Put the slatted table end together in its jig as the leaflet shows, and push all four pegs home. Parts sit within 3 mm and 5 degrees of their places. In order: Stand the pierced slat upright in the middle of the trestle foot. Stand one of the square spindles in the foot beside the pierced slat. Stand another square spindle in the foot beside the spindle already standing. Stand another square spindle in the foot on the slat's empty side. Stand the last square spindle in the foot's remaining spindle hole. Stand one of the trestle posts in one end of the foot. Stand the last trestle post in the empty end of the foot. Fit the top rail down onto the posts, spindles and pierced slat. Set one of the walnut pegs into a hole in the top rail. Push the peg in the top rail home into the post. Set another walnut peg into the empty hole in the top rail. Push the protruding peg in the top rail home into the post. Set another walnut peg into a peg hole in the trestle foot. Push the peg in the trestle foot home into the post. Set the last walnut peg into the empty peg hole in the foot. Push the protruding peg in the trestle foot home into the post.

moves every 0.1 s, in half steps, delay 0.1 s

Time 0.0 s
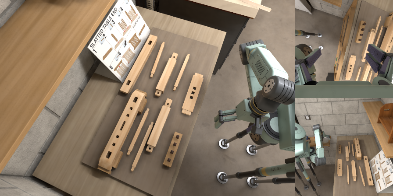C567 R579689302476595482404479518120e612684384

hold
R500494500
R500482500e500482500
R500468500e500466500
R500462500e500460503
R500472500e501472502
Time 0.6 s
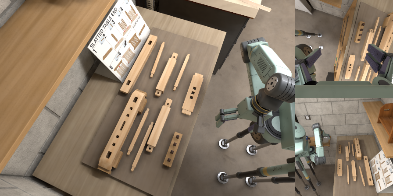C567 R579684302476595482404479518120e612679383

hold
hold
hold
B504496493
B512488478
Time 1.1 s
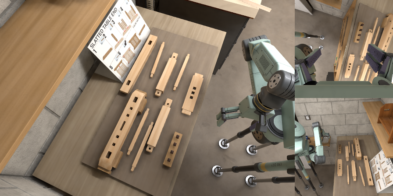C567 R579682302476595482404479518120e612677384

B523478460
B530470446
B533466441
B531468445
B524476457
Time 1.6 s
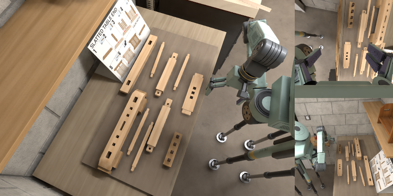C567 R571682334473595486408479533120e616677406

B513487476
hold
hold
hold
hold
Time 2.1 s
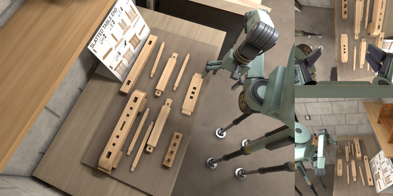C567 R570682347472595488410479538120e620677419

hold
hold
R498506501502500499460
R496514505505500496460
R493532510508500491460
R491552514513502488460
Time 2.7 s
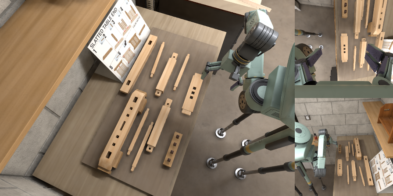C567 R569684348474596490410480538110e619677419

R487576520516502485466
R487592522520502483500
R487598525520502483500
R485600524522502483500
R485598524522500483500
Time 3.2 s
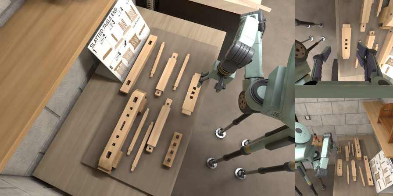C567 R566706353488599505408487537072e616680421

R483598523521500481500
R481600525521502481500
R478598524523502480500
R477588523524502482500e453480481
R477576520521502484500
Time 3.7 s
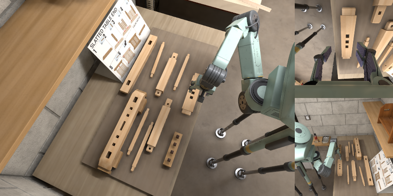C567 R561731359506597525407496537072e606678418

R484554515514500489500e458496487
R489534508510500493500e462514499
R494516505e474522505
R496508501e482524506
R498502501500500500500e491516504
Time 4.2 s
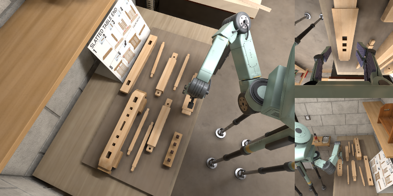C567 R558742362514593534407500537072e597681417

R500500500
hold
hold
hold
R500510500
R500520503
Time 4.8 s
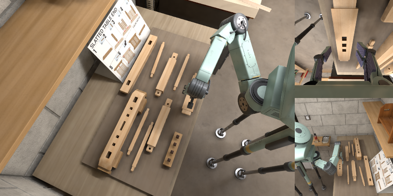C567 R557742362514593535407500537072e597682418

R501530504
R502534506
R502532506501500502500
R502528503
R501522502
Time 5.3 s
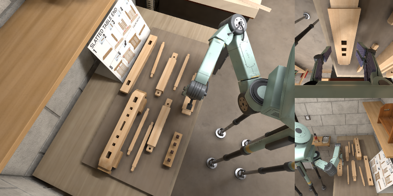C567 R558749363514593535407500537072e596684419

R501514502
R500506503
hold
hold
hold
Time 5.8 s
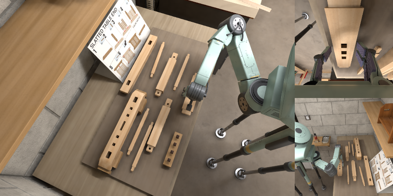C567 R558752364513593535407499537072e596685419

R499500498500500500460
R500500500500500500460
R500500500500500500460
R500500500500500500460
R500500500500500500490
R500500500500500500490
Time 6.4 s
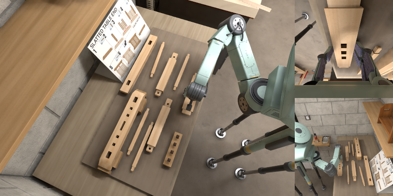C567 R558752364513593535407499537060e596685419

R500500500500500500490
hold
R499494498
R498482497498502501500
R491468494498504504500
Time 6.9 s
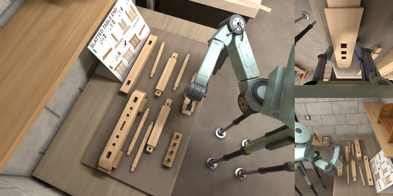C567 R558752364513593535407499537060e596685419

R480456487497508510500
R467450480495514516500
R457452473491518522500
R450454467488520527500
R445456464487522530500e491490492
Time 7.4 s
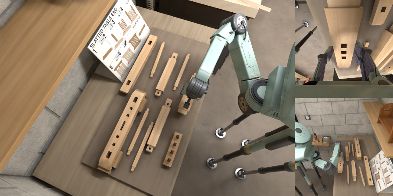C567 R552741360506595530411492546059e597681417

R443458465489522531500e475512497
R442458464489522531500e469514496
R443458465487522530500
R443456465487524530500e482488486
R443456465487522530500e470506490
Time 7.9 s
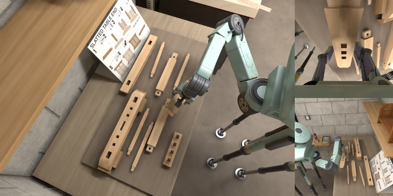C567 R536729350484597519429475565059e591680415

R443458465489522531500e466508488
R445462467487522530500e476496485
R446458465489522531500e470500483
R446458465489522531500e462508483
R446460465487524530500e467498480
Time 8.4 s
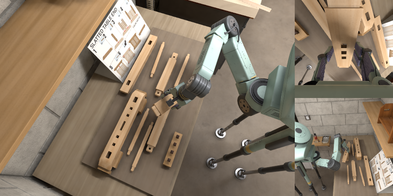C567 R522719341462591515451467581059e582682411

R446458465487524530500e470492477
R447456467489522531500e461502475
R449460469489522531500e463502475
R447466470487522530500e469494473
R447468470487522530500e461504472
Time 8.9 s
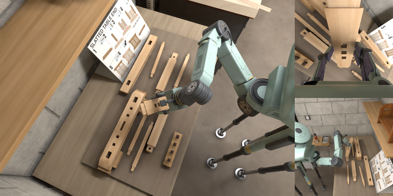C567 R508708332442580515478467592059e574681404

R448472471487522530500e458510471
R448480474489522531500
R446482475489522531500
R448482474489522531500e468498464
R448482474489522528500e454518462
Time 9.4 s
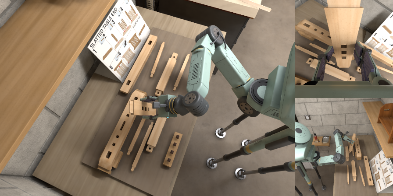C567 R495703326428566520503474597059e567680398

R448484474487522530500e454516459
R446484475487524530500
R450484477489522531500
R450486477490522530500
R453490481491518524500
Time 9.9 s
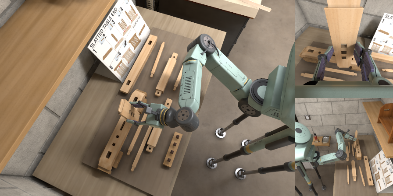C567 R481698319417547530529490595059e555682385

R456494485493514520500
R466500491495510514500
R476504498498506507500
R487504500500502503500
R494502502
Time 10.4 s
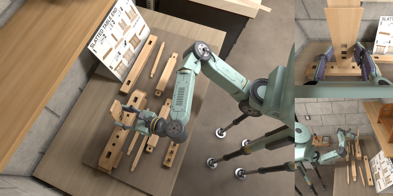C567 R472698316415538537540499592059e551682379

R497500500498500501500
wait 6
R502500499
hold
hold
hold
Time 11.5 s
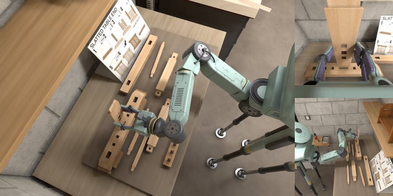C567 R471698316415538537540500592059e551683379

R502502499
R502504499
R503508498
R503512498
R503518498
R502522499
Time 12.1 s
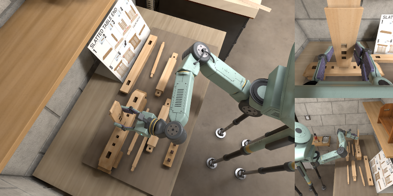C567 R472700316415537537540500592059e551683379

R500522500
R500522500
R500516500
R500512500
hold
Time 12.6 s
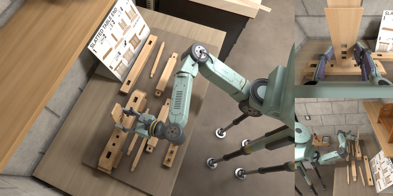C567 R472705316415537537540500592059e550686380

hold
R500502500500498500512
hold
R500502500500500500500
hold
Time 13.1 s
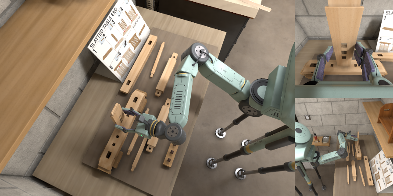C567 R472706316414537536539500592066e550686380

hold
hold
R503500500
R510498500502498499500
R520498500502498496500
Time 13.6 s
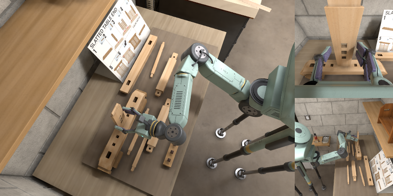C567 R473706316415537536539500592072e550686380

R528500507504494492500
R532504519506490485500
R529510538509486478500
R526514551512482473500
R522518559513480470500
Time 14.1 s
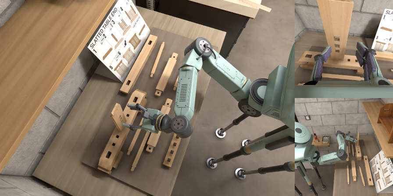C567 R480707322417547531529489595072e556685390

R521518564514480469500
R520518563514480469500
R519518561514478469500
R520520563513478468500
R520520565513480468500
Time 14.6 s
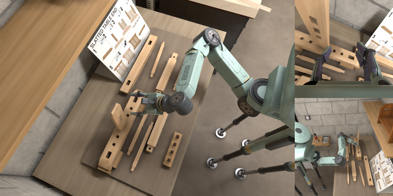C567 R485712338428565523505472596072e568688404

R520518563514480469500
R520518563514480469500
R521520564514478469500
R520520565514478469500
R520520565514478469500e523514520
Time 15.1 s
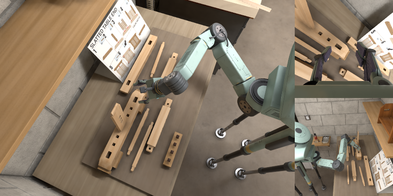C567 R490717353442579520481463591072e575690411

R520518563514480469500
R520518563514480469500
R520518565516480468500
R521520567514480469500
R521520564514480469500
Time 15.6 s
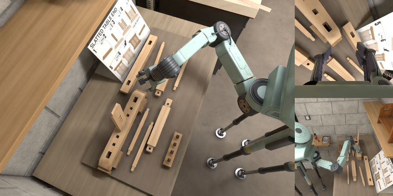C567 R495721370462590522454461580072e581692416

R521518564514478469500
R521516564516478468500
R521516567516480468500
R520516563514480469500
R521518564514478469500
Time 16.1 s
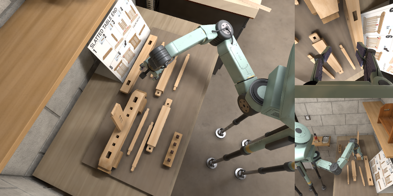C567 R501726388485595528429470563072e584691417

R521518564514478469500e509486498
R521514564515480471500e510472493
R520514565515480471500e506474491
R520514563514480469500
R520516563514480469500
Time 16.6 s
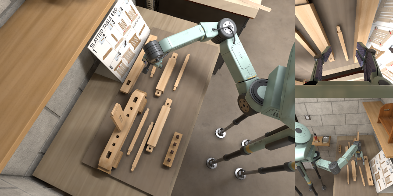C567 R506731404504592539412485545072e586687416

R519512558514480472500
R516510551512482476500
R509508536508488484500
R505506524506492488500
R504502512
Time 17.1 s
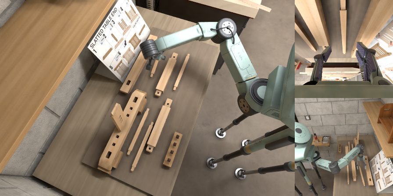C567 R509733415515587548406498533072e586687415

hold
R501500502502500499500
hold
hold
hold
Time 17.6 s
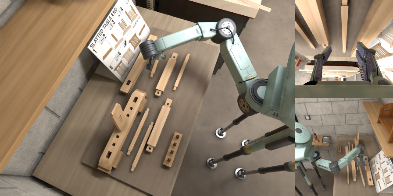C567 R510733417516586549405500532072e585686415

R500504500500500500460
R500508503500500500460
R500516503500500500460
R501520504498500501465
R501524504
R502526506
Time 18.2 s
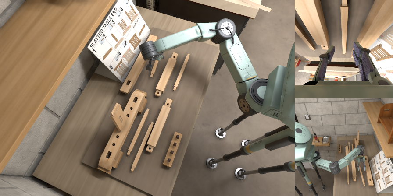C567 R510736417516586549405500532044e586688416

R501528504
R501528504
R501528504
R500530507
R500530507
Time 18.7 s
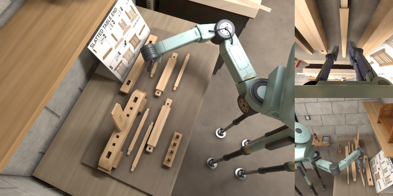C567 R510743418516586549405500532030e586691417

R502528506
R501526504
R501524504
R501520504
R502514503
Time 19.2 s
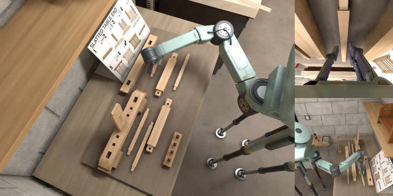C567 R510750420516586549405500532030e586694419

R501506502
hold
hold
R500500500500500500470
hold
hold
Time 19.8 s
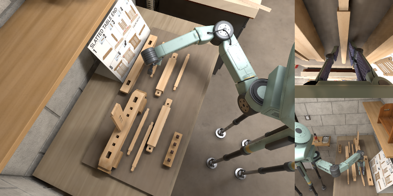C567 R510752420516586549405500532027e586695419

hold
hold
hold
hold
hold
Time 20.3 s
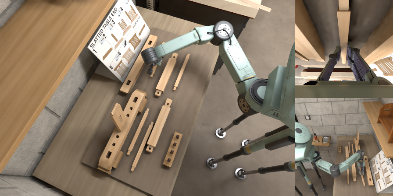C567 R510752420516586549405500532017e586695419

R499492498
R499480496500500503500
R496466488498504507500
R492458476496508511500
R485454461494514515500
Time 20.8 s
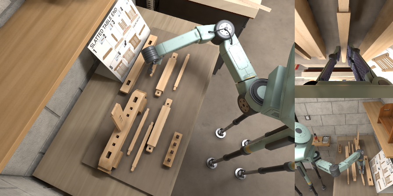C567 R510746418514587547406496534019e587692419

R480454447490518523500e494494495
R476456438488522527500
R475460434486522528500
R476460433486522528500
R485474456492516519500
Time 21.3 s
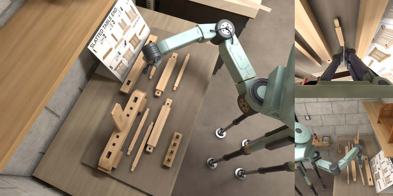C567 R504735402501593536416480551000e585690417

hold
hold
R502500506500498497530
R506500511502494493500
R509506521506490488500
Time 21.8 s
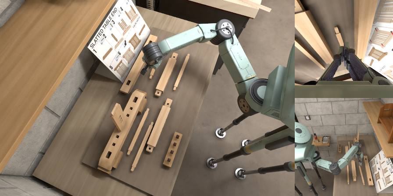C567 R503733401499594535418479554002e585690417

R513514530510486483500
R516522541510484477500
R517524545511480474500
R515526544511480474500
R512522539510484477500
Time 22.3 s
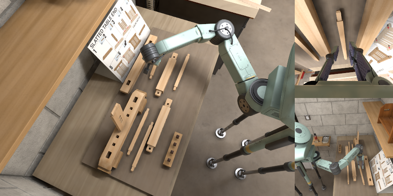C567 R507739411511589544408493539030e584690416

R509516528508488484500
R506510518504492489500
R504506509
R501502504500498497500
hold
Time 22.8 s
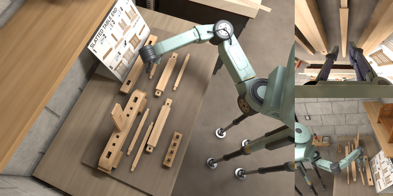C567 R509741415516586548405500533030e584690416

hold
hold
R501510502
R501520504501500502500
R502530506
R500534507
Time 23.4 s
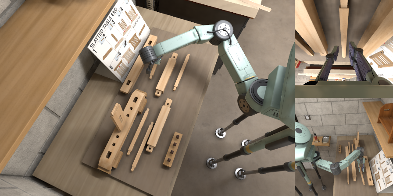C567 R509744416516586549405499532030e584692417

R502536506
R502532506
R501522504
R501514504
hold
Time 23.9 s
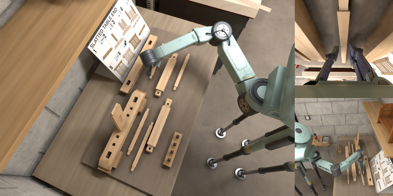C567 R509751418516586549405499532030e584695418

hold
hold
R499500498500500500470
hold
R500500500
hold
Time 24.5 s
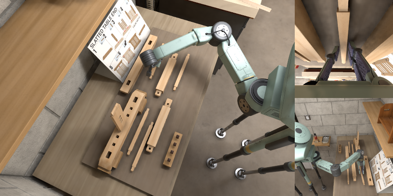C567 R509752418516586549405499532020e584695418

hold
hold
hold
hold
R500498500
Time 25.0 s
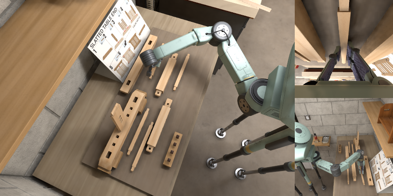C567 R509752418516586549405499532017e584695418

R500488497
R498474494500502503500
R494460482498506507500
R488452471495510514500
R485450456492516519500
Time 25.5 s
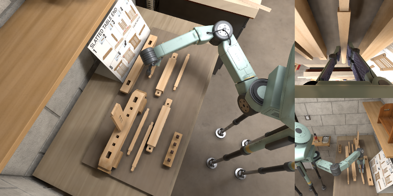C567 R508744414513587547407495536017e584692417

R482454446488520524500
R478456439488522527500
R477460437488522527500e495498496
R476460435487524530500
R475460434486524531500
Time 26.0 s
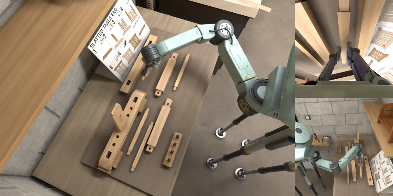C567 R503733399500593536418479554017e583690416

R475458431487522530500
R477454427486522528500
R478450421486524528500
R479446416487524530500
R480442407487522530500
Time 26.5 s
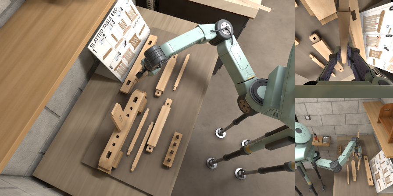C567 R497721380482595527439468572017e581685412

R481442406487522530500
R482440403485524529500
R481440406486522528500
R480444410487522530500e467490470
R481452419487522530500e461508475
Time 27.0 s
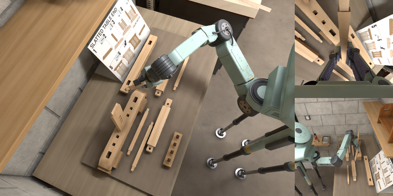C567 R492707358465591522461464585017e577679406

R480464435486524531500e470506480
R481474449486524531500
R483482460487522530500e487502490
R485490466487522530500e479522496
R484494472486524528500e479522496
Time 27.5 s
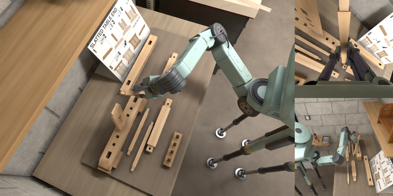C567 R487700343444580521491469595017e569681400

R483492470485524529500e485510494
R484490472487522530500
R484492472487522530500
R484492472487524530500
R482492473486524528500
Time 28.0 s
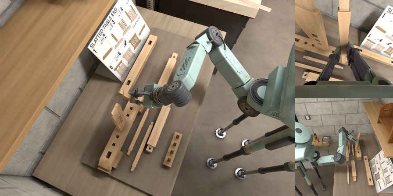C567 R484698336431568525516480597017e566681398

R483494470487522530500e472510476
R482494473488520527500e462526476
R481500479490518523500e466524478
R482502486492516519500
R487504492497510512500
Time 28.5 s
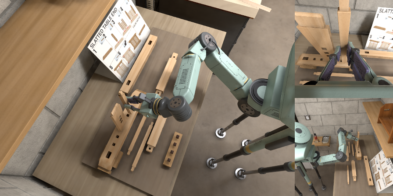C567 R478697330422553533537498593017e559684392

R490504497499504506500
R494504499
R497502500498500501500
hold
R500500500
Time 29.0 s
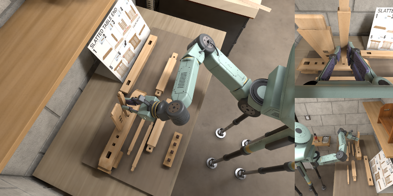C567 R477698329421551534539500592017e558685391

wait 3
R500502500
R501506502
R501510502
R501512502
R500516500
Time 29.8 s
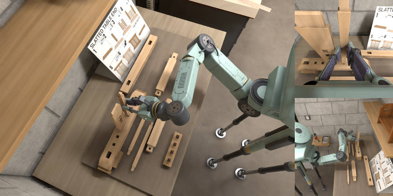C567 R477699329421551534539500592017e558685391

R500520500
R500522500
R500520500
R500516500499500498500
R500512500
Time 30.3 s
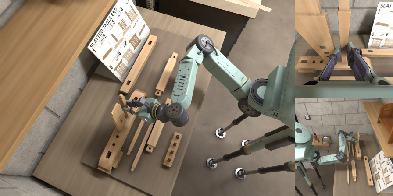C567 R477704329421551534539500592017e557687392

R500508500
hold
hold
R500502500500500500510
R500502500500500500509
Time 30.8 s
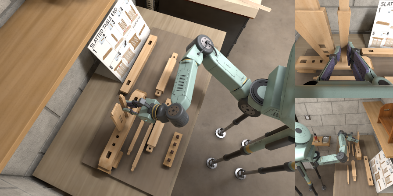C567 R477705329421551534539500592017e557688392

hold
hold
hold
R510498497499500498500
R521496491496502498500
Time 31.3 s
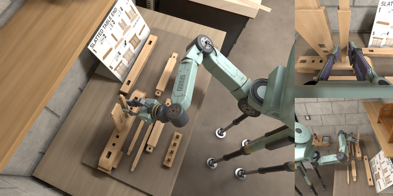C567 R478705329421552533539500592026e557688392

R527498489493504498500
R529502488488508494500
R523510490481514492500
R515516494474518489500
R508522497472520489500
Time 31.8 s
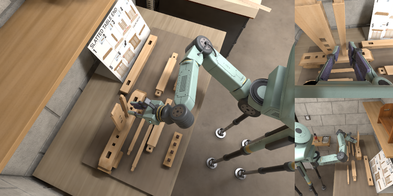C567 R484707327427560533548510587026e555689391

R504524499470520487500e492512496
R504526499470522487500e499500498
R504524499470522487500e498504501
R504522499470522487500e494514502
R504524499470520487500e499510506
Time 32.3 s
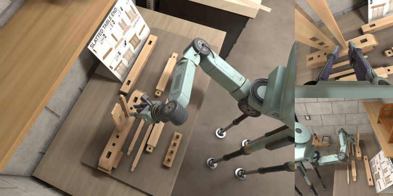C567 R485712326439574528563524574026e554691390

R506524498470520487500e506500508
R506522498470520487500e504508509
R506522498470522487500e500518510
R504524499469522489500e502516513
R506522498469520489500e510504517
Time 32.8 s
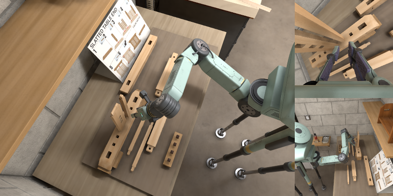C567 R486719326453587516579534550026e554694393

R508524497469520489500e509512518
R506522498470520487500
R505522496470520487500
R506522498470522487500
R508524497470522487500
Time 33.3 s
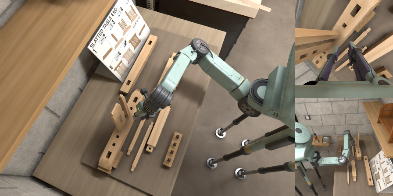C567 R488725325464593499590535525026e555700397

R505524496470520487500
R503522498469520489500
R502522499469522489500
R502522499470522487500
R500522497470520487500
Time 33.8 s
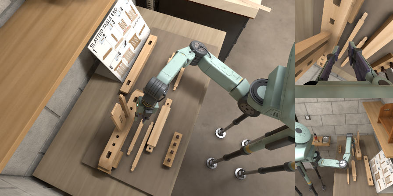C567 R489730324472594480596528499026e557711402

R500524500468520487500
R500524500469520489500
R500522500470520487500
R499522498470522487500
R499522498470522487500
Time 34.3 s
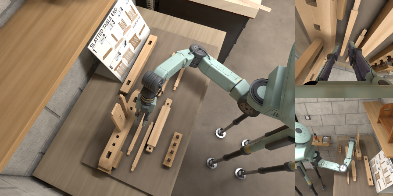C567 R489736324477589461596515477026e559721406

R500522500474518489500
R500518500476516491500
R499514498482512493500
R499510498489506496500
R499506498496502498500
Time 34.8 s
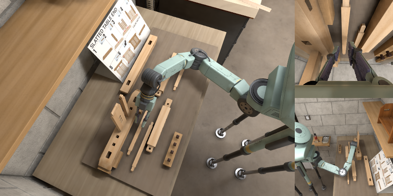C567 R489740324477582447592501462026e564732409

hold
R500502500500502500500
hold
hold
hold
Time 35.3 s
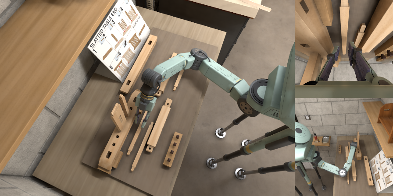C567 R489741324477581446592500461026e564733409

hold
hold
R498500501
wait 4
Re508470511
Re520440523
R501498502e524430525
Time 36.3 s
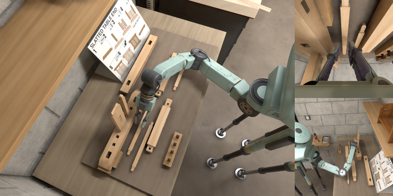C567 R488741324477581446592500461026e564731410

hold
Re520436513
hold
R500498503
hold
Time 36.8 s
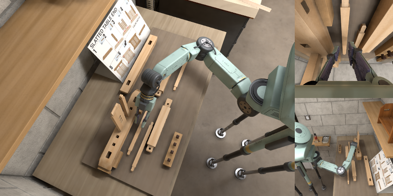C567 R489741324477581447592501461026e569716414

hold
hold
R500508497
R499520496
R498532494499500498500
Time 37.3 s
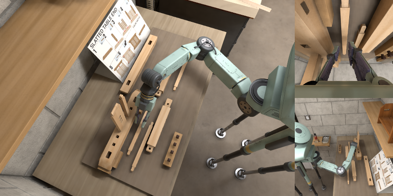C567 R488743324477581446592501461026e569717414

R497536492
R498536491
R498532491
R498522494
R500514497
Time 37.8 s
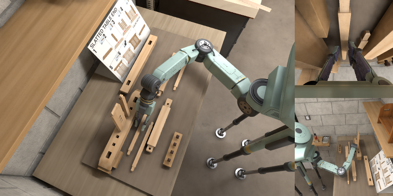C567 R488750322477581446592500461026e568720413

R502508499
hold
hold
R500500500500500500474
hold
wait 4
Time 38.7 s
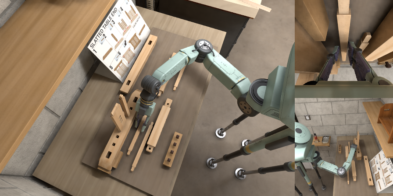C567 R488752322477581446592500461023e568721413

hold
hold
hold
hold
R498498501
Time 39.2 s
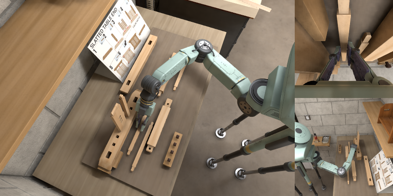C567 R488752322477581446592500461017e568721413

R500486500500498500500
R500472500503498500500
R504458499507496502500
R508448501511492504500
R513446500518486507500
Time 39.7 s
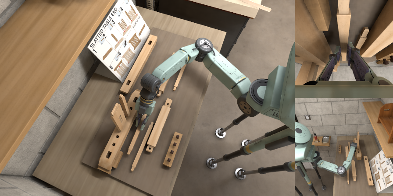C567 R489744322478583449593503464017e568715412

R516448501523482510500
R518452501527478512500
R520456503528478511500
R520458503530478510500
R520460503531478511500
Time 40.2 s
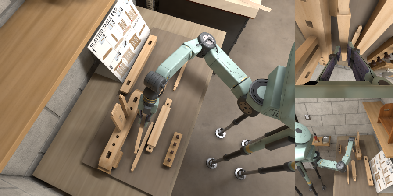C567 R493733322477590463597516481017e566704409

R514458505530476513500
R510456507530476513500
R503454510530478513500
R495452514530478513500
R489448518528478511500e488474474
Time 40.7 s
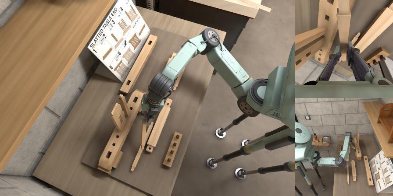C567 R495721324472595484595529509017e566688402

R486446521531476511500e481488475
R485450519530478513500e486482475
R483450518530478513500
R485450519530478513500
R485452519530478513500
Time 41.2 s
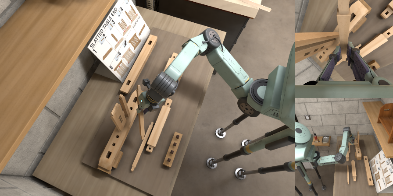C567 R491708330464593503587533537017e564681396

R485460516530478513500e498484484
R486468515530478513500e489500488
R487480512530476513500e492502493
R488484511530476513500
R492488509530478513500
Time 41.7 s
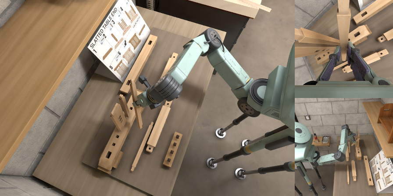C567 R488700333452586518574529561017e564679394

R492490509530478513500
R490492510530478513500e502502503
R490492510530478513500e494514505
R490492507530478513500e498512507
R490490507530478513500e506500508
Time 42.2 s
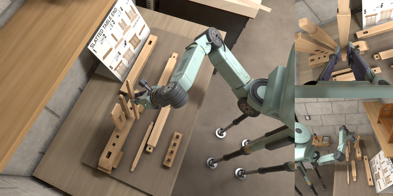C567 R485698336438574528557517581017e565679394

R489490508528478511500e503508510
R489492508527478509500e497520512
R487498510523482510500e500518513
R487500510519486508500e504510512
R488502507512492506500e506502508
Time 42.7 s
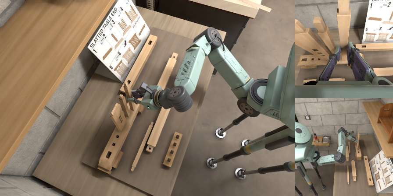C567 R482696338427561532541502591017e565681397

R491504504
R494504502501498502500
R497500502
R498500501
hold
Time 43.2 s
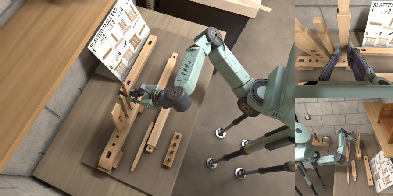C567 R481697339426559532539500592017e566682398

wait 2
R500502500
R502506499
R502510499
R502514499
R500518500
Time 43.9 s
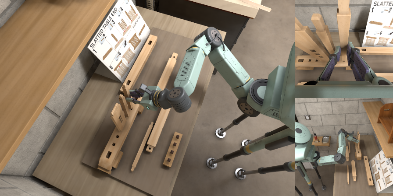C567 R481698338426559532539500592017e566682398

R500522500500498500500
R500522500
R500522500
R500518500
R500514500
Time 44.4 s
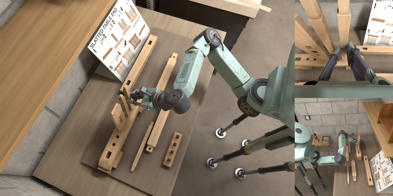C567 R481704338425559531539500592017e565685400

hold
hold
hold
R500504500500500500511
hold
hold
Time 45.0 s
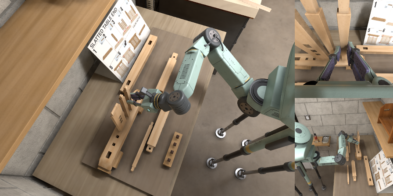C567 R481705338425558531539500592020e565685400

hold
hold
hold
R506498498
R518496497500500497500
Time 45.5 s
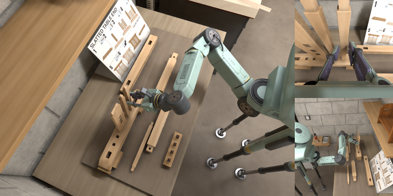C567 R481705338425559531539500592028e565685400

R530494497501496494500
R538498501504492492500
R544506512506486485500
R543514523509482478500
R541520534509478476500
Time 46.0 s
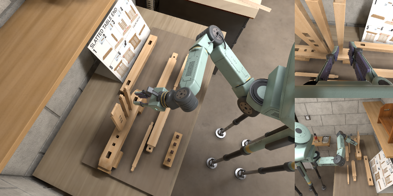C567 R491706340429565527530493595028e570685405

R539524538511476474500
R537526539511474472500
R537526539511474472500
R539526541511476472500
R537526539512476473500
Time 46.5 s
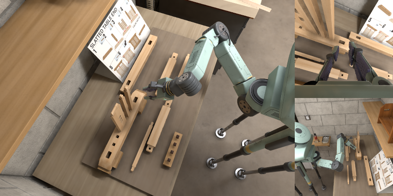C567 R501712350441578519505480598028e580691414

R537524539511476472500
R539526541511476472500
R537524539509476473500
R539526541511474472500e538496517
R537524539512476473500e541486514
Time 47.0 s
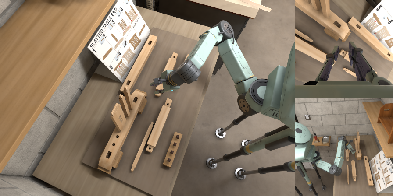C567 R511719360457589516477473593028e588694420

R539524541512476473500
R539526541511476472500e528500511
R537526542511474472500e534488509
R540524543511474472500e534482505
R539524541512476473500e526490505
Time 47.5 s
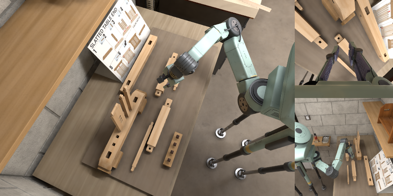C567 R521725371476595518451472582028e597691422

R539526541511476472500
R539526541511474472500e519500505
R539524541511474472500e526484501
R539524541512476473500e526476498
R537522542511476474500e520488500
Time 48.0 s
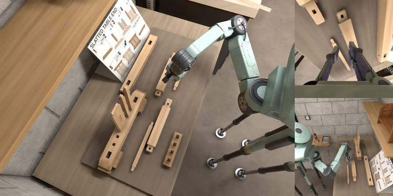C567 R530732382495597524428480566028e603689423

R537524542511476474500
R539524541511476472500e516494501
R539524541511474472500e521478494
R537522539512476473500e520474493
R531522534509480478500e515486496
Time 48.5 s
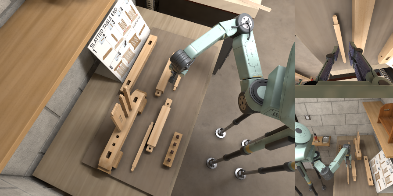C567 R539737391510594533413492549028e607687423

R523520527508484484500e508498501
R515516519504490489500
R509510508502494493500
R504504505
R501502502
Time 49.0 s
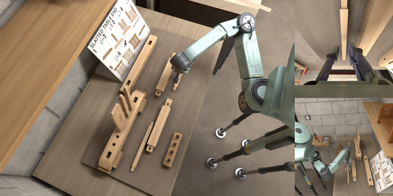C567 R544741397517591538408500539028e609686423

hold
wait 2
R501508502
R500518503
R501530504
R501536504501500502500
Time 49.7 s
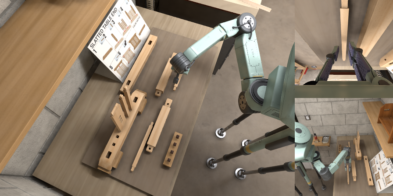C567 R544743397517591539408500539028e609687423

R502536506
R502530506
R501522504
R501516502
hold
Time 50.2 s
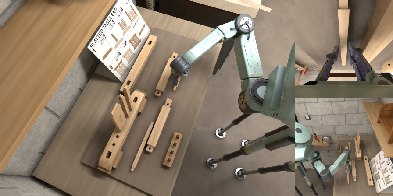C567 R544751398516591539408499539028e609691425

hold
hold
R500500500500500500472
hold
hold
hold
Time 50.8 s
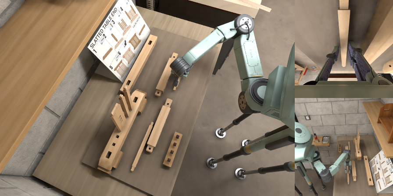C567 R545752398516591539408499539022e609691425

hold
hold
hold
hold
R499492498500502500500
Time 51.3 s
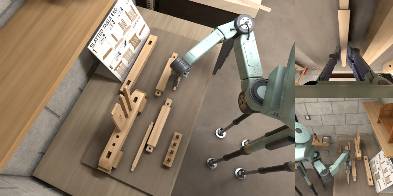C567 R544752398516591539408499539017e609691425

R498482497
R490468487498504504500
R482460476496508511500
R469456463493514518500
R460456450491518524500
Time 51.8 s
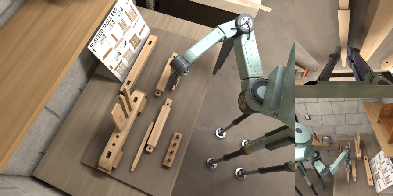C567 R543746396514592537409497542017e609689424

R451458439489522528500
R450462435487522530500
R449464433487522530500
R448464434487524532500
R448464434487524532500
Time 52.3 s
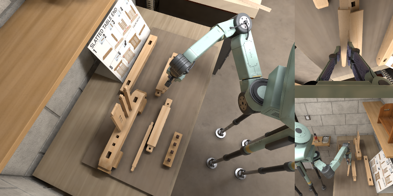C567 R531736381498596527421481559017e602685421

R449464433487522532500e468496487
R449464433489522531500e454516492
R449464433487524532500e452514489
R451464432486524531500e460498483
R452464431487524532500e454500479
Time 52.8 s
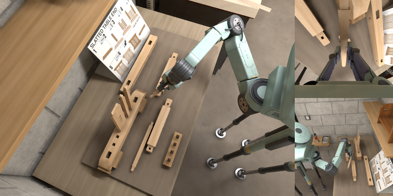C567 R518727364476595520442470576017e593685418

R455464434489522531500e449508479
R455466434489522531500e453498475
R454464432489522531500e453494471
R454464432487522532500e445504467
R454466432487524532500e445500464
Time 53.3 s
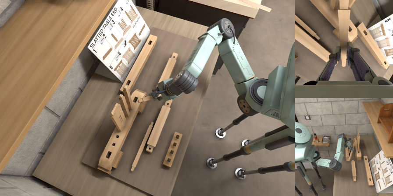C567 R505717345452586517471466590017e577684409

R452466433486524531500e449490456
R453466435489522531500e444498452
R453468435489522531500e443502448
R451470432487522532500e447490440
R449468433489524531500e452482433
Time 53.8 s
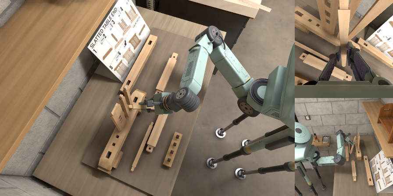C567 R493708328434573520499473596017e563683396

R451468432489522531500e442502431
R449470433489522531500e444508427
R449472433487522532500e452500423
R448468431487524532500
R451472439489522531500
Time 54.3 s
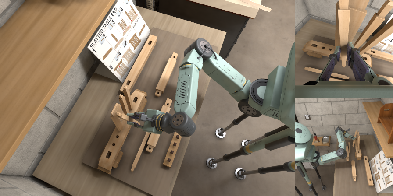C567 R480700310422555528525487596017e551682377

R451478452491518527500
R453488471493514520500
R459496489495508514500
R466504501498504507500
R476506508500502503500
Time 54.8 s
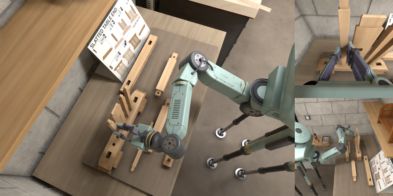C567 R468697301417543535539499592017e546682365

R486504508
R494502505
hold
hold
hold
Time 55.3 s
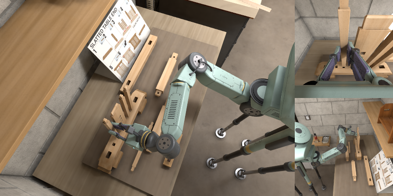C567 R465698303417542536539499592017e546682365

hold
R501502502
R501506502498500501500
R501510502
R503512500
R502518499500498500500
R502522499
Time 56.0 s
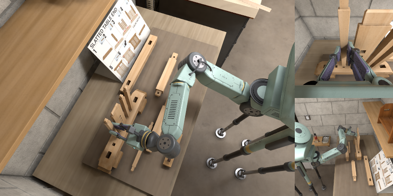C567 R466700303416542535539500592017e545684366

R500524500
R500522500
R500518500
R500512500
R500506500
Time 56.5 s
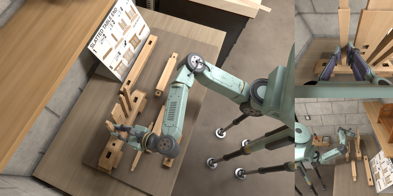C567 R466705303416542535539500592017e545686367

hold
hold
R500502500500500500510
R500502500500500500509
R498502501
hold
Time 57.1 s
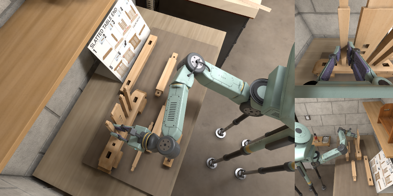C567 R466706303416541535539500592025e545686367

R506498498
R517498492500500497500
R526498488501496494500
R530502483504492489500
R528508484507488482500
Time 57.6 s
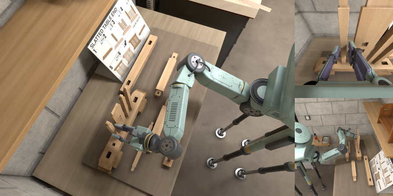C567 R469705301417544534537499593026e545685367

R522514483510482477500
R515520486511478472500
R510524487513478470500
R508526487511478469500
R508526487511476469500
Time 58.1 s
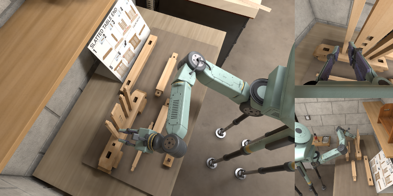C567 R474710297423559525519484597026e545685368

R508526487511476469500
R508524487513476470500
R509524486513476470500
R509524488511476469500
R508524491511478469500
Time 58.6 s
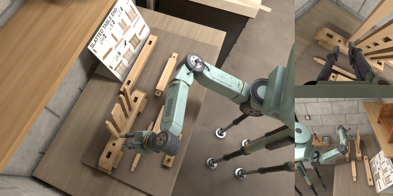C567 R476716294437576518492471595026e544687367

R509526488513478470500
R509526486514476469500
R509524488513476468500
R509524488511476469500
R508524491513478470500
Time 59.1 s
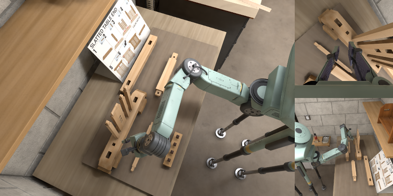C567 R478723291457589516464467587026e541690360

R509524488513478470500
R509524488513478470500
R509524488511476469500
R508524491513476470500
R510524490513476468500
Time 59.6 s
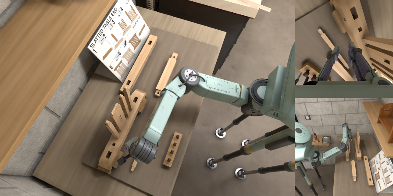C567 R480729288479596519439472574026e538693350

R509524488514476469500e496500445
R509524488513476470500e498496444
R509524488513476470500e502496443
R510522490513478470500e501502439
R509522488513478470500e503502435
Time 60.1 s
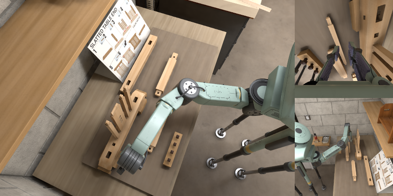C567 R483735285500596528419484556026e538693336

R508522491511478472500e506498435
R507524492511480474500e512494436
R506520495508486481500e511494449
R505512496504492489500e506496468
R502508499502494493500e504500482
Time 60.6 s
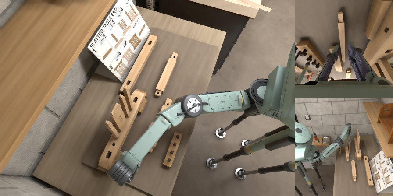C567 R485740283516591538409498541026e540693322

hold
hold
R500502500
hold
hold
hold
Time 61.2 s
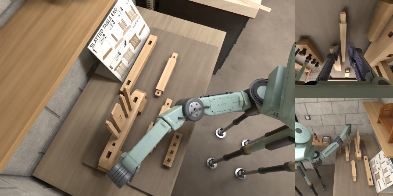C567 R485741283517591539408500539026e540693321

hold
R501508502500500500504
R504518502
R505530504
R504536505
R502536506
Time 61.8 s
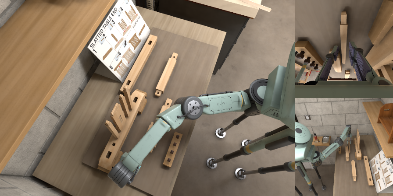C567 R486747284517591539408500539030e539694324

R501530504500502500500
R503522500
R501514502
R501508502
hold
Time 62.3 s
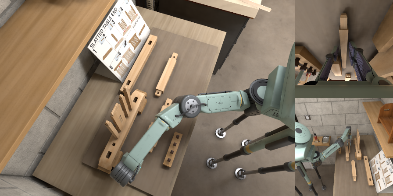C567 R486752285517591539408500540030e538696326

hold
R500500500500500500470
hold
hold
hold
hold
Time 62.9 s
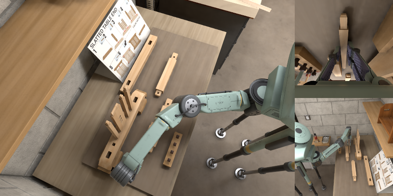C567 R486752285517591539408500540018e538696326

hold
R500498500
R500486500
R500468500
R498446501500500503500
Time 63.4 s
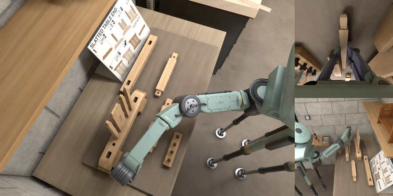C567 R486751285517591539408500540017e538695326

R496434501498502504500
R488430501497508510500
R482436503495512514500
R476448505493516520500
R470462507489518526500
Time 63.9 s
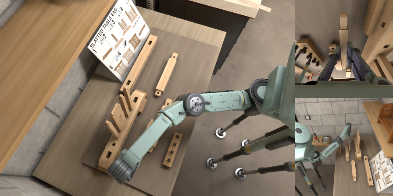C567 R484736285513592536411495544017e541689325

R468468507489522528500
R465470507489522528500
R466470505489522528500
R468470507489522531500
R473468508489522531500
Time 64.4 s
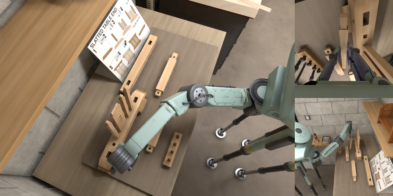C567 R476727287496596526423480561017e543682332

R481466505487522530500e510478543
R490462503487522530500e508484547
R497460502487522530500e506486548
R501458502489522528500e510486543
R506458501489522528500e510488540
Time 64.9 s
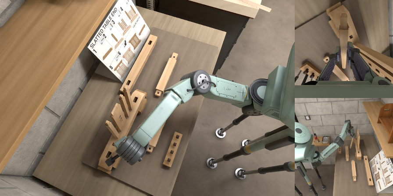C567 R471718288474595519444469577017e546676343

R507458500489522528500e509492538
R507456500489522528500e508494534
R506456501489522528500e506496528
R506458501489522528500e504500525
R504460502489522528500e501504522
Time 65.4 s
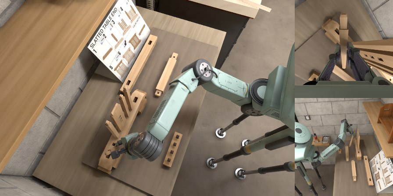C567 R473706288452586516471467590017e548674354

R501462502487522530500e499508518
R495468504487522530500e494512512
R491472504489522528500e492518509
R488478507489522528500e486522505
R483480508490524530500e487524502
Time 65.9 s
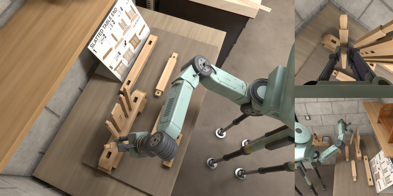C567 R472697289435573519498473596017e546678357

R483480508490522530500e491516502
R482482506489522528500e492516499
R483482508487522530500e489518496
R483482508487522530500e490516493
R483484508489522528500
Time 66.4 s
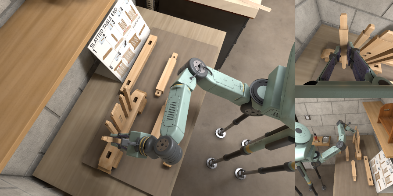C567 R468693291423559526520484597017e544681357

R480484507491520527500
R482492509493516523500
R480498510495512516500
R483502508497508510500
R486504505498504504500
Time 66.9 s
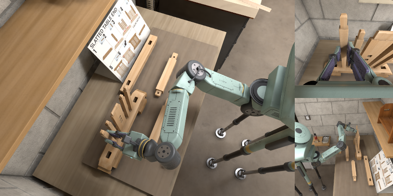C567 R463690293417543535538499592017e543683355

R494504502
R497502502
hold
hold
R500500500
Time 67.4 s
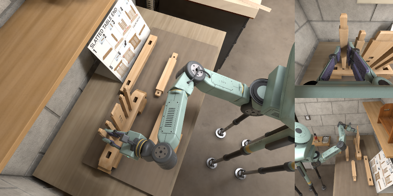C567 R462691294417543535539500592017e543683355

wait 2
R500504500498500501500
R500506500498498501500
R500510500
R500512500498498501500
R502518499498498501500
R500520500
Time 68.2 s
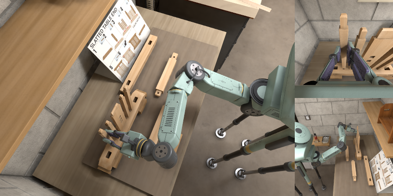C567 R462692294416542534538501593017e543684356

R500522500
R500520500
R500518500
R500512500
R500506500
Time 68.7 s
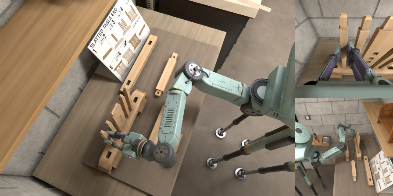C567 R462698294416542533537501593017e542687358

hold
hold
R500504500500500500511
hold
hold
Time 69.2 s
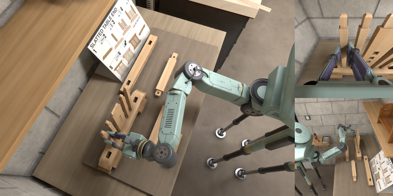C567 R462698294415542533537501593021e542687358

hold
R502498499
R512496496499500498500
R524496492
R534496492493504498500
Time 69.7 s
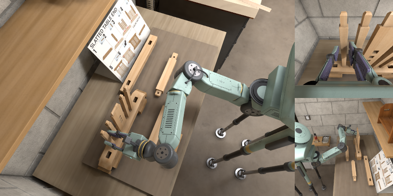C567 R464698293416542533537502593028e542686358

R539502495488508494500
R540510503481514492500
R536516508477518490500
R531520514473520488500
R526522518469520486500
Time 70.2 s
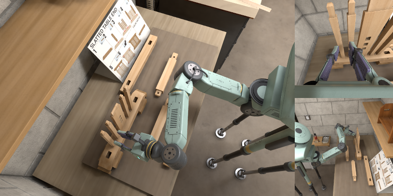C567 R473701294423554534548514586028e541688358

R525524519469520486500e500508517
R526524518469522486500e506496518
R526522518470522487500e511486522
R526522518469522486500e511492527
R526524521469522486500e514488532
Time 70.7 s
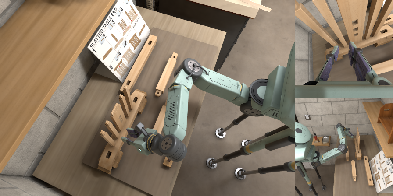C567 R480707298437571530566529570028e542688363

R526524521469520486500e511498534
R528524524470520487500e512502539
R531526527469520486500e516502548
R533528530469522486500e517510552
R535526533469522486500e515522556
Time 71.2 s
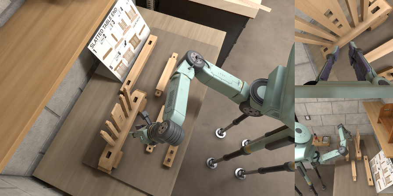C567 R487712304449583521579536550028e545688372

R535528533469522486500e523516560
R534528535469520486500e528512564
R535528536469520486500
R535526536469520486500e531524564
R534530535469522486500e538518564
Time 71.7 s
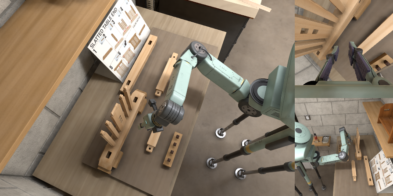C567 R496720314463593503591536521028e553694390

R534528532469522486500e539524561
R532526529469520486500
R531524527469520486500
R529524528469520486500
R529524525470520487500
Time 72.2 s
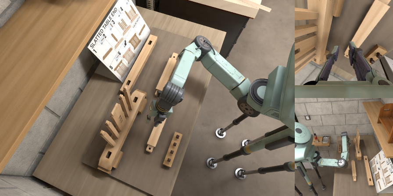C567 R505727321472595483596527495028e562704405

R529524525469520486500
R528522524469522486500
R528524527469522486500
R528522524470520487500
R525520523473518488500
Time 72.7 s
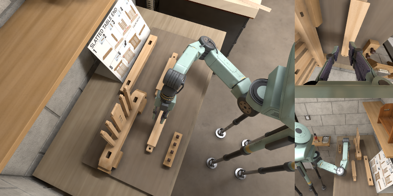C567 R511732327477591464595513473028e570716414

R523518520476516488500
R515514514481512492500
R510508510488508494500
hold
R502502503e499514498
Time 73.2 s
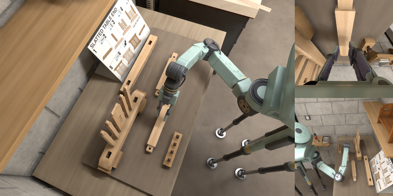C567 R516736331479585452592501461028e579728420

R500502500500500500500e500508500
Re500504500
hold
hold
hold
hold
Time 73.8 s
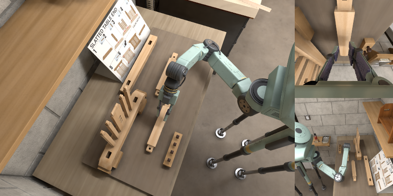C567 R516736331479585451592500461028e579729420

Re516470511
hold
Re536422518
Re543408517
Re544404512
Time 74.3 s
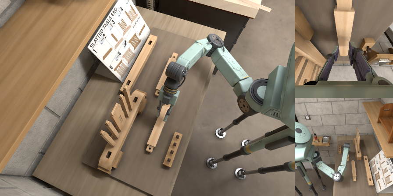C567 R516736331479585452592500461028e583721422

Re535420503
R501500502e536416498
Re532422493
Re522446493
hold
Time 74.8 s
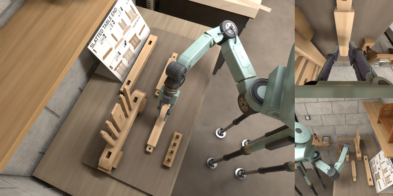C567 R516736331479585452592500461028e592699423

hold
hold
R499504498499500498528
R499508498
R498514497
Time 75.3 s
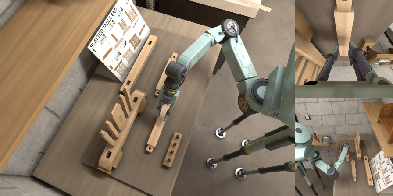C567 R516737331480585451592500461033e593696423

R499520496
R499524496
R499528496
R498528494
R498528494
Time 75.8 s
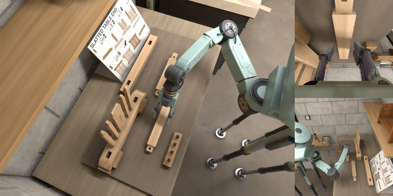C567 R515742330480585451592500461056e592698423

R498528494
R498528494
R498526494
R498524497
R498518497
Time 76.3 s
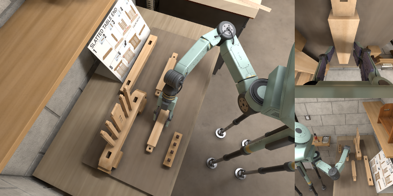C567 R515750328480585451592500461056e591700423

R499512498
hold
R500502500
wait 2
R500500500500500500460
R500500500500500500460
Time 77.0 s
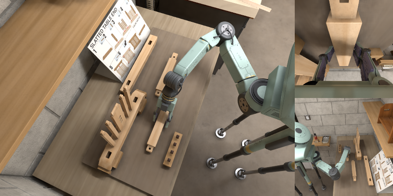C567 R515751328480585451592500461056e590700423

R500500500500500500460
R500500500500500500460
R500500500500500500460
R500500500500500500490
R500500500500500500490
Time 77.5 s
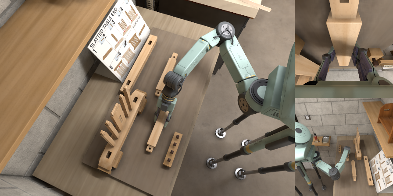C567 R515751328480585451592500461044e590700423

R500500500500500500490
R500494500
R498482501
R497466502504496502500
R495456506511492504500
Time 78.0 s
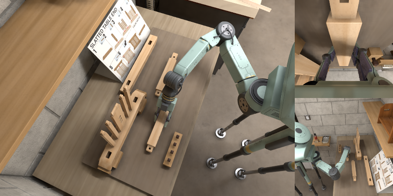C567 R515750328480585451592500461044e590700423

R492452509519486508500
R488454511523482510500
R485458514527478512500
R485462514530478513500
R484462515530478513500e477476477
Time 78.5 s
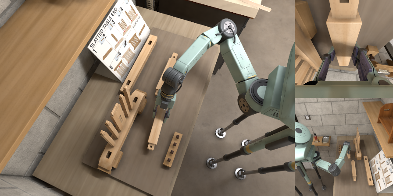C567 R512739331480591464596511475044e587690418

R484462515530476513500e468504484
R484462515530476513500e460518487
R484460515531476514500e465508484
R482454516531476514500e465504481
R479446519531476514500e470496477
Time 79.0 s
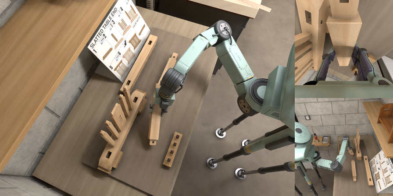C567 R508730334475595484597526500044e580688413

R477440520530478513500e470496477
R476434521530478513500e479482476
R476428521531476514500e488468474
R476426521531476514500
R476430521531476514500
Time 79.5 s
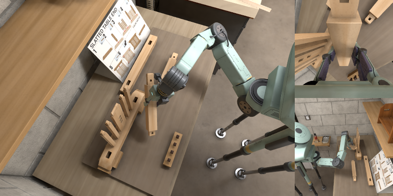C567 R502712340464593506589533532044e574683406

R476438521530478513500
R476448518531478514500
R479460516531478514500e493494490
R481472515530476513500e485512496
R480482513530476513500
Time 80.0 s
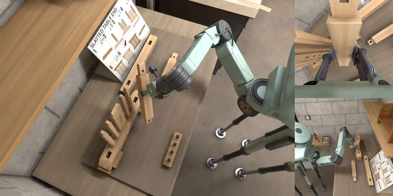C567 R496699345451584522576530557044e573678402

R480488513530476513500
R481488512531476514500e508498504
R481488512532476513500e493518508
R481490512532476513500e496520511
R483490510530478513500
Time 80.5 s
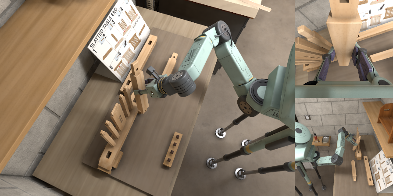C567 R491696348438572531561519577044e574679403

R484490512530478513500e512506513
R483490510527478512500e499524516
R480496510523482510500e495532516
R483500508516486508500
R489502506511492504500
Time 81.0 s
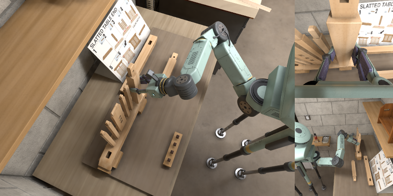C567 R486694351424556534542503591044e574684407

R495500504
R496502501
R497500500500498500500
R500500500
hold
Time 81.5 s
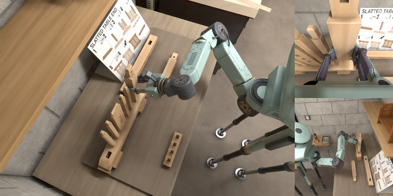C567 R484695351422554533539500592044e575685408

hold
hold
R502500499501502502500
R502502499
R500506497
R500510497
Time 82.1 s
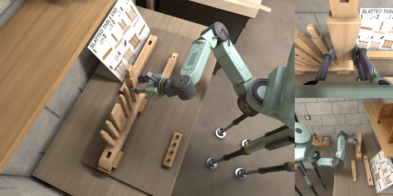C567 R484695351422553534540500592044e575685408

R502514499501500502500
R502516499
R502518499
R500522500
R500524500
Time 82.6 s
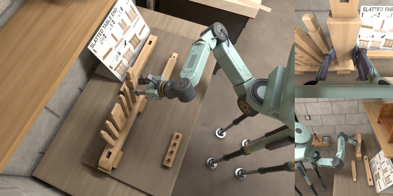C567 R485700351422553534540500592044e574686408

R500520500
R502514499
R502510499
R501506502
hold
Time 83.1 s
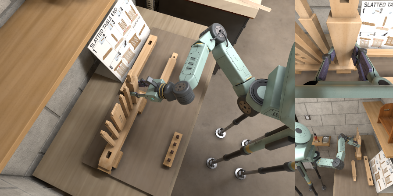C567 R485704351422553534540500592044e574688409

hold
hold
R500502500500500500510
hold
hold
hold
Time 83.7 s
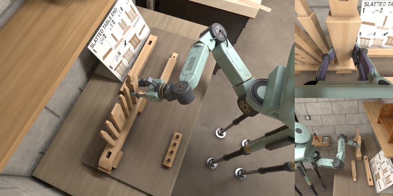C567 R485704351422552534540500592050e574688409

R508498497
R520494490
R535490486499500498500
R546490488495504496500
R549494495489508496500
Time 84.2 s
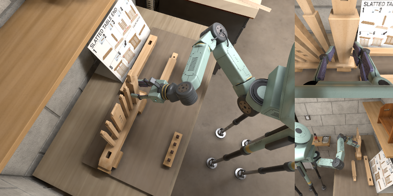C567 R490703349422553534540501592054e575687409

R548504507482512493500
R539514518477516490500
R529520528472520486500
R521524534469522486500
R519526535468522487500e524514522
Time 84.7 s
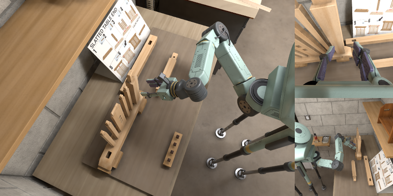C567 R500705353431565532552514584054e578691413

R521528537468522487500e535506523
R519524535470522487500
R519526535470522487500e531514521
R519526535469522489500e543506523
R522526539469522489500e543512523
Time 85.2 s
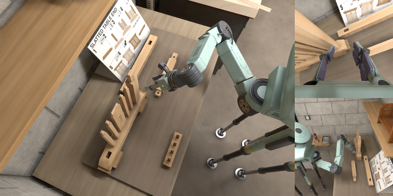C567 R505712362445580524569528566054e587694419

R523524537469522486500
R523528540469522486500e534526522
R521528541468522487500e550512523
R523528543469522489500e549518521
R523526543469522489500e540530520
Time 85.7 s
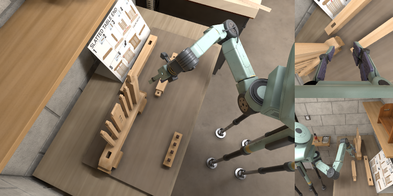C567 R510719372457590510584535542054e598699425

R521526541468520487500
R521526541469520486500
R523526540470522487500
R523526543470522487500
R521526541469522489500
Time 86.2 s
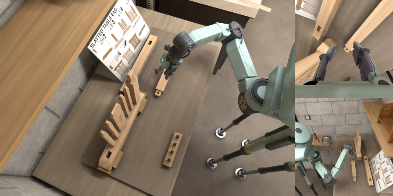C567 R516726383468594491593533516054e607709429

R520526540469522486500
R521526537469522486500
R521524537470522487500
R522524539469520489500
R522524539469522489500
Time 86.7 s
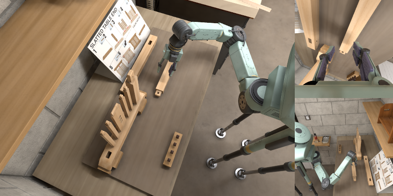C567 R521731392474593473597525492054e613718431

R522526539469522486500
R521524537469522486500e523544500
R518522537470520487500
R515520534474518489500
R514516525481514492500
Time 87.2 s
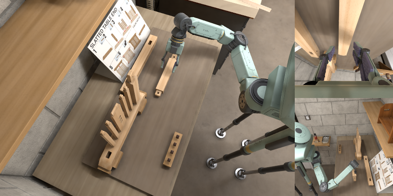C567 R527738402477584451594507467054e621730432

R510512517486510495500
R506506511492506496500
R502504506496502498500
hold
R500500500500500500500
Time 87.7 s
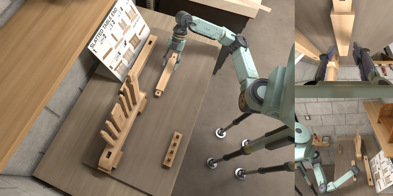C567 R528740406477580445592500461054e623732431

hold
R500500500
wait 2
R497510500
R496520498
R495530494
R494536492
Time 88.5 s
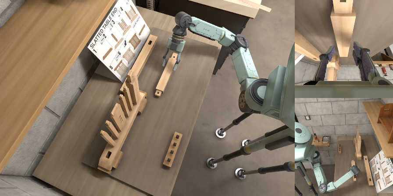C567 R528742406477580445592500461054e623733431

R494536492
R495530494
R498522497
R499514498
R500508497
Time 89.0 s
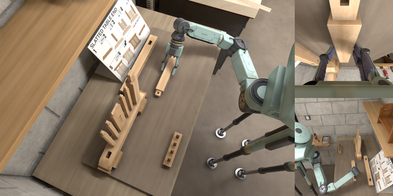C567 R527750404477580445592500461054e623738431

hold
R500500500
hold
R500500500500500500460
R500500500500500500460
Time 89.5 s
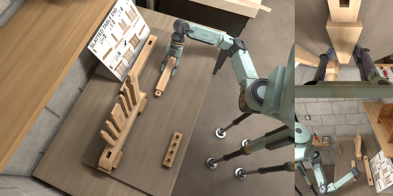C567 R527751404477580445592500461054e624738431

R500500500500500500460
R500500500500500500460
R500500500500500500460
R500500500500500500490
R500500500500500500490
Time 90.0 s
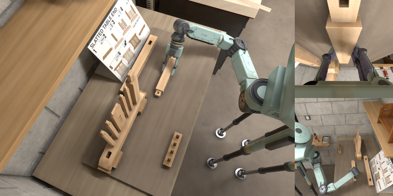C567 R527751404477580445592500461044e624738430

R500500500500500500490
R500498500
R498488497
R496474491501498502500
R491460474508494504500
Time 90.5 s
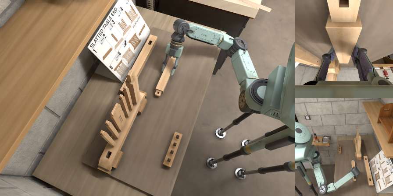C567 R527751404477580445592500461044e623738431

R486450455512490506500
R478450434519486508500
R470452417523480510500e444454500
R466454405527478512500
R465456404528478514500
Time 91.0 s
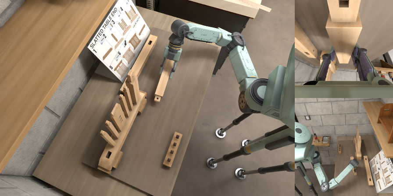C567 R522739391477586454595509471044e615728431

R465458404530478513500
R463456402530476513500
R463458402527476512500e417432470
R465458404527478512500e418432462
R466456405527478512500e421430455
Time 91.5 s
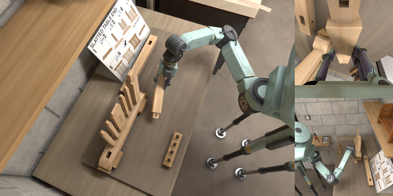C567 R512728363475593475597525498044e592707425

R465452404528478514500e421424445
R466454405528476514500e422428436
R466456408530478513500
R466452405530478513500
R466452405528478514500
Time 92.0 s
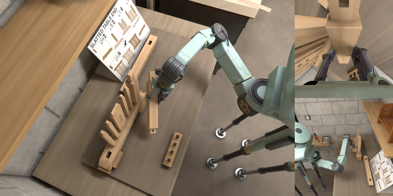C567 R503717339468595494591532525044e572687408

R466454405528476514500e432456411
R464456407528476514500e427474404
R460462415527478512500e440474408
R458464421530478513500e456468408
R457468430530476513500e455484411
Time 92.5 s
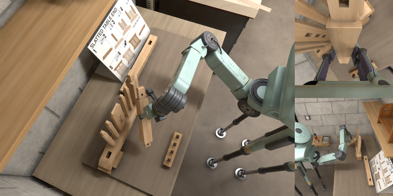C567 R494707318459591509582532548044e559680388

R455476434528476514500e458496419
R451480439528478514500e469492423
R451480439528478514500e478486421
R451478439530476513500e474500422
R451480439530476513500e476506425
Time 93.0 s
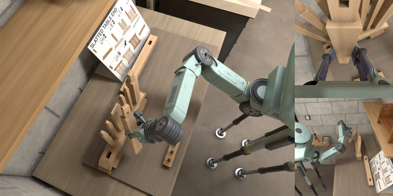C567 R481700299445580524565523573044e548676362

R450482440528476514500e483502428
R452480441528478514500e487506430
R452478443528478514500e484514432
R450482447527478512500e487514437
R448488464521482511500
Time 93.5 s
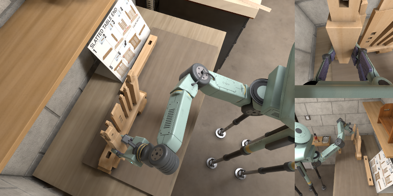C567 R469695283432567531547507588044e544678343

R448492481516486508500e491516469
R453496501509492506500e486524485
R458502511e489522496
R469502516
R480500513
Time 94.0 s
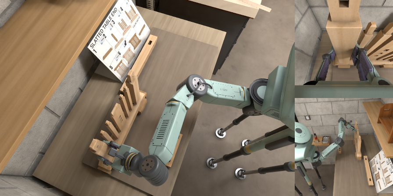C567 R457694281427560531540500592044e542682339

R490498507
hold
R498500501
hold
hold
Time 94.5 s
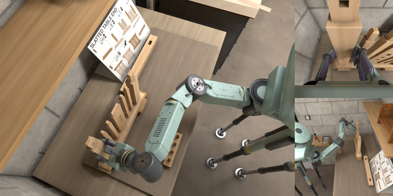C567 R455694282427560531540501592044e542683339

hold
R502500499503498500500
R504502499
R504506499
R504510499
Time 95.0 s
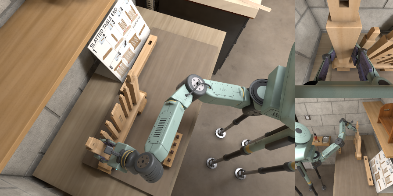C567 R455695282426560531539500592044e542683340

R502514499
R502516499
R502520499
R501524502
R501524502
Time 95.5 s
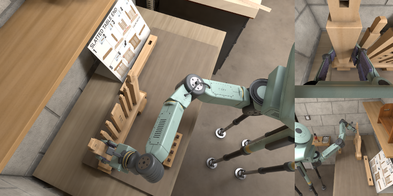C567 R456699282426560531539500592044e541684341

R501520502
R501516502
R500512500
hold
hold
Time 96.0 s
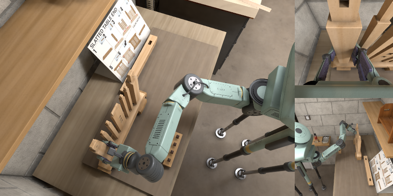C567 R456703282426560531539500592044e540686342

R501502502502498499510
hold
R500500500
hold
R503500498
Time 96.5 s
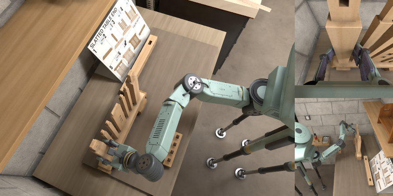C567 R456703282426560531538499593054e540686342

R514496495
R528490491
R546486491
R559486498500496500500
R566492520500492500500
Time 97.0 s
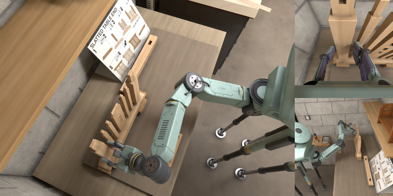C567 R464701280426560530537500593054e542684345

R568500544500488497500
R563510570500484497500
R558518586500480497500e525512629
R555522596502478496500e534524637
R555522599501478494500
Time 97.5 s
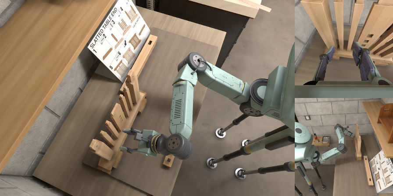C567 R480704298422560518522499598054e547685373

R555522599501478494500
R554522597502478496500
R553524600502478496500
R548522599500476497500
R540524603501472494500
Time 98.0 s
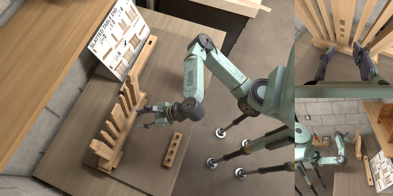C567 R494709322422562503502497600054e564696404

R534526607501468494500
R527526608502466496500e603606590
R523526606502464496500
R521526604502462496500
R520526605502462496500
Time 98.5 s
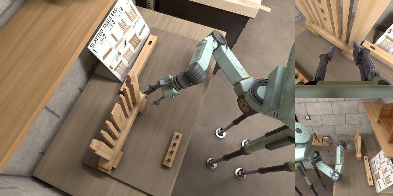C567 R501716349427565481472496596054e590721426

R515526606502462496500
R507528605502464496500
R496530604502464496500
R486530604504464495500e512546496
R477532603504464495500
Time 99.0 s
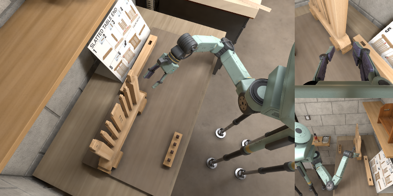C567 R502722373437567461445497583054e604736429

R471534600502464496500
R466534601502466496500
R468532600503466498500
R468532600505466496500
R466532601505466496500
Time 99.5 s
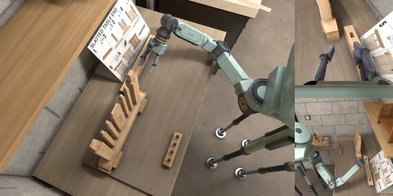C567 R494731402457570443419499559054e595738426

R469530591505470496500
R473526581503474498500
R481518557503482498500
R486510538504490499500
R492504519504496499500
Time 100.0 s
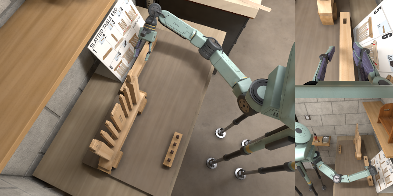C567 R489737419471571436409501542054e583728422

R496502511
hold
hold
hold
R499508498500500500508
R498516497
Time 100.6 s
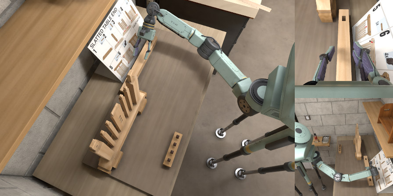C567 R488737421472572437409500541054e580726421

R497528492
R496534491
R494540489
R494538489
R496530491
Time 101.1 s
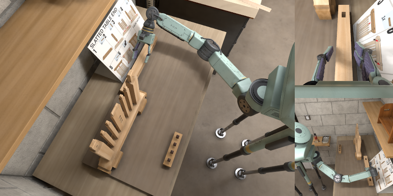C567 R487744419472572437409500541062e581731421

R498522494
R499516496
R499512498
hold
R500502500
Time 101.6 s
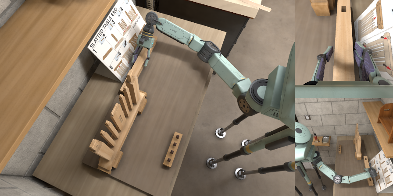C567 R486750418472572437409500541062e582734421

hold
hold
R500500500500500500460
R500500500500500500460
R500500500500500500460
R500500500500500500460
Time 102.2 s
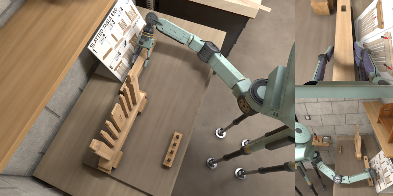C567 R486750418472572437409500541052e582735421

R500500500500500500460
R500500500500500500490
R500500500500500500490
R500500500500500500490
R500498500
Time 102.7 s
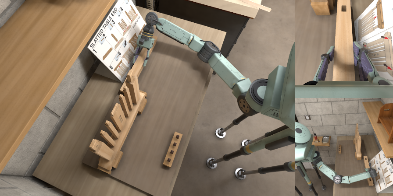C567 R486750418472572437409500541048e582735421

R500484500
R500466500
R500436500
R501408502
R504392499
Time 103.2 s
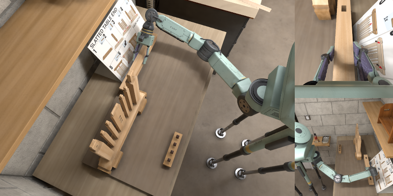C567 R486740418472572437409500541048e580728421

R510386497
R524384495e506426501
R538390494e523428507
R552394493e542432513
R563398490e556430515
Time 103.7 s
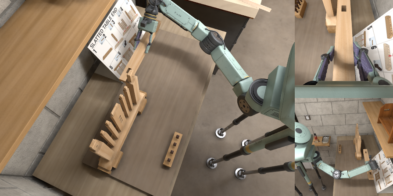C567 R493712417472572437409500541048e583710422

R569402488e557438512
R572400488e558436506
R572400488e551440501
R570402487
R564404482
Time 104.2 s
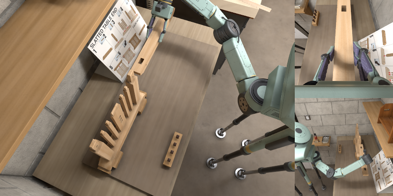C567 R509690414472572437409500541048e595697423

R552414473
R533426457
R513436438500498500500
R486454418
R469464403
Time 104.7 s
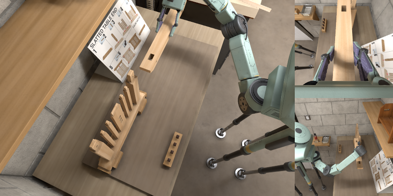C567 R518670403472572437409500541048e600687421

R460470395
R458470391
R457472394
R455472394
R453472392
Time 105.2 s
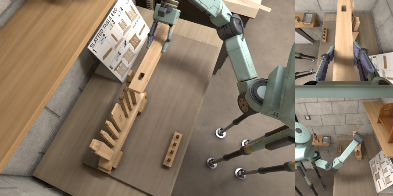C567 R506663373472573437409500540048e590680414

R456470393
R455472394e439486453
R451476396498498501500e430492448
R444484400e424500442
R437490404e426500436
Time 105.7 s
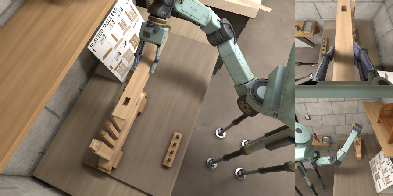C567 R494657346473573437408500539048e574676401

R429496406e429498426
R425504414e439494423
R425508424e448492424
R429508433e454494422
R440508450e462494431
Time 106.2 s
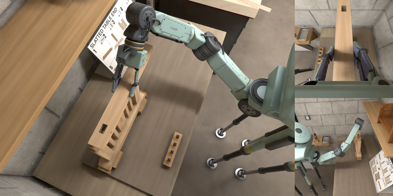C567 R477658326473572436408501539048e560675385

R452506463e472496441
R468504481e484498462
R481502492e490500477
R490500500e497500490
R496498501e499500496
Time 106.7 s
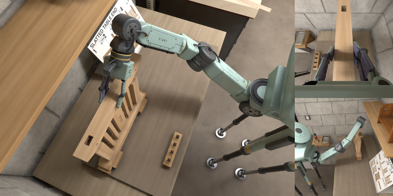C567 R468660319473572436408500539048e553674371

Re500500497
hold
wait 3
R502500499
R502502499
R503506500
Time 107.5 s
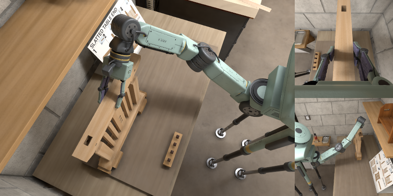C567 R467661319473572436408500539048e553674371

R503508500498500501500
R503510500
R503512500
R501516502
R501520502
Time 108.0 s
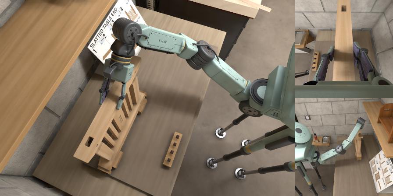C567 R468664319472572436408500540048e553677376

R500522500
R500522500
R501520502
R503518500
R503516500
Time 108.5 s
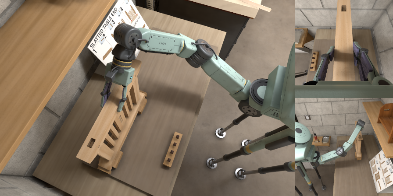C567 R468670319472572436408500539048e553681381

R501518502
R500518500
R500516500
R501512502
R501508502
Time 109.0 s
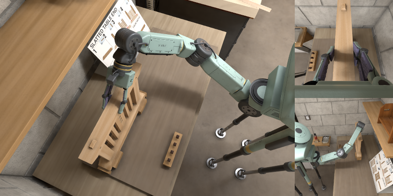C567 R468675319472572436408500539048e554684384

R500504500
hold
hold
R500504500500500500512
hold
hold
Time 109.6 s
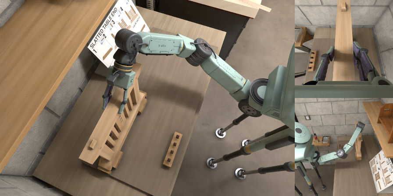C567 R468676319472572436408500539052e553684385

hold
hold
hold
R501492502
R503480508
R508458514
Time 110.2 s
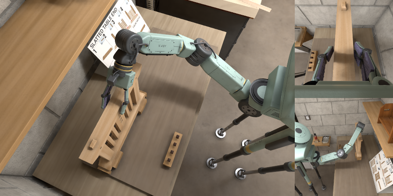C567 R468675319472572436408500539060e554683384

R513438523500498500500
R518430524503496500500
R526438518508494504500
R534460505515488506500
R542486493520482507500
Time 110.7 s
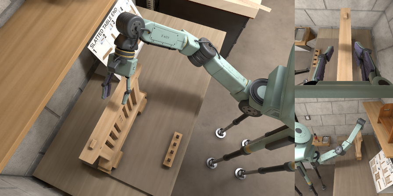C567 R472661324473573437407498537060e555675378

R548508481524478509500
R549522475527476509500
R551530471528474511500e504506515
R553538467528474511500e499512516
R549548465528474511500
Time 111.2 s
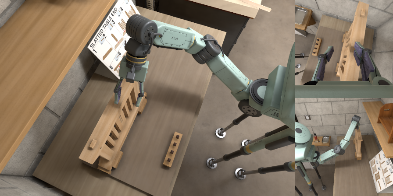C567 R484663319477583449403484517060e558672379

R545558463528474511500
R545570456530474510500
R544580452530474510500
R541584451527474509500
R541586451527474509500
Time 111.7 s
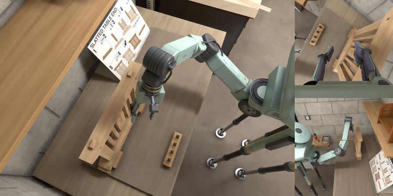C567 R497681307478593469405472486060e558676384

R539584453528474511500
R543584450528474511500e471528482
R543584450528474511500e463534475
R540584450527474509500
R539582453528474511500
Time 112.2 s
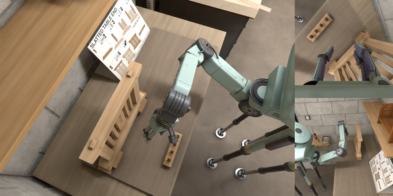C567 R507703295473596488414470458060e552682379

R541580451528474511500
R539576455528474511500
R534566462530474510500
R530552470528474511500
R526536478528474511500e481508455
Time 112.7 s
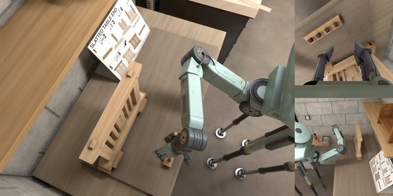C567 R516721285466594504428476435060e549680371

R521526484527474509500e476520458
R519522485527474509500e483508458
R519518485528474511500e494490459
R521514484528476511500
R522508486524478509500
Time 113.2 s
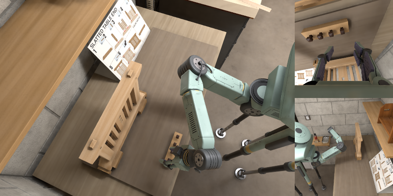C567 R522728280453586518449491414060e545680357

R522498486519482508500
R520492487512488506500
R518488487507494502500
R511490492503498500500
R506494495
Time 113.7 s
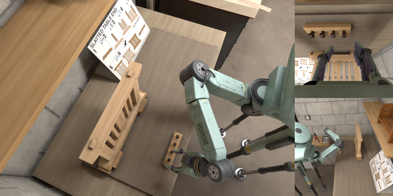C567 R527727276446581523460500408060e546676351

hold
hold
R500498500
hold
hold
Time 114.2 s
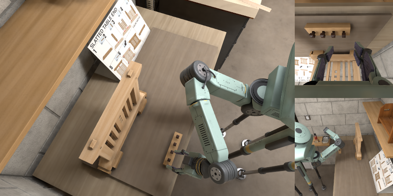C567 R528727276446581523460500408060e546676351

hold
R498506501500500500464
R498510501
R497516502
R497522502
R494528502
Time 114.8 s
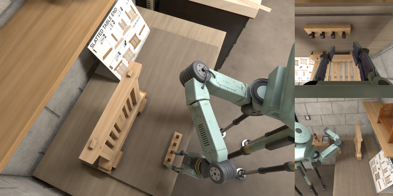C567 R527729276446581523460500408047e546677351

R494530502
R494530502
R494530505501498502500
R492532503
R492532503
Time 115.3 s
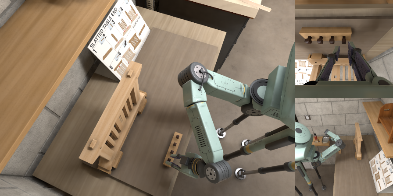C567 R526736277446581524460500408024e544679351

R494530502
R495526504
R497520502
R498514501
R497508500
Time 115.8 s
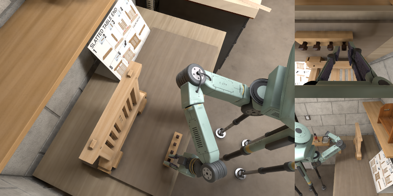C567 R524743277445580524461500408024e543682351

hold
hold
hold
R500500500500500500489
hold
hold
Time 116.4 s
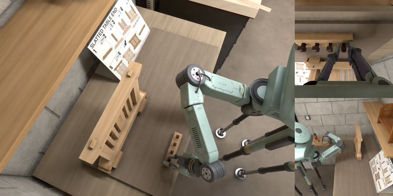C567 R524744277445580523461500408020e543683351

hold
R501494502
R501488502
R500474500
R499460498
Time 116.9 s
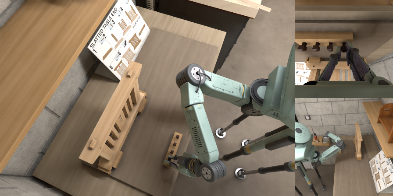C567 R524743278445580523461500408014e543682352

R497450500497504500500
R494446499494508502500
R490452500489512506500e507490510
R484462499483518508500
R480474500479522509500
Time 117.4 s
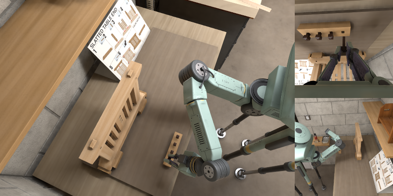C567 R523730277445580522455494411014e545678354

R479482499476526511500
R479488499474528512500
R476490498474528512500
R474490499476528511500
R476490498476528511500
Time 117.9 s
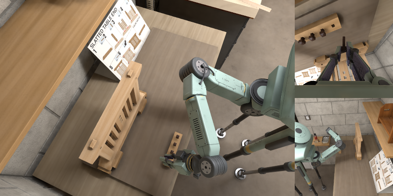C567 R517726277442579518438471427014e546678356

R479490499474528512500
R477488500474526512500
R477488500474526512500
R477490500474526512500
R476490498473528511500
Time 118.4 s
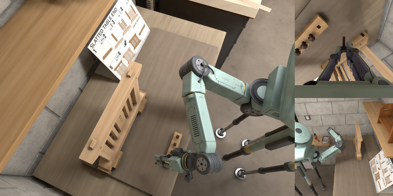C567 R512724277439578515427452450014e546678358

R476490498474528509500
R476486498476528511500
R479484499474528512500
R476480498474526512500
R474476499474528512500e496506498
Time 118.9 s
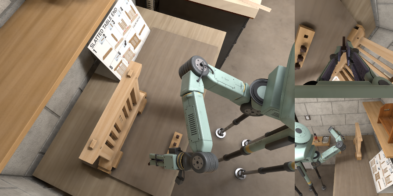C567 R505720276434574513425436486014e546679359

R475474497476528511500
R476470495476528511500
R475468497474528512500
R475468497474528512500
R474468495474526512500
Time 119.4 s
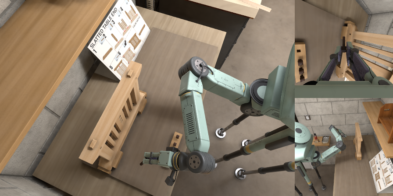C567 R498713276431571514432429519014e545679357

R474468495474526512500
R475468497474528512500
R475468497474528512500
R475466497474528512500
R475468497474528512500
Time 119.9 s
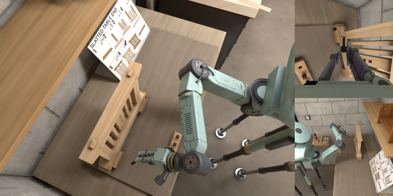C567 R493705275427567515446431547014e545678355

R475468497473528511500
R475468497474528512500
R478470497476526511500
R480470497476526511500
R480472500474528512500
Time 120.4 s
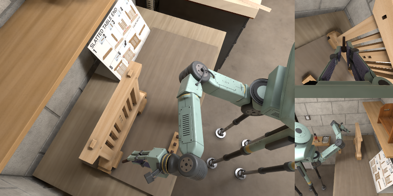C567 R486696274425564518469442575014e545677349

R481472502474528512500
R481472502474528512500
R481472502476526511500
R483472500474528512500
R481472502474528512500
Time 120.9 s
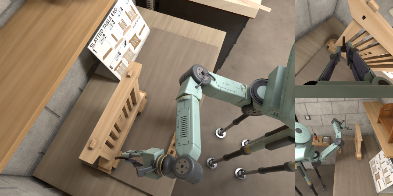C567 R481690274424561522492458590014e545676346

R481472502474528512500
R481472502476528511500
R481472502476528511500
R483474500474526512500
R483474500476526511500
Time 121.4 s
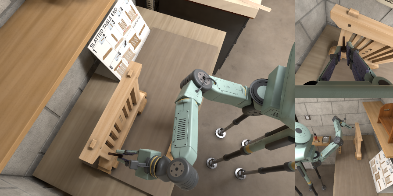C567 R477683274424559528519479596014e546676340

R483476500477524510500
R487480500483518508500
R491486502488512507500
R496492501494508505500
R497496500
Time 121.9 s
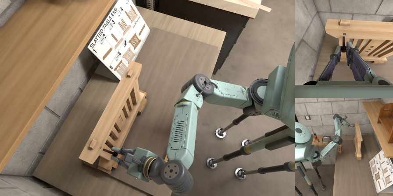C567 R473677275425559531538499592014e547675335

hold
R500500500500500500500
hold
R500500500
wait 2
R498500501
R496502501
R492502503
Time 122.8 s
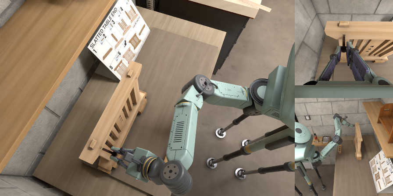C567 R473677275425559532539500592014e547675334

R491502504499500498500
R489502506
R486502505
R485500506
R485500506
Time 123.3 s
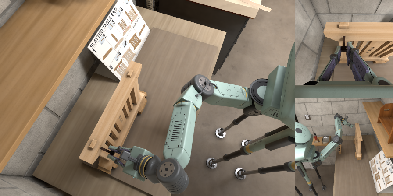C567 R470677276426559531539500592014e546676334

R485500506
R485500506
R486500505
R492500503
hold
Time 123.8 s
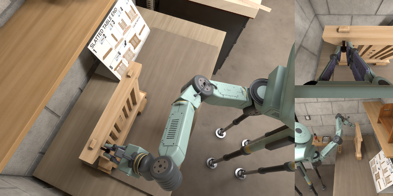C567 R466677278426559531539500592014e546676334

R498500501
Re496506498
hold
hold
R500500500500502500508
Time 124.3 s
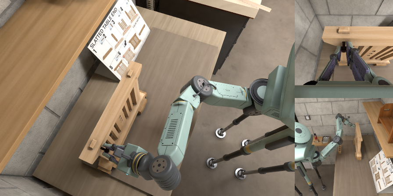C567 R466677278426559531539500592014e546677334

hold
hold
hold
R502498499
R508500497
R515500494501500502500
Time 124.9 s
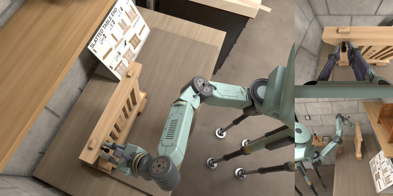C567 R466677278426559532540500592022e546677334

R521502491502500506500
R523504487503498510500
R516506488508500517500
R509508488511500524500
R502510489512500529500
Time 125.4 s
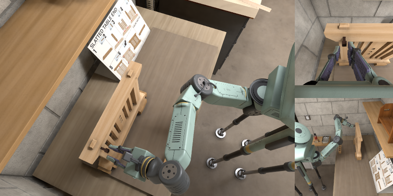C567 R471678275421551534540500592022e546676336

R498512491514500532500
R497512492515500534500
R496512491513500533500
R496512491513500533500
R498510491514500532500
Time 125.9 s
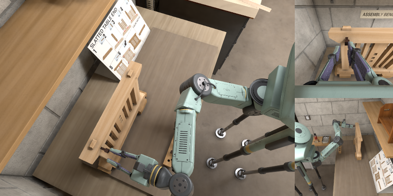C567 R470681273410522538539501592022e545678337

R495508494512500529500
R493506498510500523500
R487504502505500514500
R484502505503500508500
R483498508
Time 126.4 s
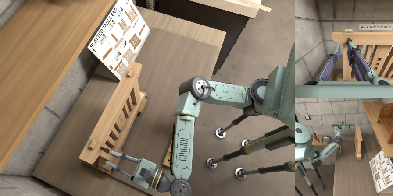C567 R468683272408500539539501592022e544679336

R483498508
R483498508
R486500505
R492500503
R494500502
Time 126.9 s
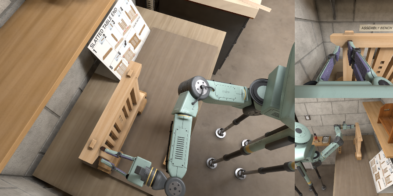C567 R464682274408499539539501592022e544679337

hold
hold
hold
R510498497502500499500
R521498494503500498500
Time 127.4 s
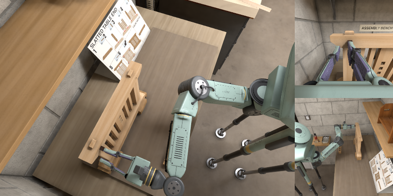C567 R464682274408499539539501592022e544679337

R530498493508498494500
R530504497514498489500
R526510505522496483500
R520516510526494478500
R518520514529494475500e504492525
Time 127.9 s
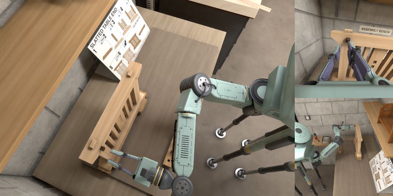C567 R471684274407504537536483592022e546676340

R516522515531494474500e495508526
R512524516532494476500e497508525
R512524516532494476500e495510524
R513520518533494475500e494512522
R513522518531494474500e496508521
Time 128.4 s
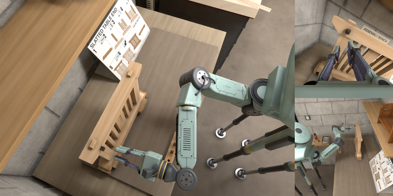C567 R474689277407513534525454585022e545677345

R513524518531494474500
R515522516531494474500
R515520516532494476500e498508514
R513522518532494476500e492516513
R512524516531494474500e497508512
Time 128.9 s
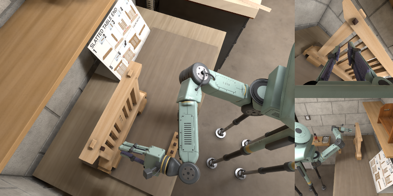C567 R478695282410525535505426567022e545679351

R515520516529494475500
R518520517529492475500
R519522515530490477500
R525524513530486477500e497510520
R527524512529484475500e493520523
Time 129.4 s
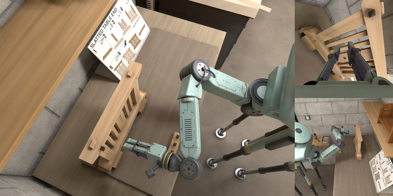C567 R482700286413534536486413547022e546677353

R528524511526482475500e498512524
R530522513527482477500
R533520510527482477500
R531522511527482477500
R531524511527482477500
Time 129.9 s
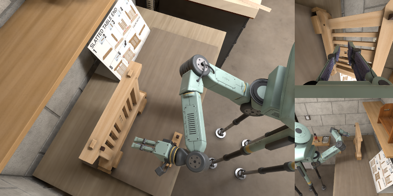C567 R490706289416544531461410521022e547678359

R532522513527480477500
R531522511527480477500
R531522511526482475500
R531522511526482475500
R531522511526482478500
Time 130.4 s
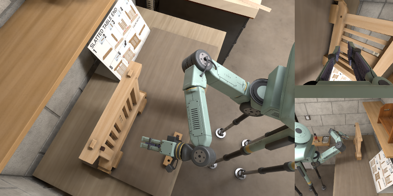C567 R498712292420553529442419491022e549676364

R532524513527480477500
R532524513527480477500e502502509
R532522513526480478500e500504510
R535522513526480478500
R538522514525478476500
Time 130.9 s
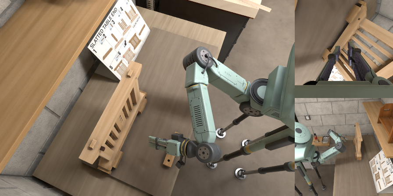C567 R508718295427562529432439460022e550676368

R541522511523476477500
R545524513521474479500
R548524514521472479500
R548524514521472479500
R547522512520472480500
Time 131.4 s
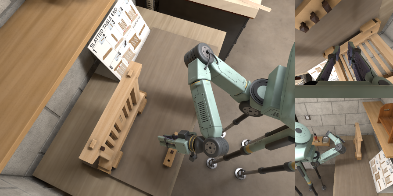C567 R519724299433570526435462434022e552676373

R547522512519472478500
R548522514520472477500
R546524515521474479500
R545524513520474480500e496516511
R542522513518476481500
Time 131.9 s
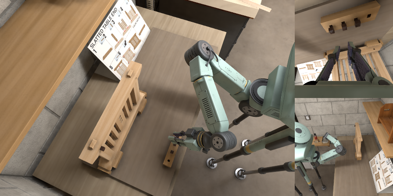C567 R531730302441577523450487415022e553679377

R537518512517478482500
R526512508512484489500
R516508505507490492500
R510504503504496495500
R504502502502498496500
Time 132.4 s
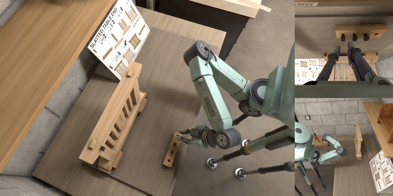C567 R538733304445580523460499408022e552680378

hold
hold
hold
R498510501
R497520502
R494530502501500502500
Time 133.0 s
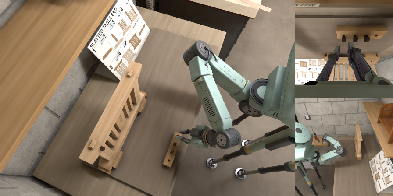C567 R538734304446581523461500408022e552681379

R494536502
R494536502
R494532502
R494524502
R497516502
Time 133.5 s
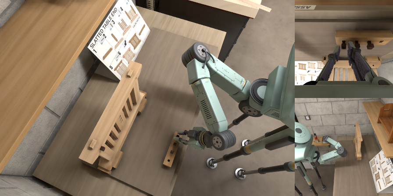C567 R536743305445580524461500408022e550684378

hold
R500502500
hold
hold
R500500500500500500491
hold
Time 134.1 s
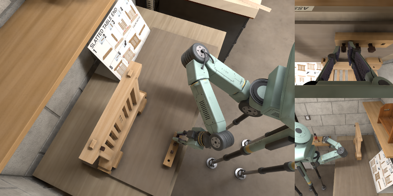C567 R536744305445580523461500408022e550684378

hold
hold
R500498500
R500492500
R500482500
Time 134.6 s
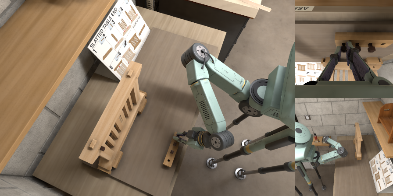C567 R536744305445580523461500408014e550684378

R500466500
R498454501498502501500
R498448504497504502500e512490509
R495450506494510505500
R491458512489516506500
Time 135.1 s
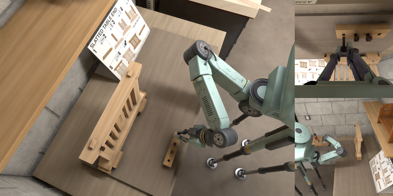C567 R535733306445580523458497409014e553681380

R489468516484522509500
R487480520481528512500
R487488522480530513500
R484492522478530514500
R484492522478530514500
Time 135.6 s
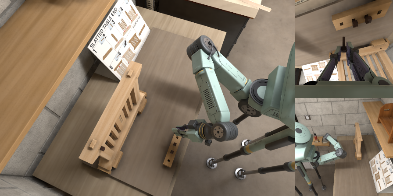C567 R532727310443579523440478423014e557680386

R486490521478530514500
R487490522480530513500
R487492522478532514500
R484492522478530514500
R486492521477530513500e509510521
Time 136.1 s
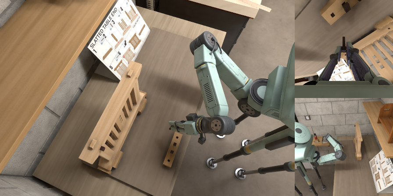C567 R528725316439576524426457448014e561681392

R487490522477530513500e510510520
R487490522478532514500e509508518
R485490524480532513500
R484490522480530513500
R486488521478528514500
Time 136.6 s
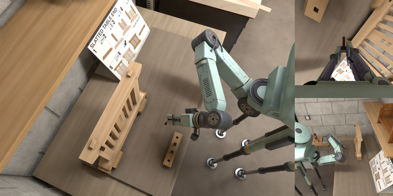C567 R525723322438574526422441479014e563683396

R486486518476530515500
R486484518475528514500
R485482516477528513500
R485478516475528514500
R486478515476528515500
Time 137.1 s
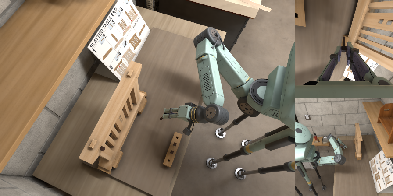C567 R521719326436572526427432509014e566684399

R486478515476526515500
R486478515475526514500
R485478514474528515500
R486480515475528514500
R486478515476528515500e516490508
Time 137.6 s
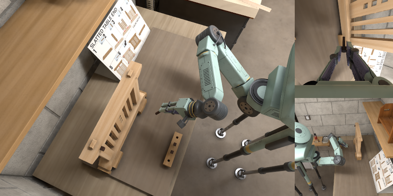C567 R517713330433569527444429544014e568685403

R486478515476528515500e526478511
R486478515475528517500e523480507
R486478515474526515500e517492510
R484478515475526514500e508500507
R484476515475526514500e502502503
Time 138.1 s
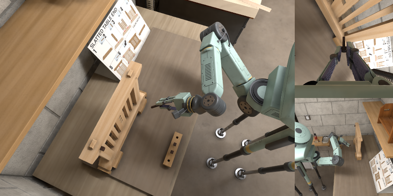C567 R514707334431566528467436570014e573682405

R485476514475526514500
R486472515474526515500
R486468515474526515500
R485460514474526515500
R484458512475526517500
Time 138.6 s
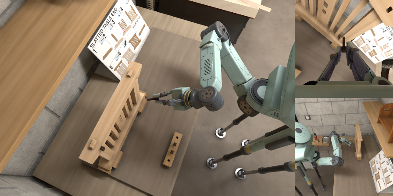C567 R510699338429564529493452588014e574682405

R483456510475524517500
R484456512474524515500
R484454512474524515500
R484454512473524518500
R484456512473524518500
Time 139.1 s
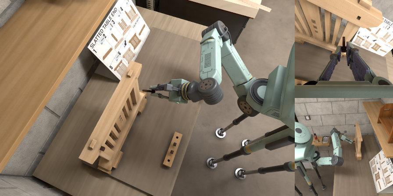C567 R506689341427562530516472595014e574680405

R484456512474524515500e495498494
R486460511475522514500
R487464510480520513500
R490472507486514511500
R495484504492508506500
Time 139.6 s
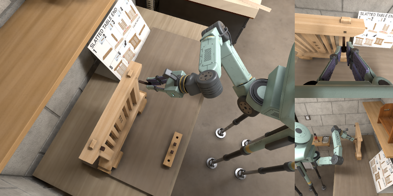C567 R503678343426559532536496593014e574679403

R496492501495504504500
hold
hold
R500500500500500500500
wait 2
R498500501
R497500502500502500500
R492500503
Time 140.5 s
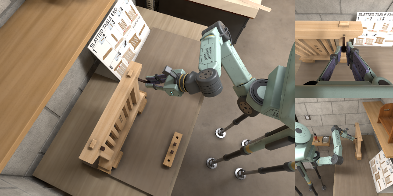C567 R502677344425558532539500592014e574678403

R490500503
R488502504
R488502507
R485500506
R485500506
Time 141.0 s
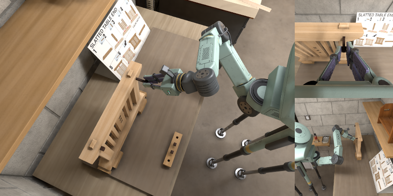C567 R499677345426558532540500592014e573679403

R485500506
R485500506
R486500505
R491500504
hold
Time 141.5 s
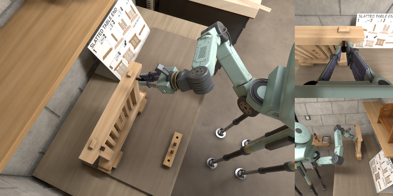C567 R495677347426559532540500592014e573679403

hold
R500500500
hold
R500500500499502498508
hold
hold
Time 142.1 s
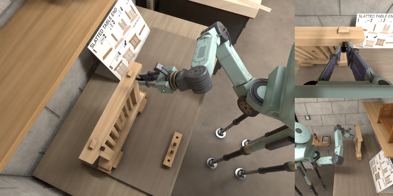C567 R495677347426559533540500591021e573679402

hold
R502500499
R508500497
R515500494500500503500
R522502489502500506500
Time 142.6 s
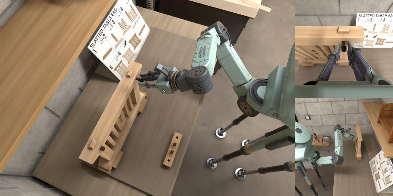C567 R496677346426559533540500591022e573679402

R522504486504500512500
R515508486509500521500
R507510490512500529500e508506511
R500512490515500534500
R497512490517500535500
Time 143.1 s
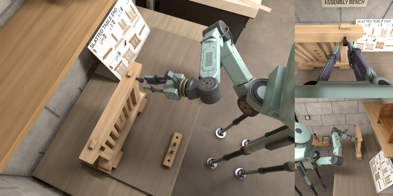C567 R500679343417543536540501592022e575679404

R497512490516500538500
R496512491516498538500
R495512494514498535500
R494512495513500530500
R490508497510500523500
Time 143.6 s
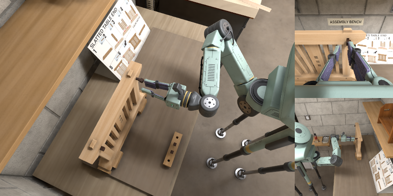C567 R498682341408507539540501592022e577678405

R487504500506500515500
R484500505
R482498506
R483498508500500500500
R485498506
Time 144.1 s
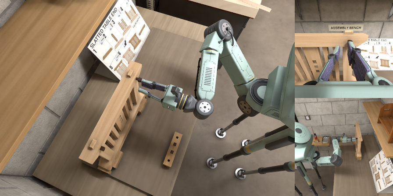C567 R495682342408500540540501592022e576677404

R489498506
R492500503
hold
hold
hold
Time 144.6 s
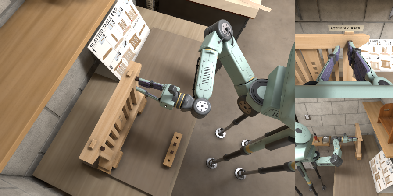C567 R493682343408500540540501592022e576678405

R511500494
R520498490500496497500
R527500482502490493500
R529506478504486489500
R528516474506478485500e508532527
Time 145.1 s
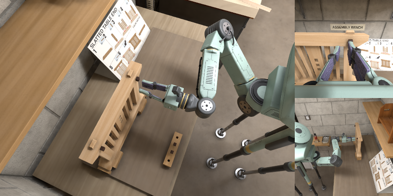C567 R497682340407502535535499593022e577678405

R522524473507472482500e501556534
R518528474507470480500e506558538
R515528474510468480500
R515528471510466480500
R515530474509468478500
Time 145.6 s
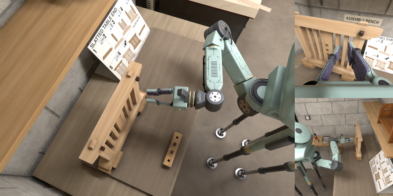C567 R503689332402518509507487599022e581690415

R515532474509468478500
R517532472509468478500
R521536471509468478500
R524538469509468478500
R527544467509466478500e521514514
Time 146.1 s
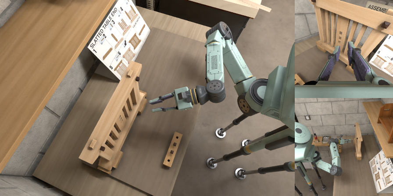C567 R508698325408536485477481595022e585698420

R529546465509466478500e520512513
R532548466509468478500
R532550466507468477500
R532548466509468478500
R533548467509468478500
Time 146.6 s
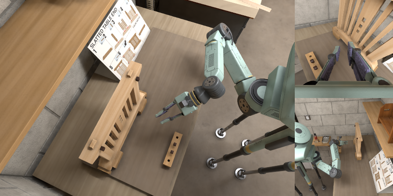C567 R515709317422553466450481584022e587701422

R533548467509468478500
R533548467507466477500
R533546467509466478500
R531546469510468477500
R531546469510468477500
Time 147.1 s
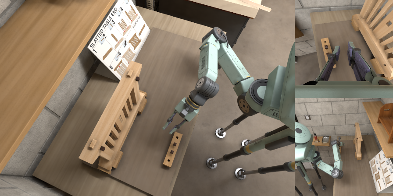C567 R524722308449570450423488563022e581708420

R531546469509468478500
R529542473507470480500
R526536475507474482500
R517524482506482488500
R512516489504488492500
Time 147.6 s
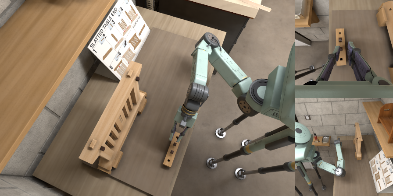C567 R530731302472579446410498543022e574712417

R506508495
R503504498
R502502499
hold
hold
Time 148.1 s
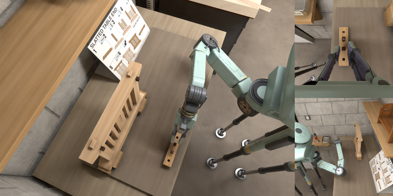C567 R532733301476581446408500540022e572713415

hold
R499508498502500499500
R498518494
R497530492
R497536492
R497536492
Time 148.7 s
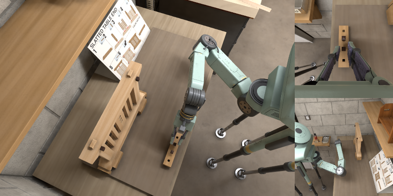C567 R531739299477581447408500540022e571715415

R498532494
R498524494
R499514496
R499506498
hold
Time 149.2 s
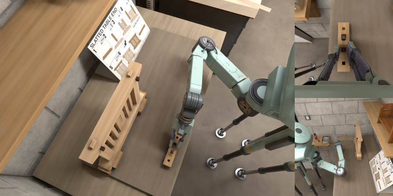C567 R531744298477581447408500540022e570717415

hold
hold
R500500500500500500491
hold
hold
hold
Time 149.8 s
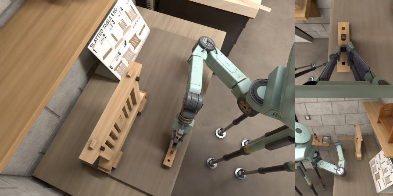C567 R530744298477581447408500540014e570717415

R500496500
R500488500
R500474500
R500462500
R499452498503498500500
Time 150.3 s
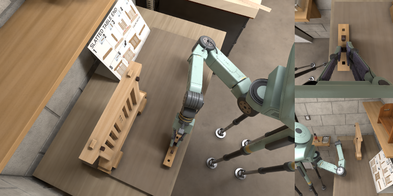C567 R531739298477581447408500540014e570714414

R493452498507494502500
R485460494511490504500
R477474490518486507500
R472488486524482509500
R469500486526480511500
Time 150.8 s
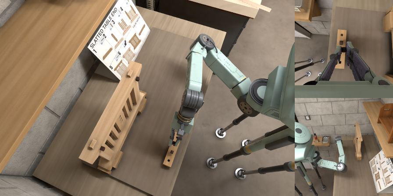C567 R526731296478586455405491530014e564704407

R466506485527478512500
R465508487530478513500
R465508487530478513500
R464508485530478513500
R464510485530478513500
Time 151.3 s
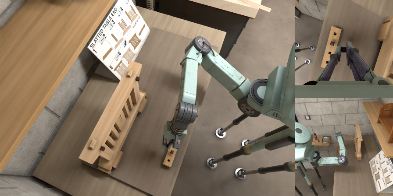C567 R517732293476593473403477506014e555695394

R465508484530478513500
R466508485530478513500
R464508485530478513500e472488446
R464508485530478513500e466506445
R464508485527478512500e469510449
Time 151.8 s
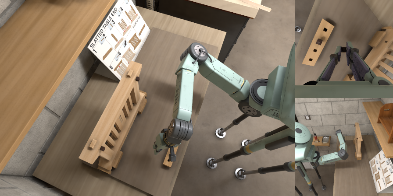C567 R508735289469595493407468480014e548690380

R465508484527478512500e479494449
R464508485530478513500e484486449
R464506485530478513500
R464506485530478513500
R464506485530478513500
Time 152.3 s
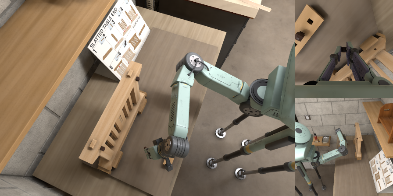C567 R499736285460591510417468454014e544688367

R465508484530476513500
R464506485530476513500e490496457
R464506485528478514500e484514459
R465508484527478512500e485518461
R465508484528478511500e491508462
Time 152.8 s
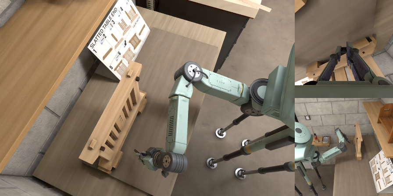C567 R491738281448583521430473434014e541687358

R464506485530478513500
R462504483530476513500
R464506482530476513500
R464506482530476513500
R465506484527478512500
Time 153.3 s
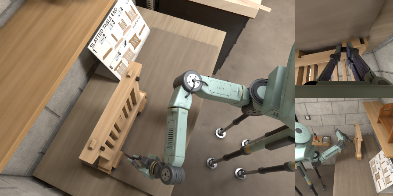C567 R481740277435570530447487416014e540687348

R469506486523480510500
R476504488519484508500
R482502493512490506500e496512491
R489500496508494504500e492520499
Re491522502
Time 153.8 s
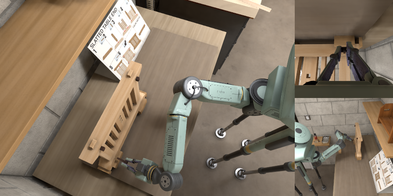C567 R475741274426560532460499408014e540688342

hold
hold
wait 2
R497500500
R496500501501498502500
R493502500500498503500
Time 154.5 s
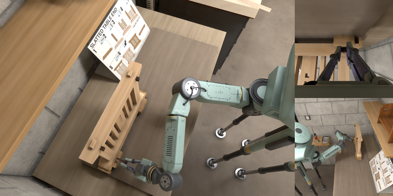C567 R474741274426559532461500408014e539691342

R491502504
R489500506
R488500507
R486500505
R485502506
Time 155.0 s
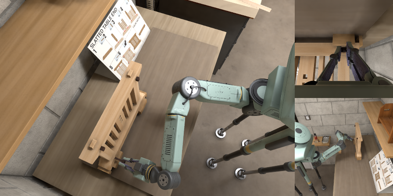C567 R472741275425558531461499408014e539691343

R485500506
R485500506
R488500504
R492500503
R496500501
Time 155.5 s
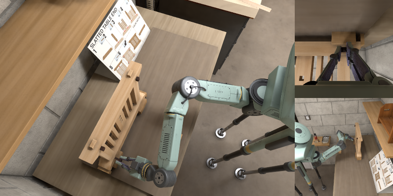C567 R468741277425558531461499408014e538691343

hold
hold
R500500500
R500500500500500500508
hold
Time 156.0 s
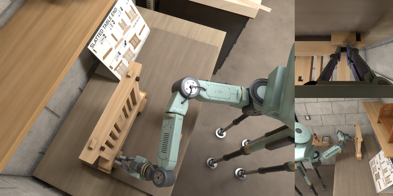C567 R468741277425558531461499408015e538691344

hold
hold
R502500499
R508500497
R516500495
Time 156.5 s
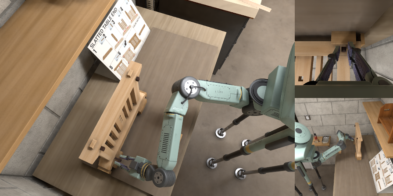C567 R468741276425558531461499408022e538691343

R528502497502500506500
R533506500504500509500
R526510508505500514500
R515510514506502515500
R502508516507502512500
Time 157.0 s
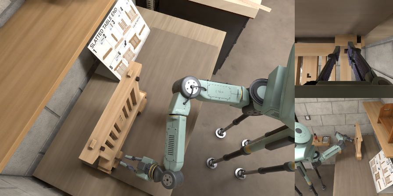C567 R474742277421551533461499408022e539690343

R490504513
R484500512
R481500512500500500500e496508508
R480500510
R482500506
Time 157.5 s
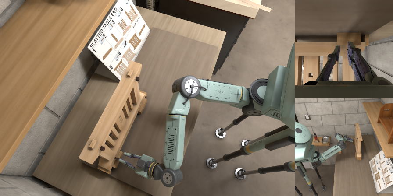C567 R471743280419547534461500408022e539691344

R488502504
R494502502
hold
hold
R512498499
R529494495499502498500
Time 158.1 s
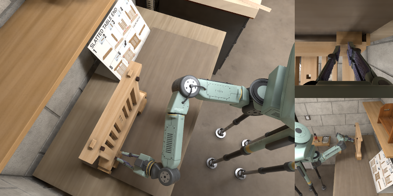C567 R470743281419547534461500408022e538691345

R555488493497500492500
R578484496494500489500
R598484503492500483500
R610484509491502479500
R615484513491500474500e511486534
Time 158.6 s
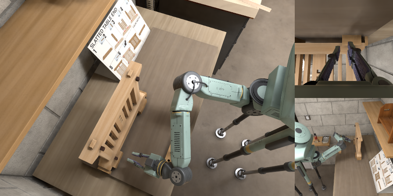C567 R487740280423556532461499408022e541686350

R616482515491500474500e509492536
R615484516489502473500
R616482515491502472500
R608484513491502474500
R592486513493500478500
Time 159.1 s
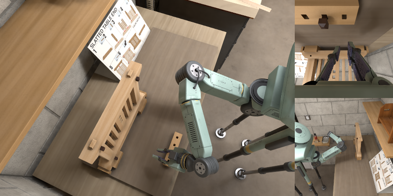C567 R517735284437574526461499408022e543684358

R567490509495502484500
R542494506497502490500
R522496503498502494500
R511498502499500496500
R504500499
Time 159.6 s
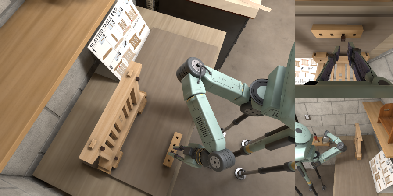C567 R529733286445580523461500408022e544683360

hold
hold
hold
R498508501
R497520502500502500500
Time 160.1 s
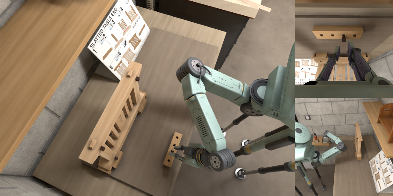C567 R530734286446581523461500408022e544684360

R495532504
R494536502e490522500
R494536502
R494532502
R494524502
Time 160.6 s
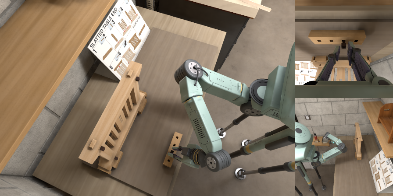C567 R528742286446581524460500408022e542688360

R496516501
hold
hold
hold
R500500500500500500491
hold
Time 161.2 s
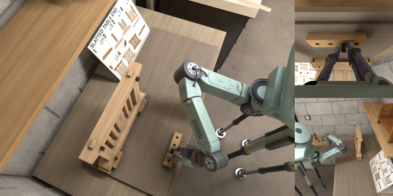C567 R528744286446581524460500408022e541689360

hold
hold
R501496502
R501488502
R500474500
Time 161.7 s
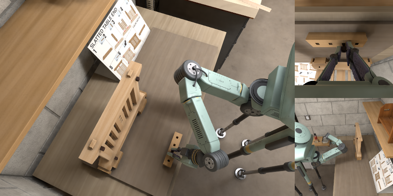C567 R528744286446581524460500408014e541689360

R498460501
R498452501497504502500
R496450505492508503500
R494458509489512506500
R492472516485518506500
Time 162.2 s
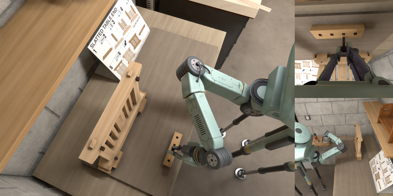C567 R527732288445581522456495410014e544684363

R492486519482522509500
R491498522477526510500e503514533
R491504524474528512500
R489506526474528512500
R488504524476526511500
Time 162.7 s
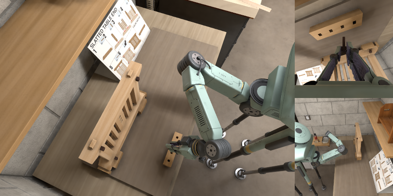C567 R525731293443580519440476423014e545686369

R488504524476528511500
R489506526474528512500
R491506524473528511500
R491504524473528511500
R488504524476528511500
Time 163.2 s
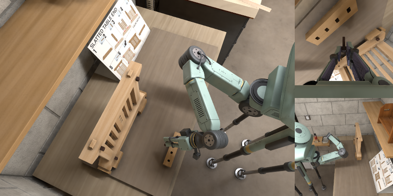C567 R522732300439578515427452451014e548690380

R488506524476528511500e521490531
R488506524476528511500e525484533
R489504526474528512500e521496531
R491504524473528511500
R488504524474528509500
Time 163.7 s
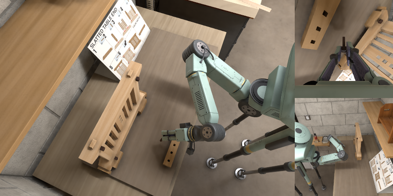C567 R520733305435575513424438479014e552689386

R488504524476528511500
R488504524476528511500
R488504524474528512500
R488504524474528512500
R488506524476526511500
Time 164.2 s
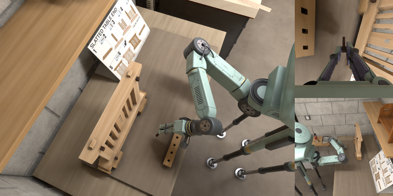C567 R517734311431572513430430513014e555693393

R488504524476528511500e521492524
R488504524474528512500e524484522
R490502523476528511500e517498522
R488504524474526509500e512516519
R487506525474528509500e509522521
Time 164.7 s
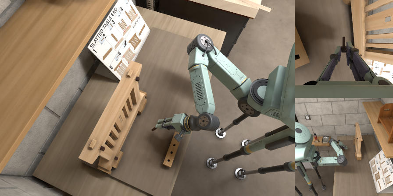C567 R513736318428568515445431547014e560695400

R488504524474528512500
R490504523476528511500e510508517
R489504526476528511500e521484514
R489504526476528511500e519490518
R491504524474528512500e512508516
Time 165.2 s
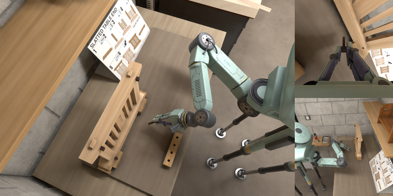C567 R510737325425564518467440573014e563696404

R491506524474528512500
R489506526476528511500
R491506524476528511500e509508516
R492506526473528511500e518488511
R492504526474528512500e517490512
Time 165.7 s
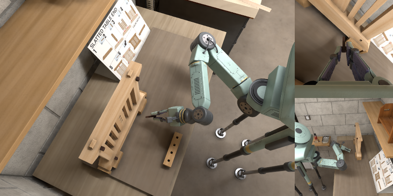C567 R508738331424561522492458590014e566698407

R491504527476528511500e508514514
R491506524474528509500e502526513
R491506524474528509500e510502510
R492504526474528512500e516486508
R492504526476528511500e512498509
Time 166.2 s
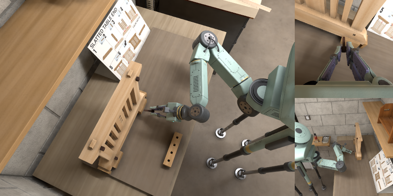C567 R506739337425560527516477596014e568700409

R491504524476526511500
R491506522477524510500e506512508
R493504518483518508500e509494506
R497502512489514506500e508480501
R498500507494508502500e506484501
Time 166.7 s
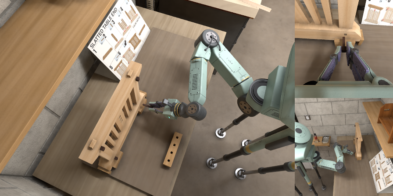C567 R504740343425559531538498593014e571700411

hold
R498500501498502501500
hold
hold
hold
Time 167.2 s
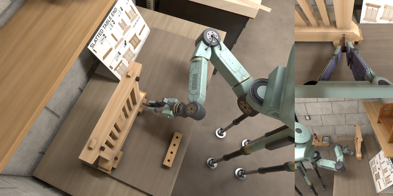C567 R504740343426559532540500592014e571699411

R498500501
R496500501
R492500503497500500500
R490502503
R489502506
R486500505
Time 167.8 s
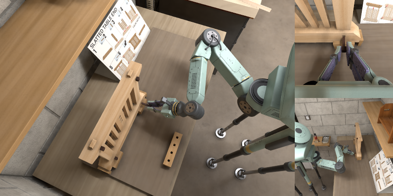C567 R502741344426559531540501592014e571700412

R485498506
R483500508
R483500508
R485500506
R488500504
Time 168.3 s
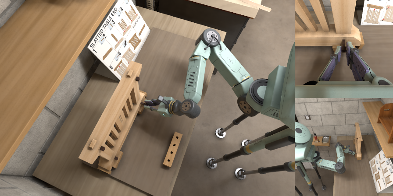C567 R498741346426559531539501592014e571700412

R491500504
hold
hold
hold
R500500500500502500508
hold
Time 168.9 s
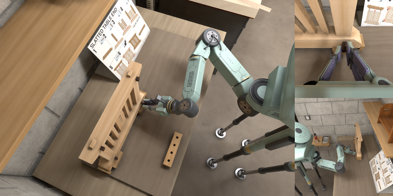C567 R496741346426559531540501592014e571700412

R500500500500500500500
hold
R503500498
R511500494
R517502490501500502500
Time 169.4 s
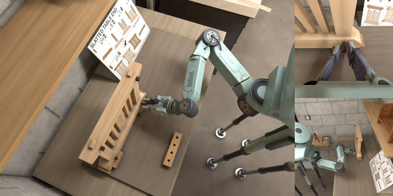C567 R497741346426559532540501592022e571700412

R524504485504500505500
R521508479504500509500
R513510475506500515500
R503512478506500515500
R494510485505500514500
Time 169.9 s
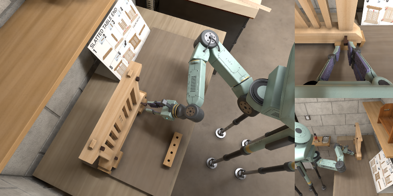C567 R501742342422553533540501592022e568700409

R486506495504500509500
R482502503
R482498506
R483498508
R485498506
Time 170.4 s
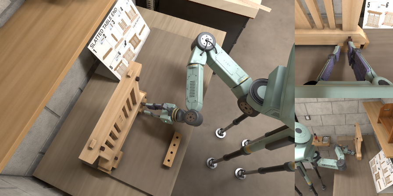C567 R498743341419546535540500592022e565700407

R485500506
R489500506
R494500505
R497500502
hold
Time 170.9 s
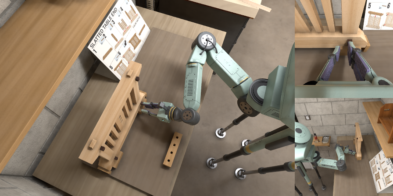C567 R495743342419547535540501592022e566700407

hold
R508496497500500500540e500490493
R521488491499500498540
R536472485498500497540
R547456479497500492540
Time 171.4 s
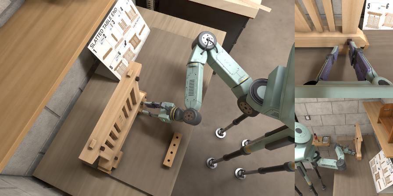C567 R498741341419547535540501592034e566698407

R553440477497500490540
R555430476495500486540
R556420478494500485540e510462490
R553420477494502485535e522434486
R549424478495502486500e521436484
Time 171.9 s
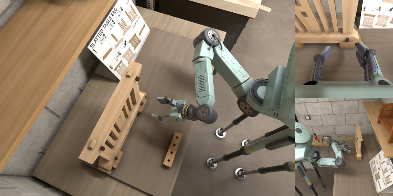C567 R512725335424557532540501592078e567692406

R544432479496500488500e514454485
R532450486497500490500
R520466490497500492500
R509482496
hold
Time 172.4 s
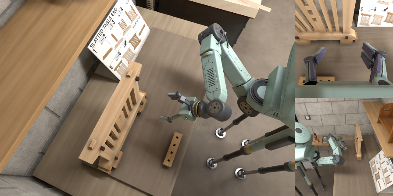C567 R520711331430564530540501592100e570682402

hold
R500500500
hold
hold
hold
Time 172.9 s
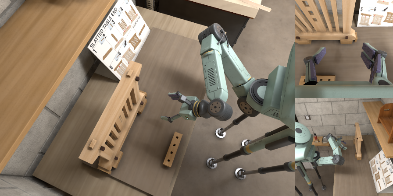C567 R520711331430564530540501592100e571681402

hold
hold
hold
hold
hold
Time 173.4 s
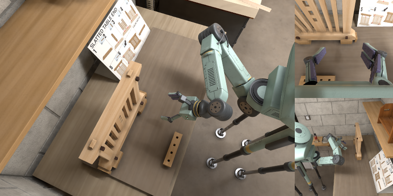C567 R520711331430564530540501592100e571681402

done
